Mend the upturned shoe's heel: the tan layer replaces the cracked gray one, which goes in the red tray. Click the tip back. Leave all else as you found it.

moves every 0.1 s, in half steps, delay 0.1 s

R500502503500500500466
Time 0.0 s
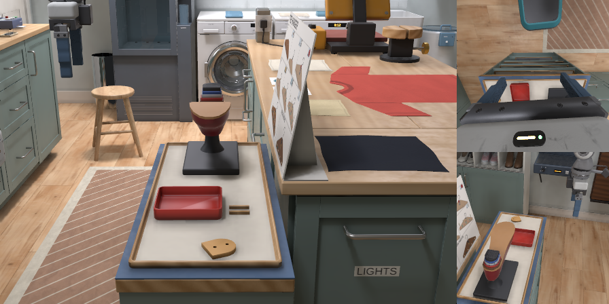C520 R421554516501600500492500600110e334466537

R508502509
R520504520500498500500
R539508540500490500500
R556512557500478500500
R573514571500462500500
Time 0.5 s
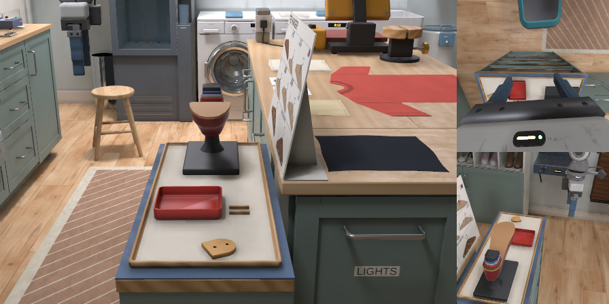C520 R428555523501600500484500599076e341466536

R581516578500446500500
R583516579500436500500
R583514579500432500500
R584514581500430500500
R584516581502430499500
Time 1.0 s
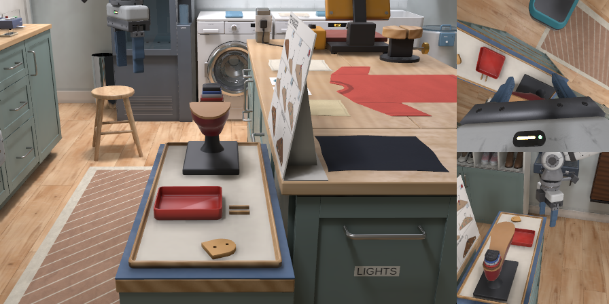C520 R447557541500600499440501580076e357469538

R584516581502432499500
R583514579502432499500
R584514581500432500500
R584516581501432502500
R581516578502440499500
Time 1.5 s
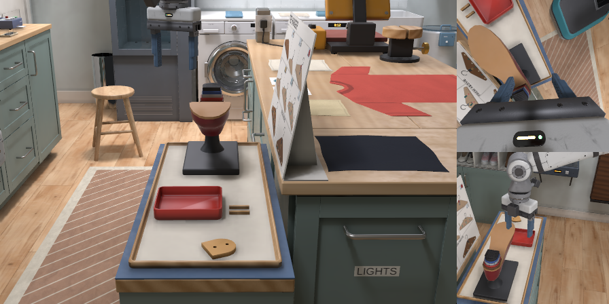C520 R469560561500600499405500531076e379478546

R576518572502452499500
R563520562502468499500
R550528550500484500500
R530530532502494499500
R513528515
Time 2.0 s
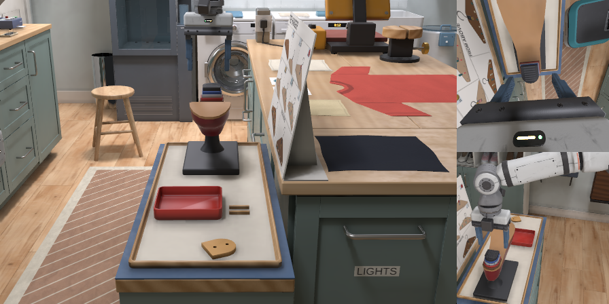C520 R486566576499600500400499499076e396493555

R501518504
hold
hold
hold
hold
hold
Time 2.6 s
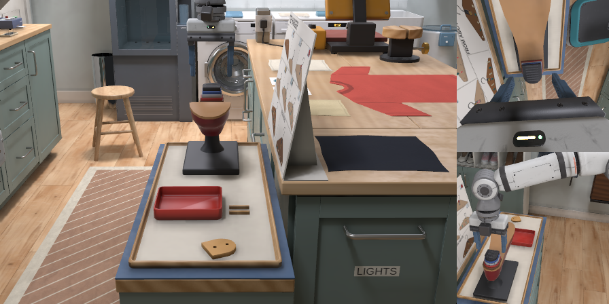C520 R487568577500600501400500499076e398494556

hold
R501504504
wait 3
R498502501500500500488
R498512501
R500520503
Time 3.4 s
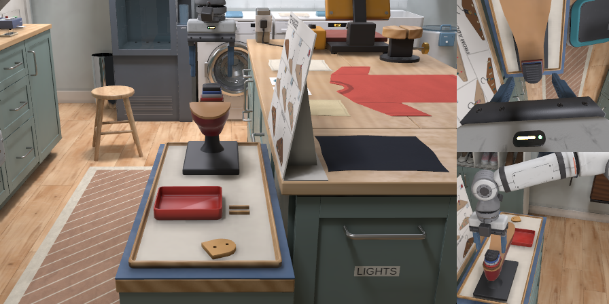C520 R487569577500600501400500499073e398495556

R498528504497500500500
R498530504
R498526504
R500520503
hold
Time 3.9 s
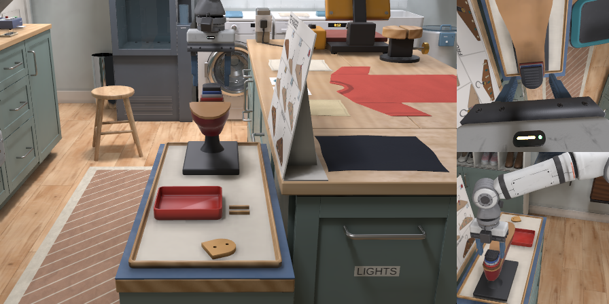C520 R487575577500600500400500499064e399496557

hold
hold
R501502502500500500468
hold
hold
R498502501
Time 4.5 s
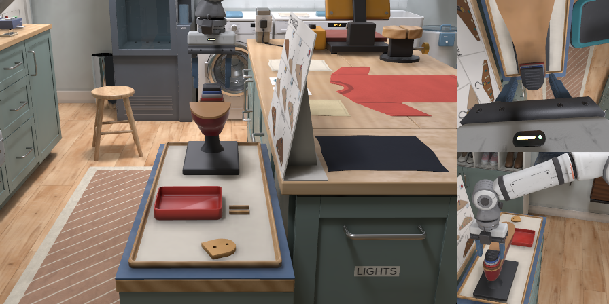C520 R487576577500600500400500499064e400496557

hold
hold
hold
hold
hold
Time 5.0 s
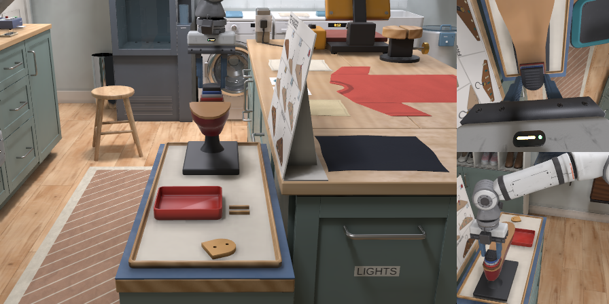C520 R487576577500600500400500499043e400496557

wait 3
R498496504
R498490504
R498484504
R498476504
R498482501
R501486502
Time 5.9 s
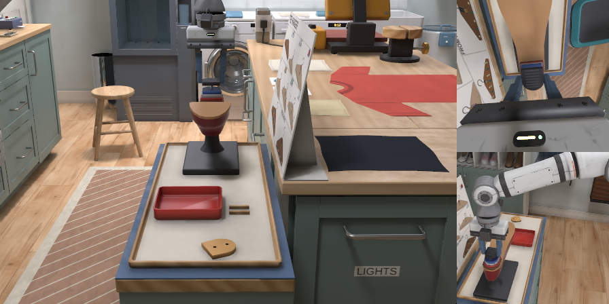C520 R486572578500600500400500499043e399495556

R501486502
R500488503
R500494503
hold
hold
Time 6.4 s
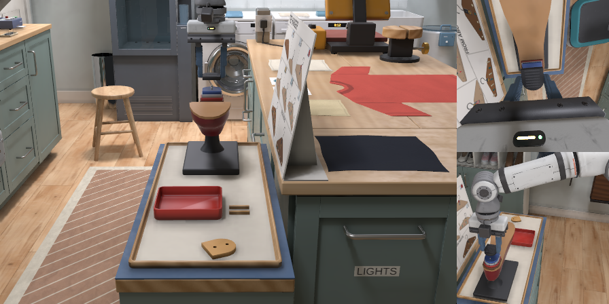C520 R487569577500600500400500499043e399495556

R498502501
R500500500
R501490492
R502482480
R506484451
R508494423
R510504403
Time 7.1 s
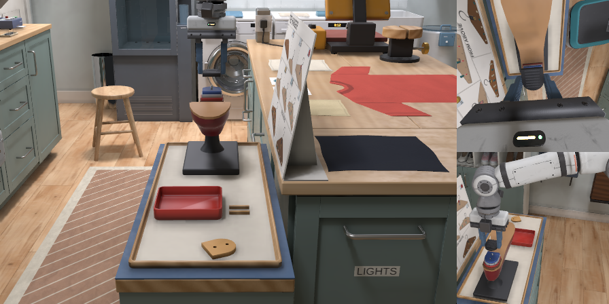C520 R487566570500600500400500499043e398493552

R510506394
R512508393
R511508392
R511510392
R512510393
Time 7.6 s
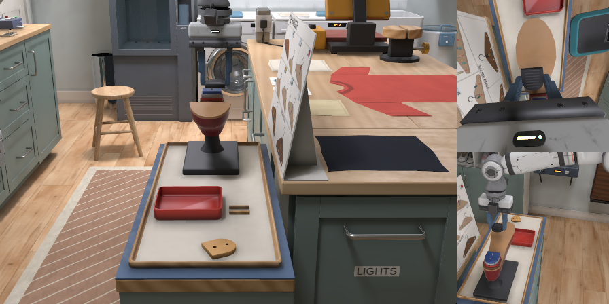C520 R490567543500600500400500499043e399493540

R510518394500500500500
R510526397
R510538400
R511550404
R508562410
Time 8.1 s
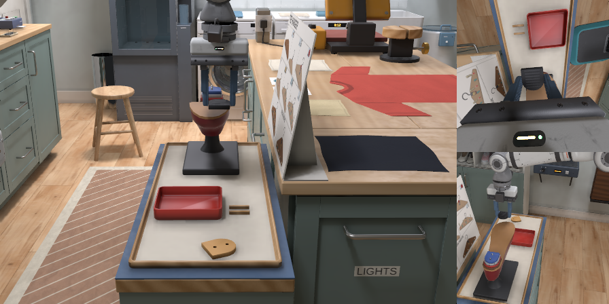C520 R492572518500600500400500499043e402496530

R509568414
R508572417
R508574420
R508574420
R507574421
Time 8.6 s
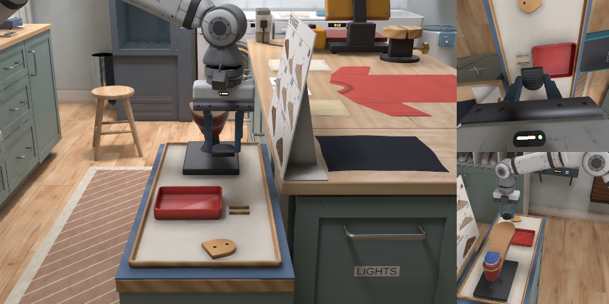C520 R495590495500600500400500499043e408506519

R506574424
R506576432
R504572449
R503564463
R500550482
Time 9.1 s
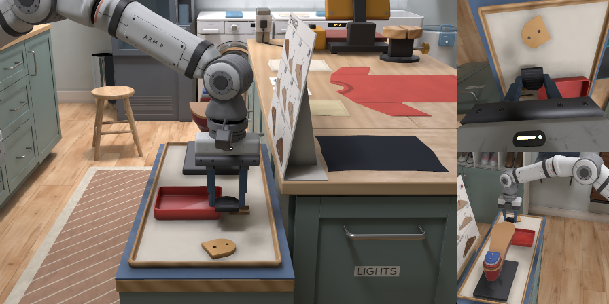C520 R497610476500600500400500499043e415522507

R499540493
R498528501
R500518503
hold
R500506503
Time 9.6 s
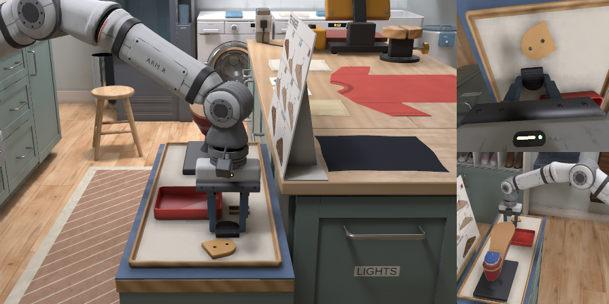C520 R497617473500600500400500499043e416525506

hold
hold
R500502503
hold
hold
hold
R498502501500500500512
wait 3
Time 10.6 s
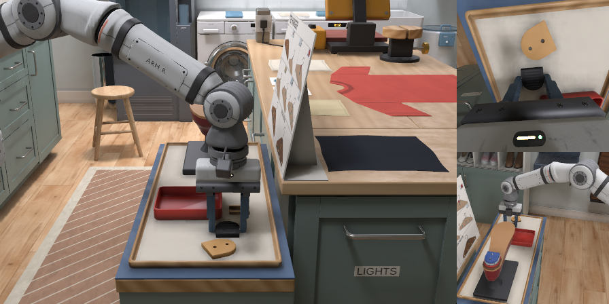C520 R497618473500600500400500499054e416525506

hold
hold
R500496503
R500482506
R499462514
R495438531
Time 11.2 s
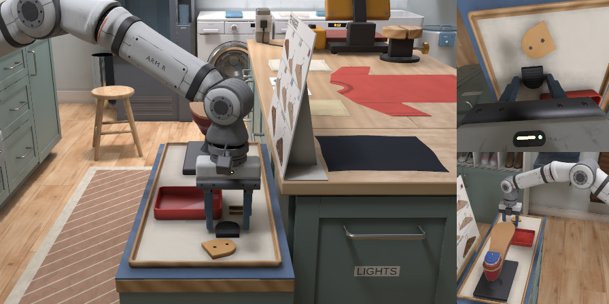C520 R497615474500600500400500499055e416524506

R493422550
R491416567
R492420580
R493424585
R493426587500500500511
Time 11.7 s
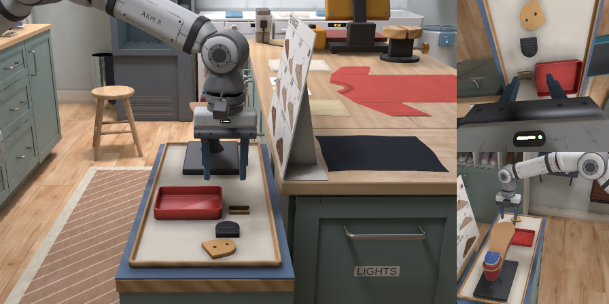C520 R495595489500600500400500499055e411511514

R490426587
R490428590
R488434594
R490442600
R488452604
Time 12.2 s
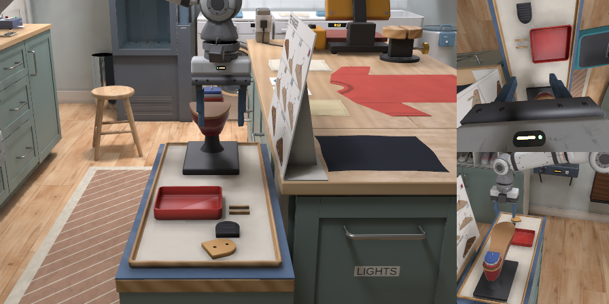C520 R493577512500600499400500499066e404499526

R489462608
R488474613
R488482613
R487492615
R487496615
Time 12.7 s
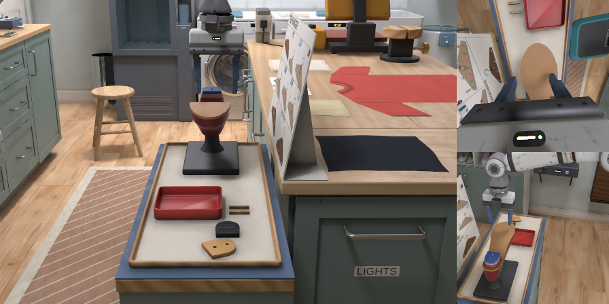C520 R490569540500600500400500499066e399493539

R487498615
R488500613
R489502608
R490506597
R492514577
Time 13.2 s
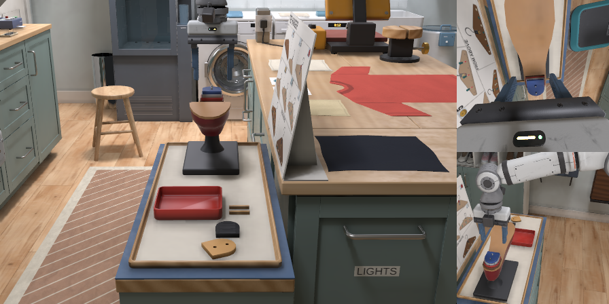C520 R488568568500600500400500499066e398493551

R493522553
R496526529
R499522511
R500514503
hold
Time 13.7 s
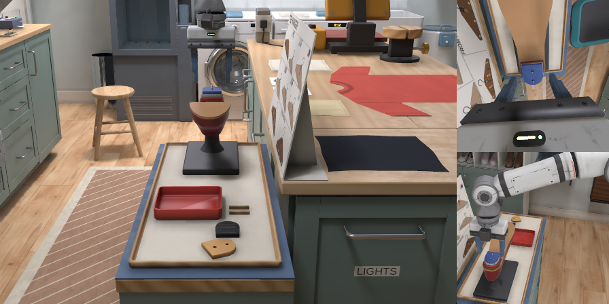C520 R487573577500600500400500499066e399495556

hold
hold
R498512501
R498522501
R501526502
R501522502
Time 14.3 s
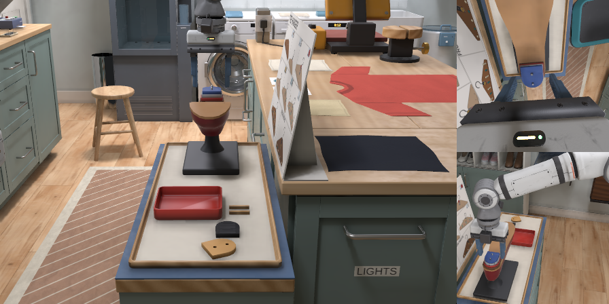C520 R487576577500600500400500499066e399496556

R500514503
hold
R500502503
R500502503500500500468
hold
hold
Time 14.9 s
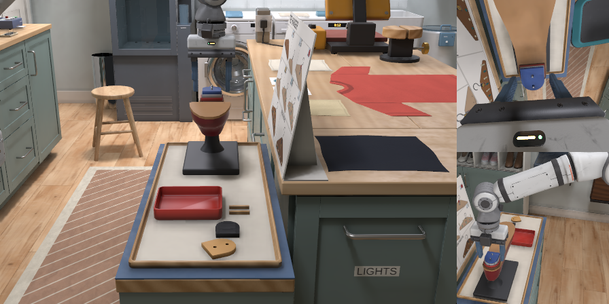C520 R487578577500600500400500499063e400496557

hold
hold
hold
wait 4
R500488500
R499474498
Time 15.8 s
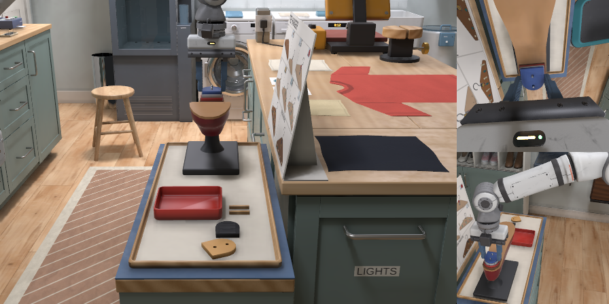C520 R487578577500600500400500499044e400496556

R498464488
R497466469
R495474436
R489486407
R486496391
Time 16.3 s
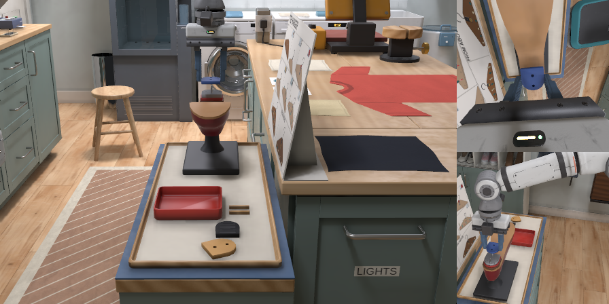C520 R486570571500600500400500499044e398493553

R488498387
R490500386
R488502384
R487504385
R487506385
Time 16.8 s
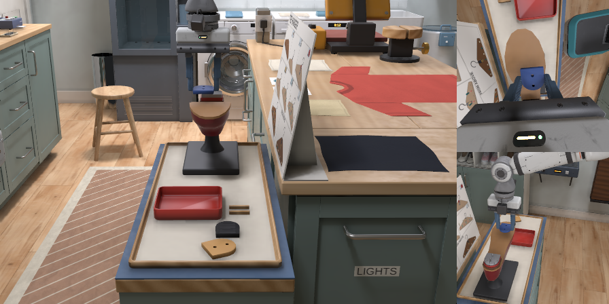C520 R483569538500600500400500499044e393487538

R487520388
R488534393
R489552400
R490562404
R491572408
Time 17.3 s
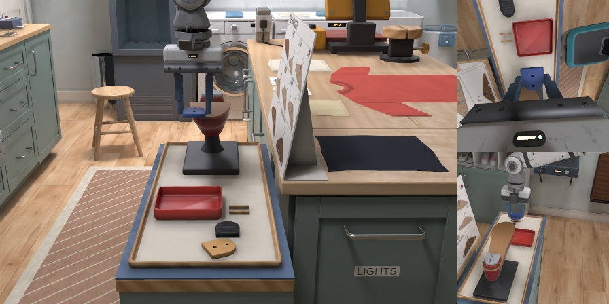C520 R480577510500600500400500499044e394489526

R490574411
R490578414
R489578415
R488580418
R491580424
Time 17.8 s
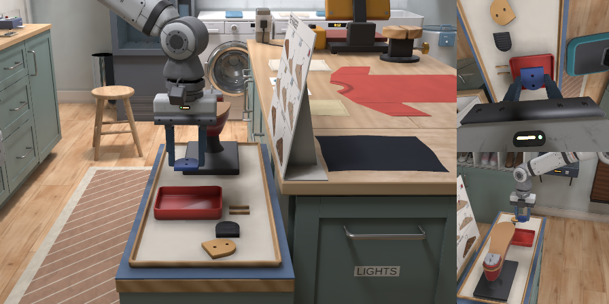C520 R477595489500600500400500499044e398495516

R492576438
R494570455
R496558477
R499546490
R499530498
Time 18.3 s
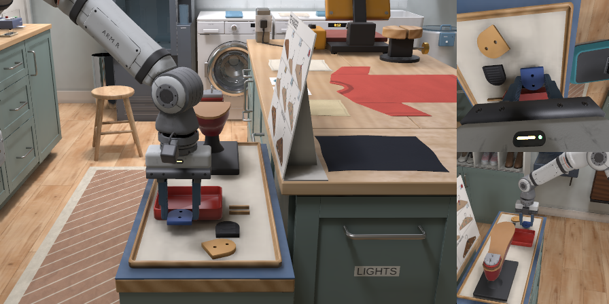C520 R476614474500600500400500499044e404506506

R498520501
hold
R500504503
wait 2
R500502503
R500506503
R500508503
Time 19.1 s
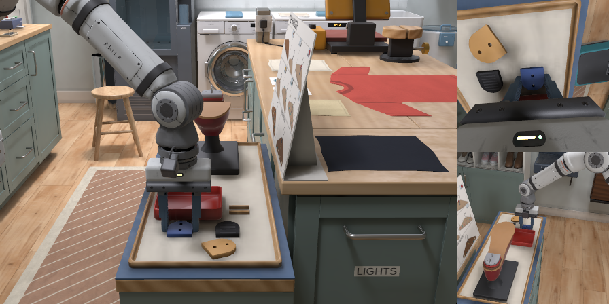C520 R476618474500600500400500499044e405507506

R500502503
hold
hold
hold
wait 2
R498502501500500500513
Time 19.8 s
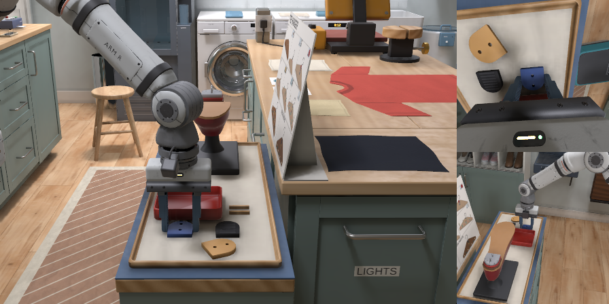C520 R476618474500600500400500499044e405507506

hold
hold
hold
R500496503
R500482503
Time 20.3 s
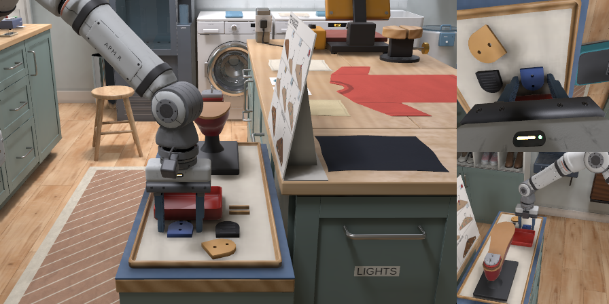C520 R476618474500600500400500499057e405507506

R502464509
R503442526
R503426547
R506416566
R508418577
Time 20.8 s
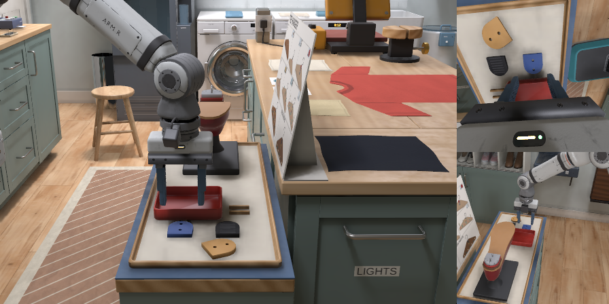C520 R476602482500600500400500499057e400499512

R508424584
R508426587501500502513
R507428589
R508430590
R509436594
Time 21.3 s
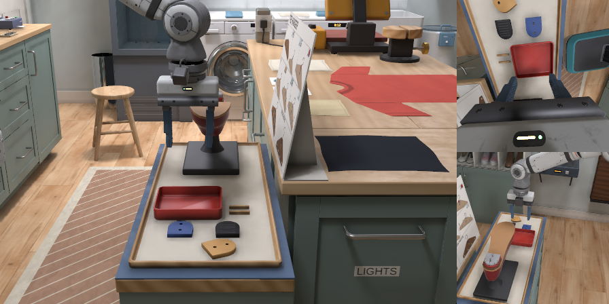C520 R479582504500600500400500499070e395490524

R510440599
R510452602
R511460606
R510472612
R510482614
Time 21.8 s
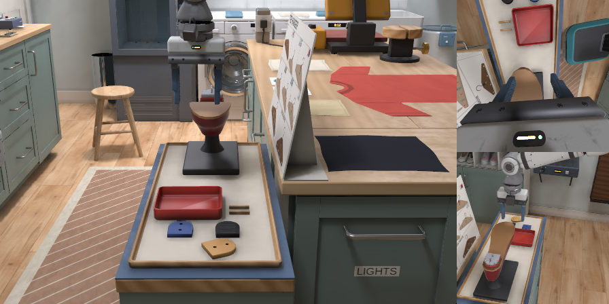C520 R482570530500600500400500499070e392487535

R510492614
R512496616500500500500
R512500616
R510500614
R511502609
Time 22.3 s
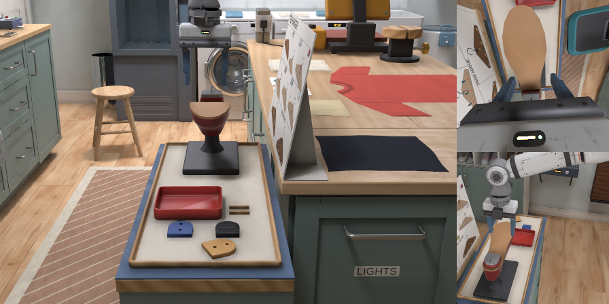C520 R485568559500600500400500499070e395490548

R509506600
R506514581
R503522560
R503524531
R502524514
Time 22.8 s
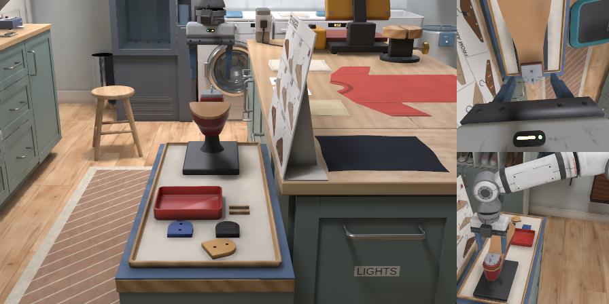C520 R486571577500600500400500499070e398494556

R500514503
hold
hold
hold
R500512503
R500520503
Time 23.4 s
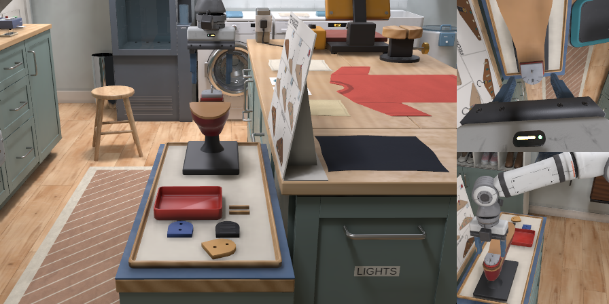C520 R487573577500600500400500499070e399496556

R501528502
R501530502
R500526503
R500518503
R500510503
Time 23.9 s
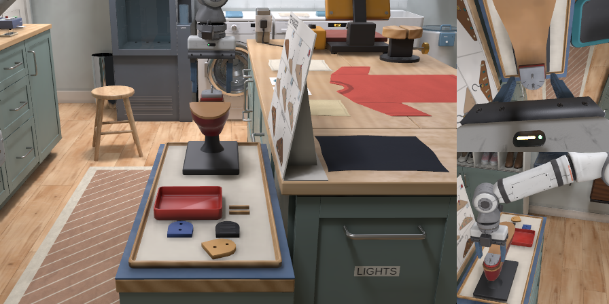C520 R487579577500600500400500499070e400497557

hold
hold
R500500503499500498468
hold
hold
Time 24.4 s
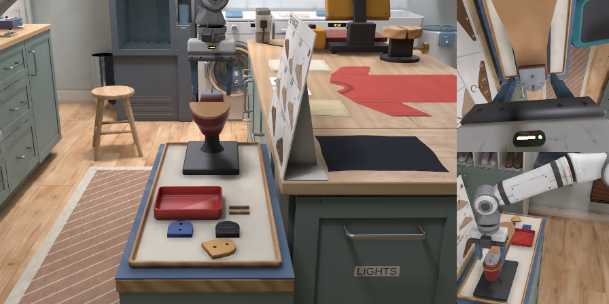C520 R487580577500600500400500499070e401497557

hold
hold
hold
hold
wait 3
R500490503
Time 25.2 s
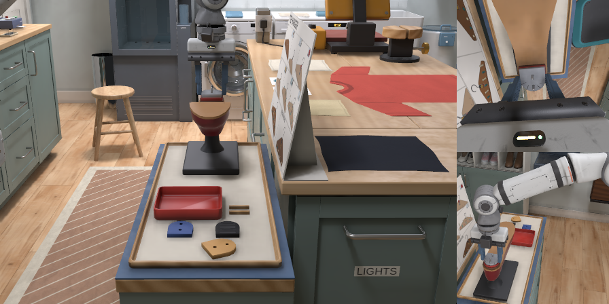C520 R487580578500600500400500499048e400497557

R501476502
R500464500
R499464496
R498468473
R495474444
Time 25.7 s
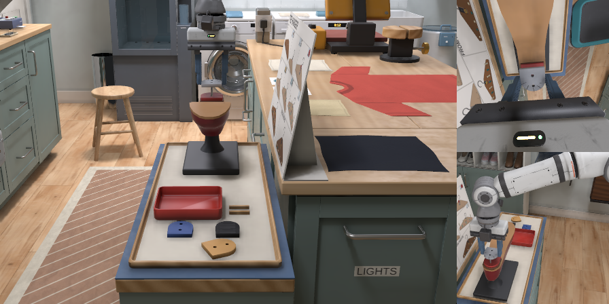C520 R487573577501600500400501499048e399495556

R492484416
R491494400
R491500393498500501500
R491502393
R491500393
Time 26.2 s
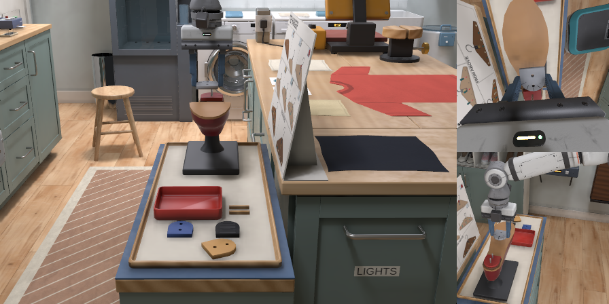C520 R484570550500600500400500499048e395489544

R491502393500500500500
R489504391
R491506393
R490518396
R491532400
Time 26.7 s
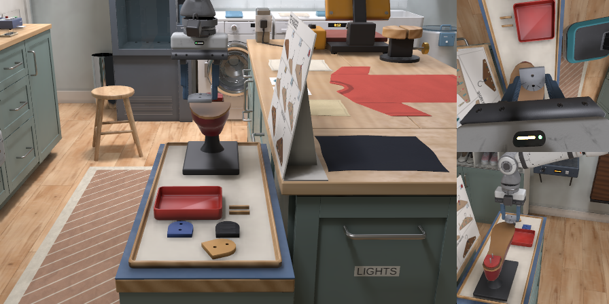C520 R482571522500600500400500499048e393488532

R492552407
R493570420
R492588438
R494598455
R496598467
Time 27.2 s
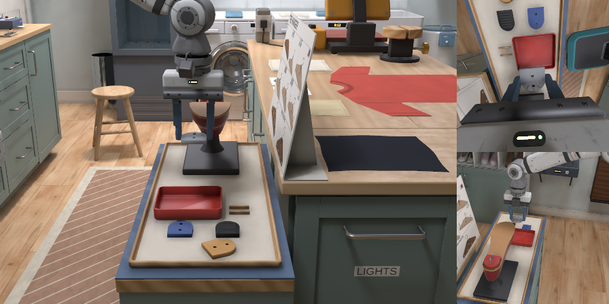C520 R480589502500600500400500499048e398493523

R497590474
R496576483
R497562490
R499544496
R499530498
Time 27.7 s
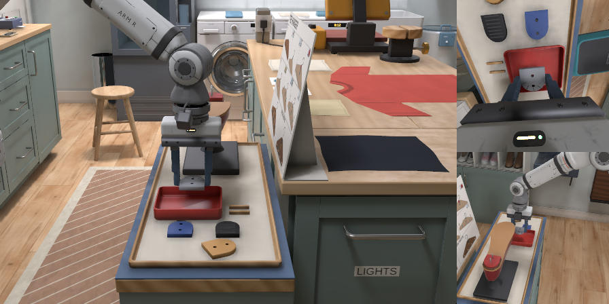C520 R480607498500600500400500499048e403499519

R498514501
hold
hold
R493510501
R487520500
R490530501
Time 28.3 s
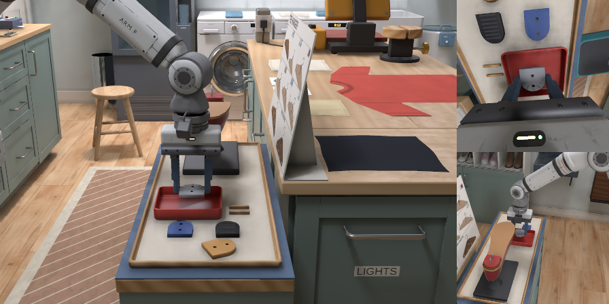C520 R479610497500600500400500499048e404501519

R496534501
R498530501
R498520501
hold
R500504503
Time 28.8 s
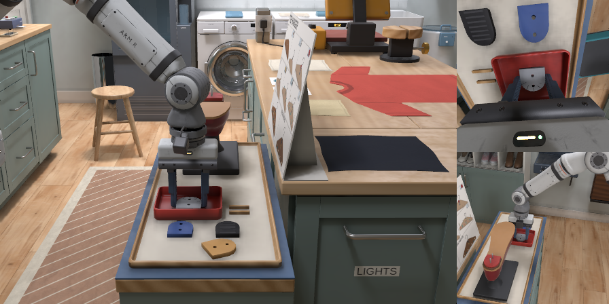C520 R478617497500600500400500499048e406503518

hold
hold
R500504503500500500513
hold
hold
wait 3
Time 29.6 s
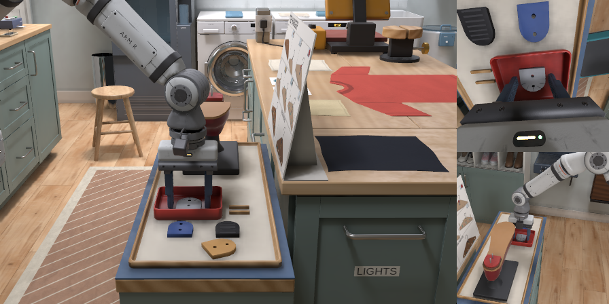C520 R478617497500600500400500499061e406503518

R498492501
R498476501
R503458495500498500500
R509448482500494500500
R519454458500486500500
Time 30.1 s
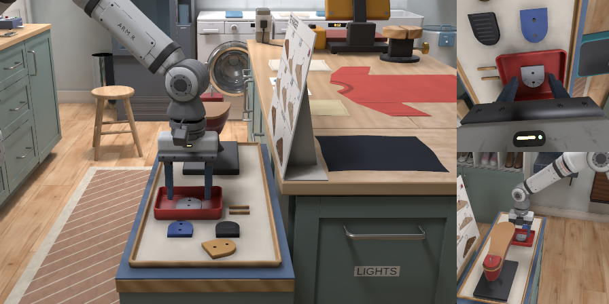C520 R479610496500600500400500497061e404500518

R532472426500476500500
R539490404500468500500
R544502394500464500500
R543508399500464500510
R541512403500466500500
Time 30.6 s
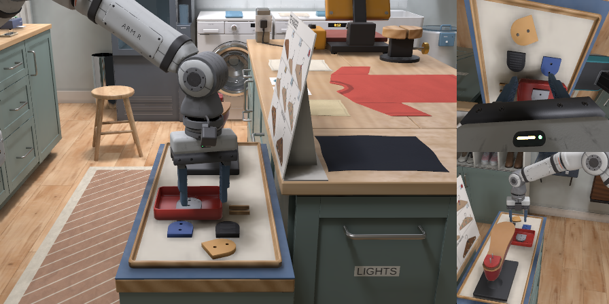C520 R488606472500600500404500471062e409512506

R536518415500472500500
R528524434499482498500
R516528460499490498500
R506528482
R502520496
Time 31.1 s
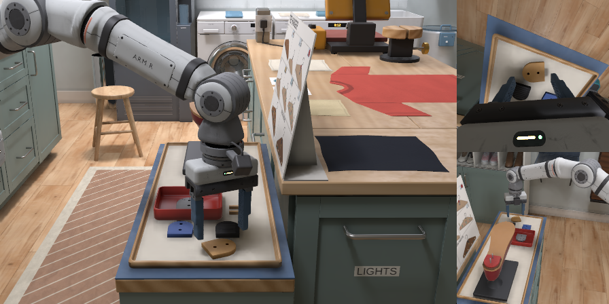C520 R494611457500600500410500456071e414527498

hold
hold
R497500503
hold
hold
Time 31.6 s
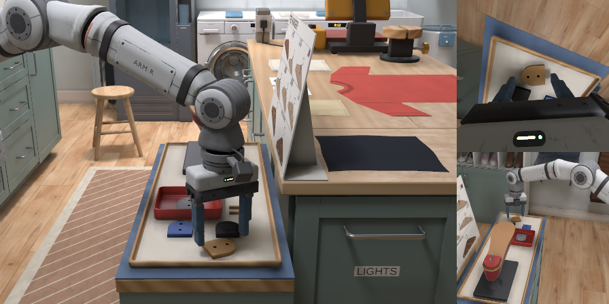C520 R494612457500600500410500456071e414528497

hold
R498514504500498500500
R498524504
R497528503
R497522503
hold
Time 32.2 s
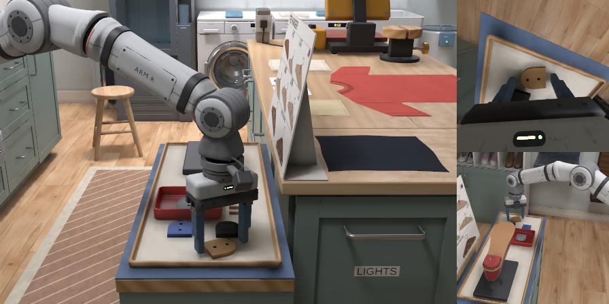C520 R494617457500600500410500456071e415530497

R498506504
hold
R498502501500500500468
R498500501
hold
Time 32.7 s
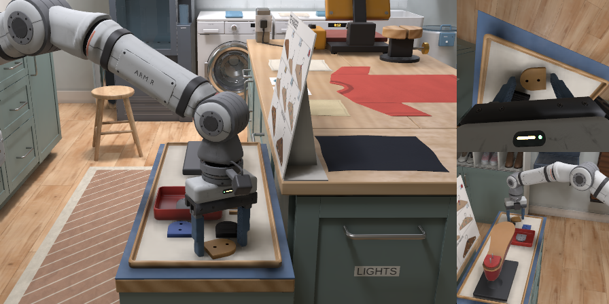C520 R494618457500600500410500456065e415530497

hold
hold
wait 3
R500486503
R499466508
R498442528500498500500
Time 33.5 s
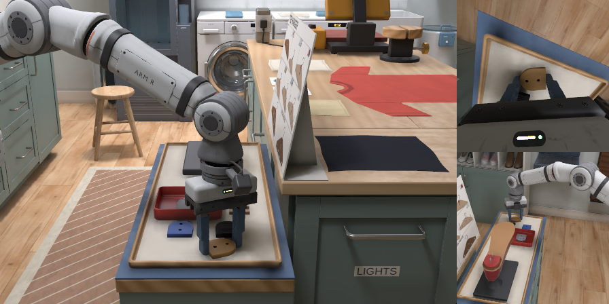C520 R494616457500600500410500456051e414528498

R494430552500494500500
R494426576500488500500
R492428590500482500500
R493432597500474500500
R493436600500468500500
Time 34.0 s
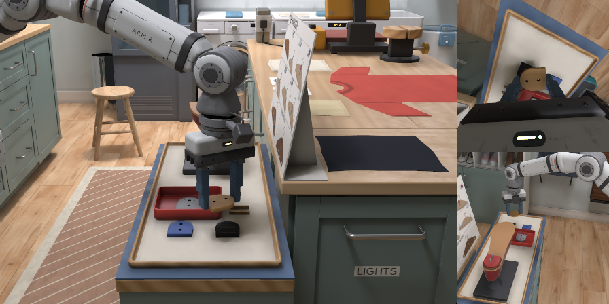C520 R493600471500600500414500449051e411515506

R493438603500466500500
R493438603501466502500
R491438601501464502500
R491440601501464502500
R493444606500464500500
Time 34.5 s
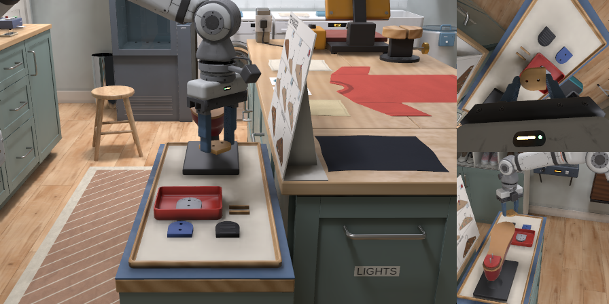C520 R492583497500600500433500426051e405501520

R492448609500466500500
R492456611500466500500
R492462611502464499500
R492468614503464500500
R492476617501466502500
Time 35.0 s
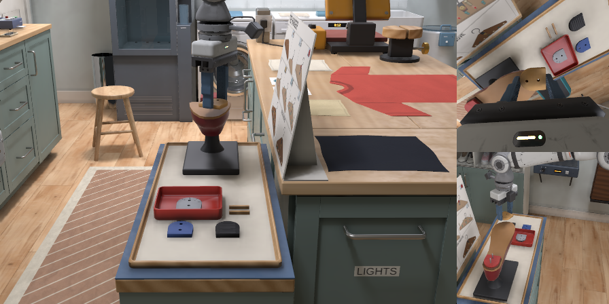C520 R490569527500600500463500407051e399492535

R493482619500466500500
R493486619500466500500
R490488618500468500500
R492492617500470500500
R492500614500478500500
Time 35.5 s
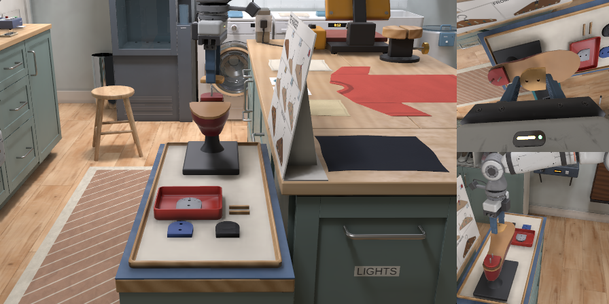C520 R488565557500600499492499400051e397492548

R493510606501486502500
R495526580
R496540551502496499500
R498540525
R499530508500500500500
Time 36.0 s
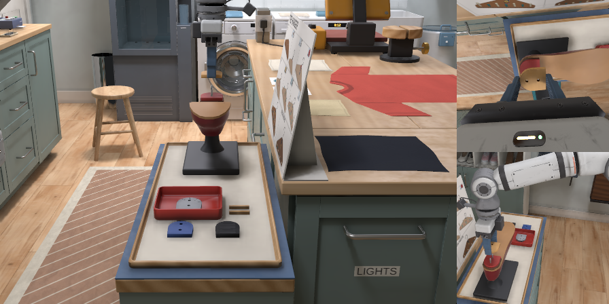C520 R487570577500600500502500400051e399495556

R500518503
hold
hold
hold
R501504502
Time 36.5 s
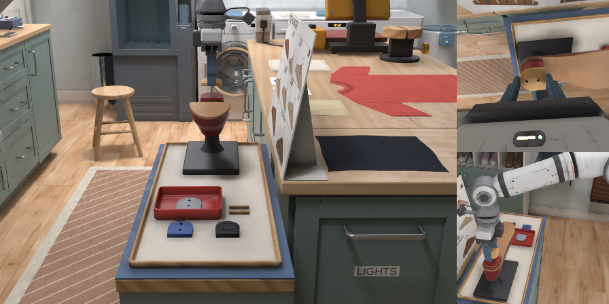C520 R487573578500600500501500400051e399496556

R501508502500498500500
R500512500
R498514501
R498514501
R500514503
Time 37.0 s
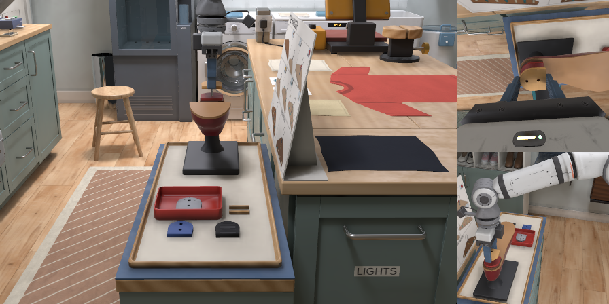C520 R487575577500600500502500400051e400496556

R500514503
R500514503
R500512503
R498512501
R498512501
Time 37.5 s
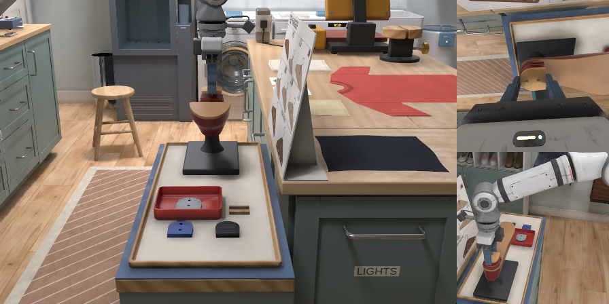C520 R487578578500600500502500400051e400497557

R500514503
R500512503
hold
hold
R500502503500500500512
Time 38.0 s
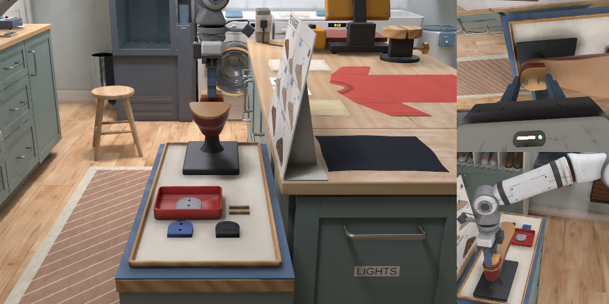C520 R487580578500600500502500400051e401497557

hold
hold
hold
R500500500
R500486500
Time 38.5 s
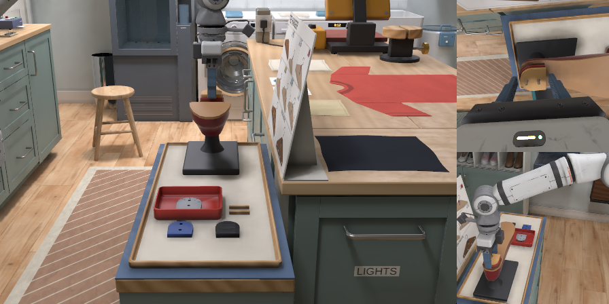C520 R487580578500600500502500400063e401497557

R500470500
R499452496
R497446481500502500500
R494454450500508500500
R491470418500514500500
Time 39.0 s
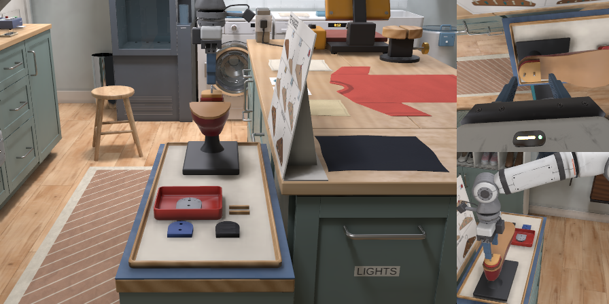C520 R487570575500600500501500400063e399495555

R490486398500526500500
R489498391500538500503
R489504391500546500500
R486506391498550501500
R486510391497552500500
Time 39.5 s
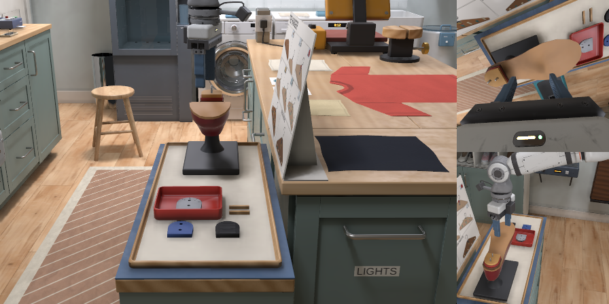C520 R484567548500600501471501404066e394489544

R489514391497554500500
R491520393500554500500
R489526394500552500500
R488532395498552501500
R487540398498552501500
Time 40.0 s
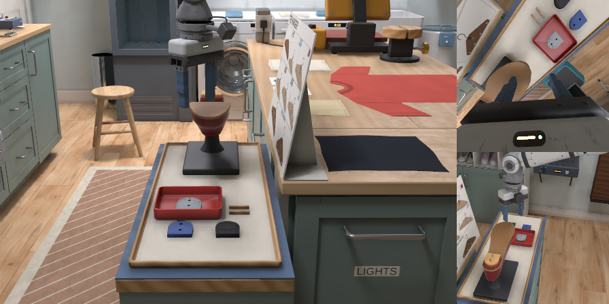C520 R480573517500600501427500431066e392487530

R490548401497552500500
R490556404497552500500
R489562410498554501500
R490568414500552500500
R491574418499548498500
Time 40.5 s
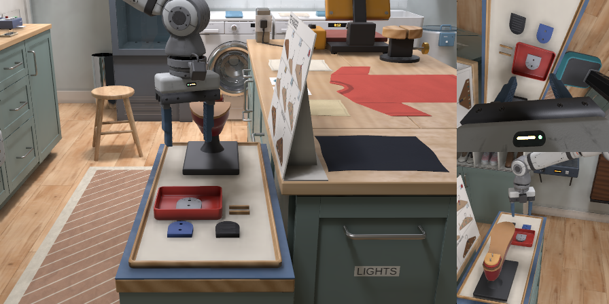C520 R478585494500600500405500468066e395491520

R491578424497544500500
R491580434498534501500
R495578444500522500500
R493568461499512498500
R495558475
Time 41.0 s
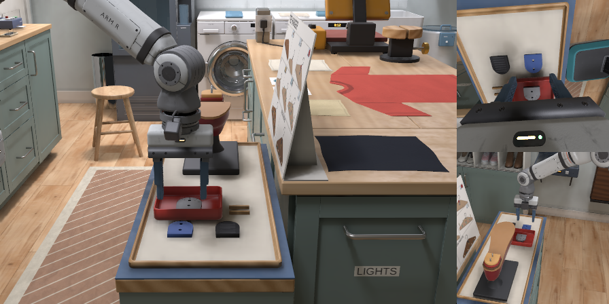C520 R476605476500600501400500498066e401500509

R498542491
R500530497
R498514501500500500500
hold
hold
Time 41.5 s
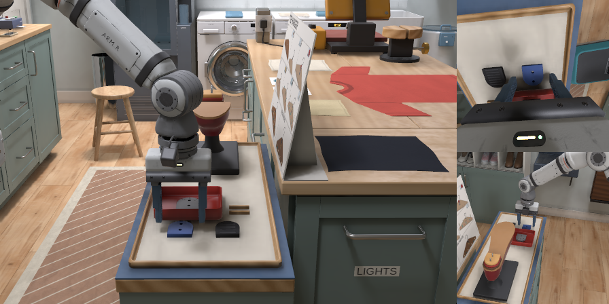C520 R476613474500600500400500499066e403505506

hold
R500512503
R500524503
R500528503
R500522503
R498512501
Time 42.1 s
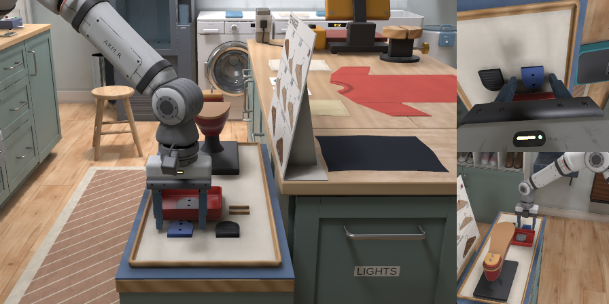C520 R476617474500600500400500499066e405506506

hold
hold
R500500503500500500468
hold
hold
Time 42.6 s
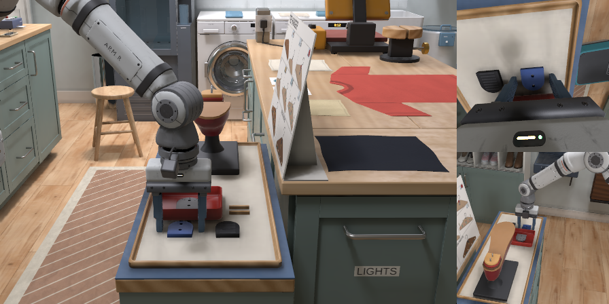C520 R476618474500600500400500499060e405507506

hold
hold
hold
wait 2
R500486503
R499468508
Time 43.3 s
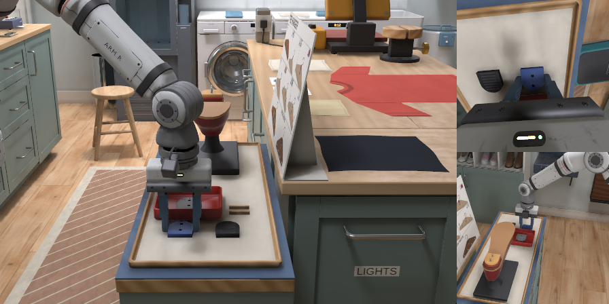C520 R476618474500600500400500499044e405507506

R502442524
R503426544
R507416564
R506416579
R507420586
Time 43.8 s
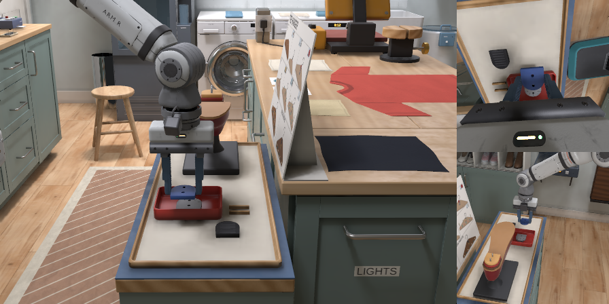C520 R477598486500600500400500499044e399497514

R508424590
R509426592
R509426592
R508428593
R510434596
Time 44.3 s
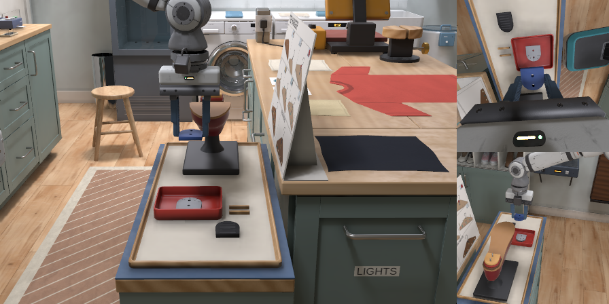C520 R479580506500600500400500499044e394490524

R511446603
R511458609
R510474614
R510486617
R511494619
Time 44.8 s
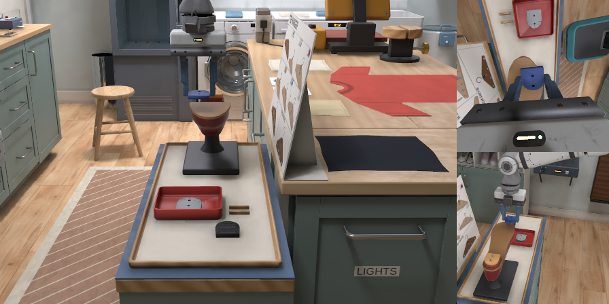C520 R482569533500600500400500499044e392487536

R511496619500500500500
R511496619
R511496619
R510498612500500500500
R510504599
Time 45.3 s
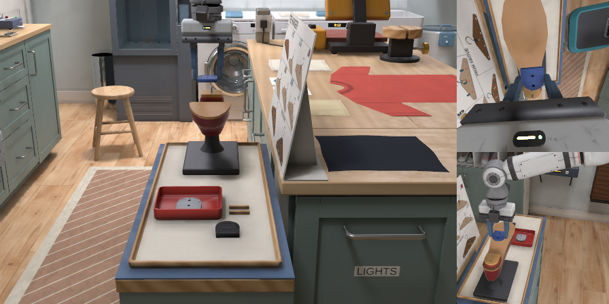C520 R485567563500600500400500499044e395490548

R508516574
R504528551
R502530527
R501526510
R498516501
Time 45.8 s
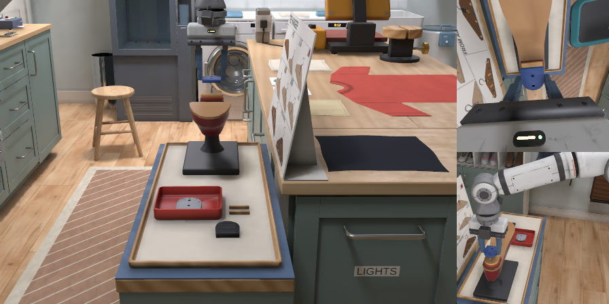C520 R487571578500600500400500499044e399495556

hold
hold
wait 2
R500506503
R500510503500498500500
R501514502
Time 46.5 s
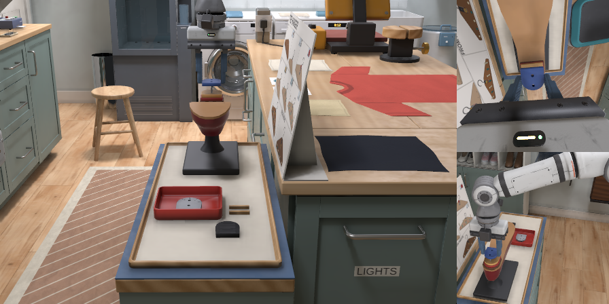C520 R487573577500600500400500499044e399495556

R501512502
R500512503
R500512503
R500514503
R500512503
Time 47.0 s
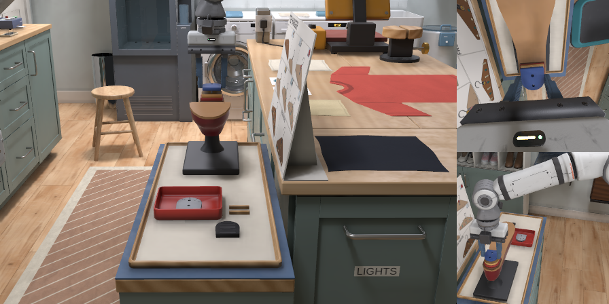C520 R487576577500600500400500498044e400496556

R498512501
R498510501
R498508501
R500504503
hold
hold
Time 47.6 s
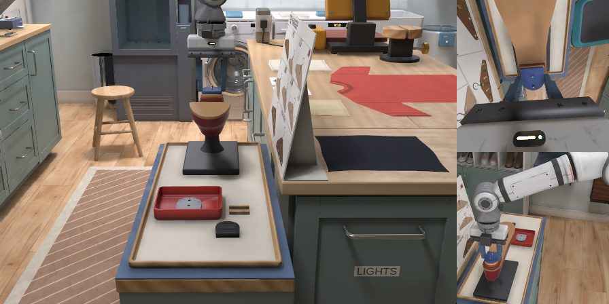C520 R487578577500600500400500498044e400496556

R500504503498500501513
hold
hold
hold
hold
hold
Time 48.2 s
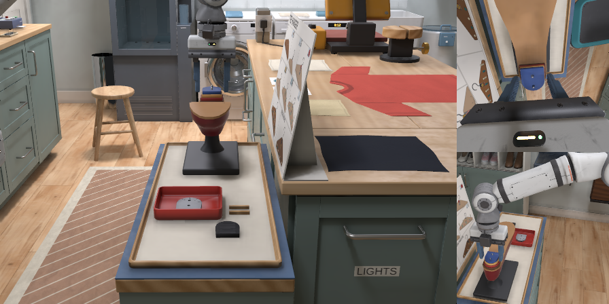C520 R487578577500600500400500498057e400497557

R500494500
R500480497
R502472480
R507472452
R509480421
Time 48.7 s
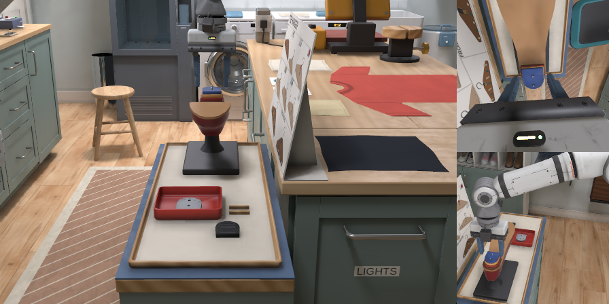C520 R487574575500600500400500498057e400496556

R511488402
R509494393
R511498392
R512502390500500500507
R512506390
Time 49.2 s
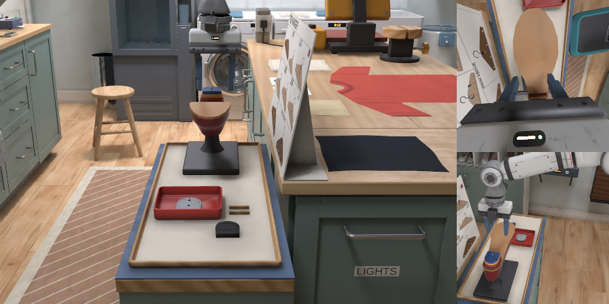C520 R490571548500600500400500498057e399494545

R512512390
R511518392
R512526393
R510534394
R510542397
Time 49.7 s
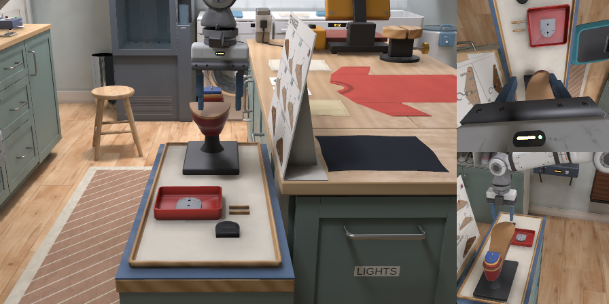C520 R493576517499600500400499498064e403498529

R510546400
R509554406
R509560409
R509566411
R507570413
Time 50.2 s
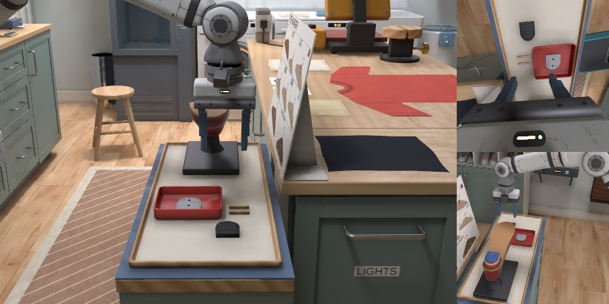C520 R495588494499600500400499498064e408505519

R507572418499502498500
R506572430
R505568446
R503562463
R502550480
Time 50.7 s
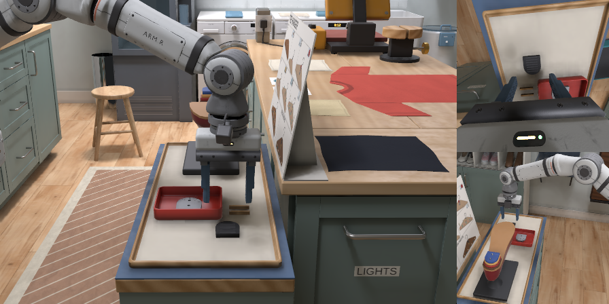C520 R497606476500600500400500499064e413518508

R499536493
R500522500
hold
hold
hold
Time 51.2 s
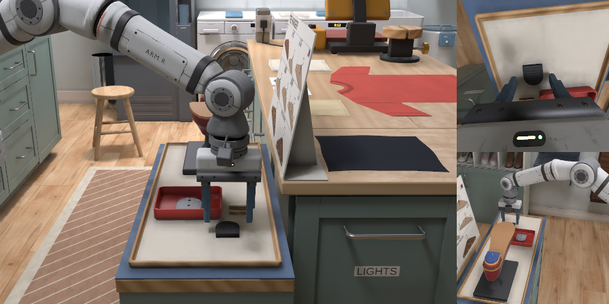C520 R497613474500600500400500499064e415523506

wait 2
R497512503
R497524503
R497528503
R498522501
R498512501
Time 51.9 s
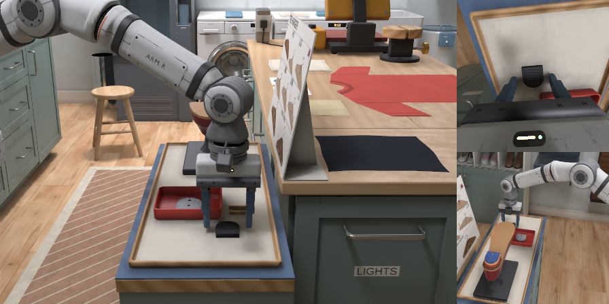C520 R497616474500600500400500499064e416524506

R498506501
hold
R497502503500500500468
hold
hold
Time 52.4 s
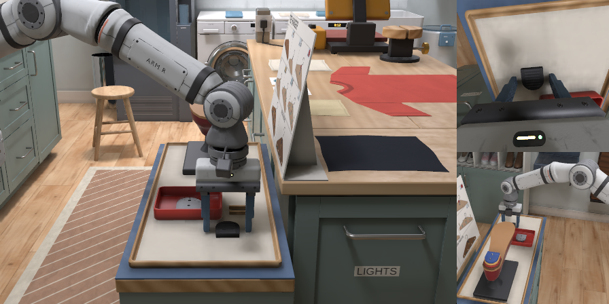C520 R497617474500600500400500499064e416525506

hold
hold
hold
hold
hold
R500486503
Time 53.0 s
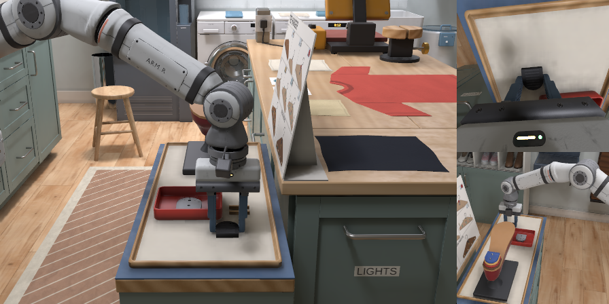C520 R497617474500600500400500499041e416525506

R501466507
R497440524
R493424545
R492416565
R492418577
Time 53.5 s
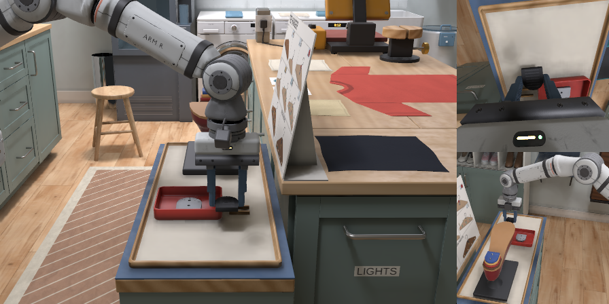C520 R496604479500600499400500499041e413518509

R491422586
R490424590
R488424591
R491424591
R491428594
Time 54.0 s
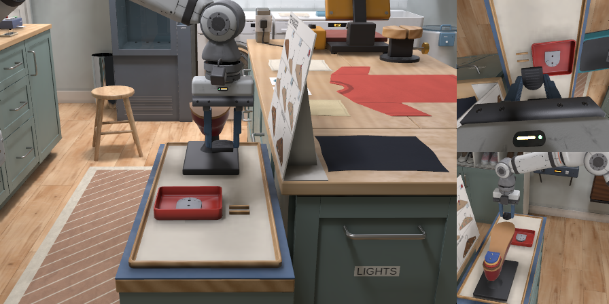C520 R494584501500600499400500499041e407503521

R490434597
R488446604
R488458610
R489474614
R489484617
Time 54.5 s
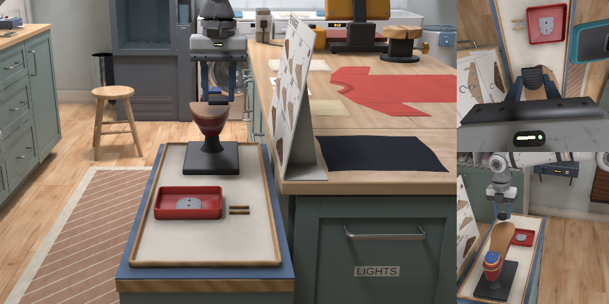C520 R492569527500600500400500499041e401495533

R487494618
R486496619
R487496618
R487494618
R489498611
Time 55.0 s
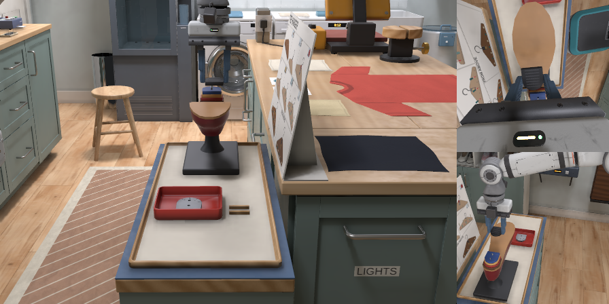C520 R489567557500600500400500499041e398493546

R489504598
R492516575
R494526552
R496530527
R498528510
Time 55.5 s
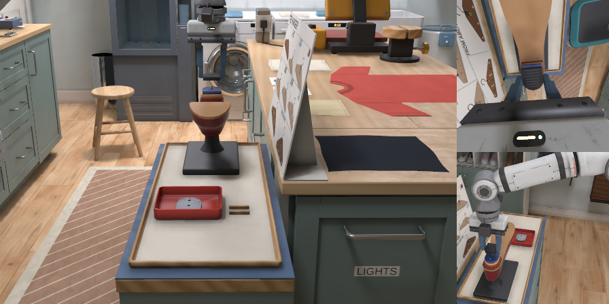C520 R487570577500600500400500499041e399495556

hold
hold
R500502503
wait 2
R500506503
R500510503
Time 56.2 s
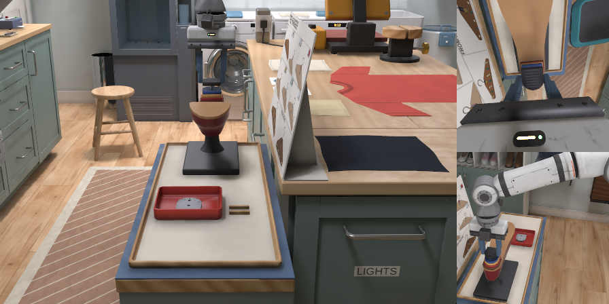C520 R487573578500600500400500499042e399495556

R500514503500502500500
R500514500
R500514500
R500512503
R500512503
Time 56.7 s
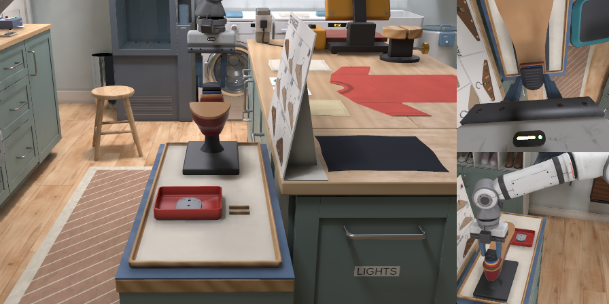C520 R487575577500600500400500500043e400496556

R500516503
R500520503
R500524503
R500530503
R500534503
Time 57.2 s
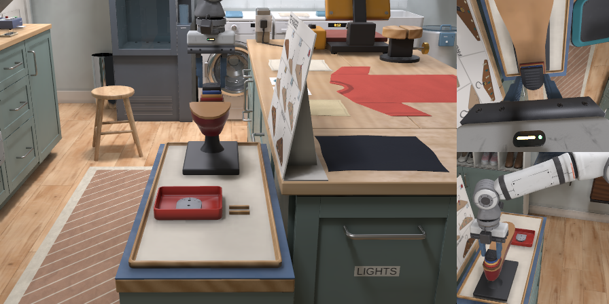C520 R487576577501600501400501500043e400496556

R500538503
R498540501
R501504502
hold
hold
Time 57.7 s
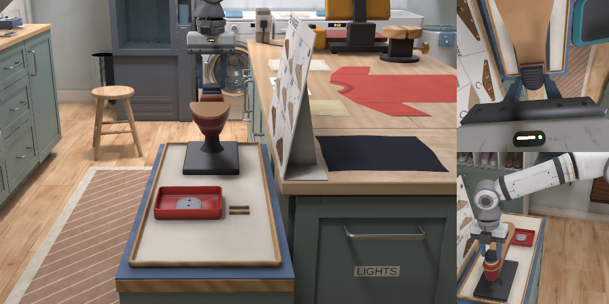C520 R487576577501600500400501500043e400496556

hold
hold
hold
R500502503
R500500503
R500498503
hold
hold
R500502503500500500500
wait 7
R500502503500500500512
hold
hold
hold
hold
hold
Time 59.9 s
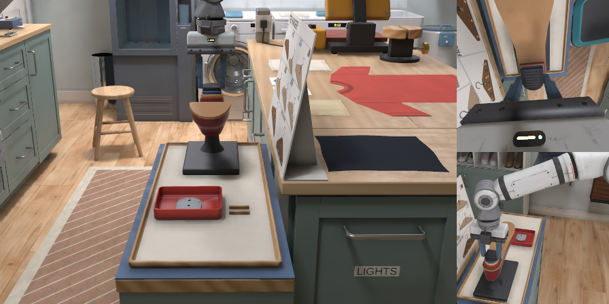C520 R487576577501600500400501500043e399496556

hold
hold
R498498501
R498482501498500501500
R500460500498500501540
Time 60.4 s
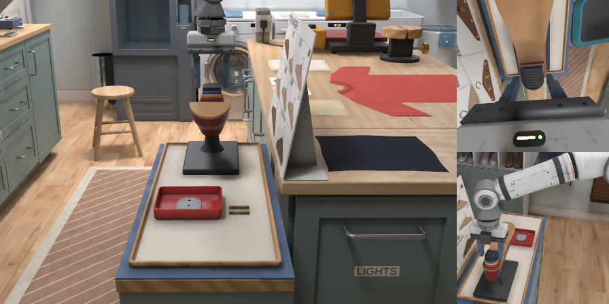C520 R487574577500600500400500500055e399496556

R500434497498500501540
R501420492500500500540
R500424484500500500540
R500440482500500500539
R501460483
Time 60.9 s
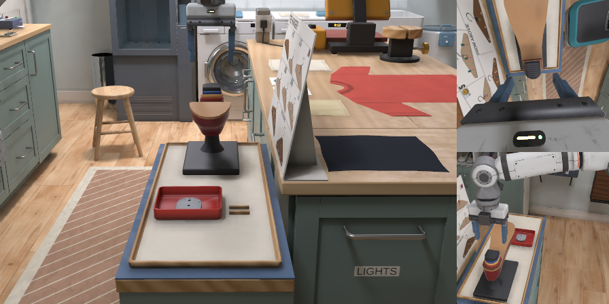C520 R487558575500600500400500500084e397493555

R502474490
R500488497
hold
hold
hold
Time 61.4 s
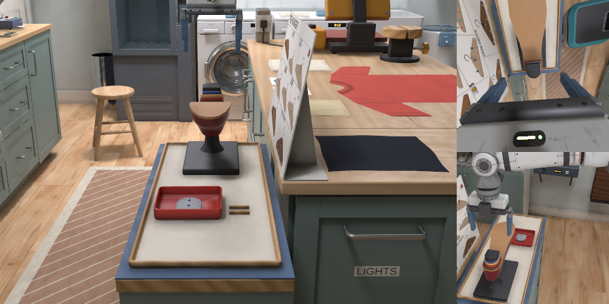C520 R487553573500600500400500500110e397492554

hold
hold
hold
hold
hold
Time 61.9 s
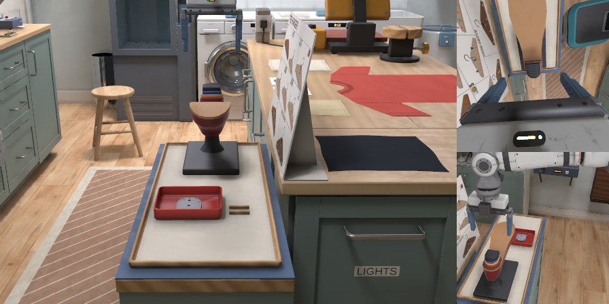C520 R487553573500600500400500500110e397492554

done
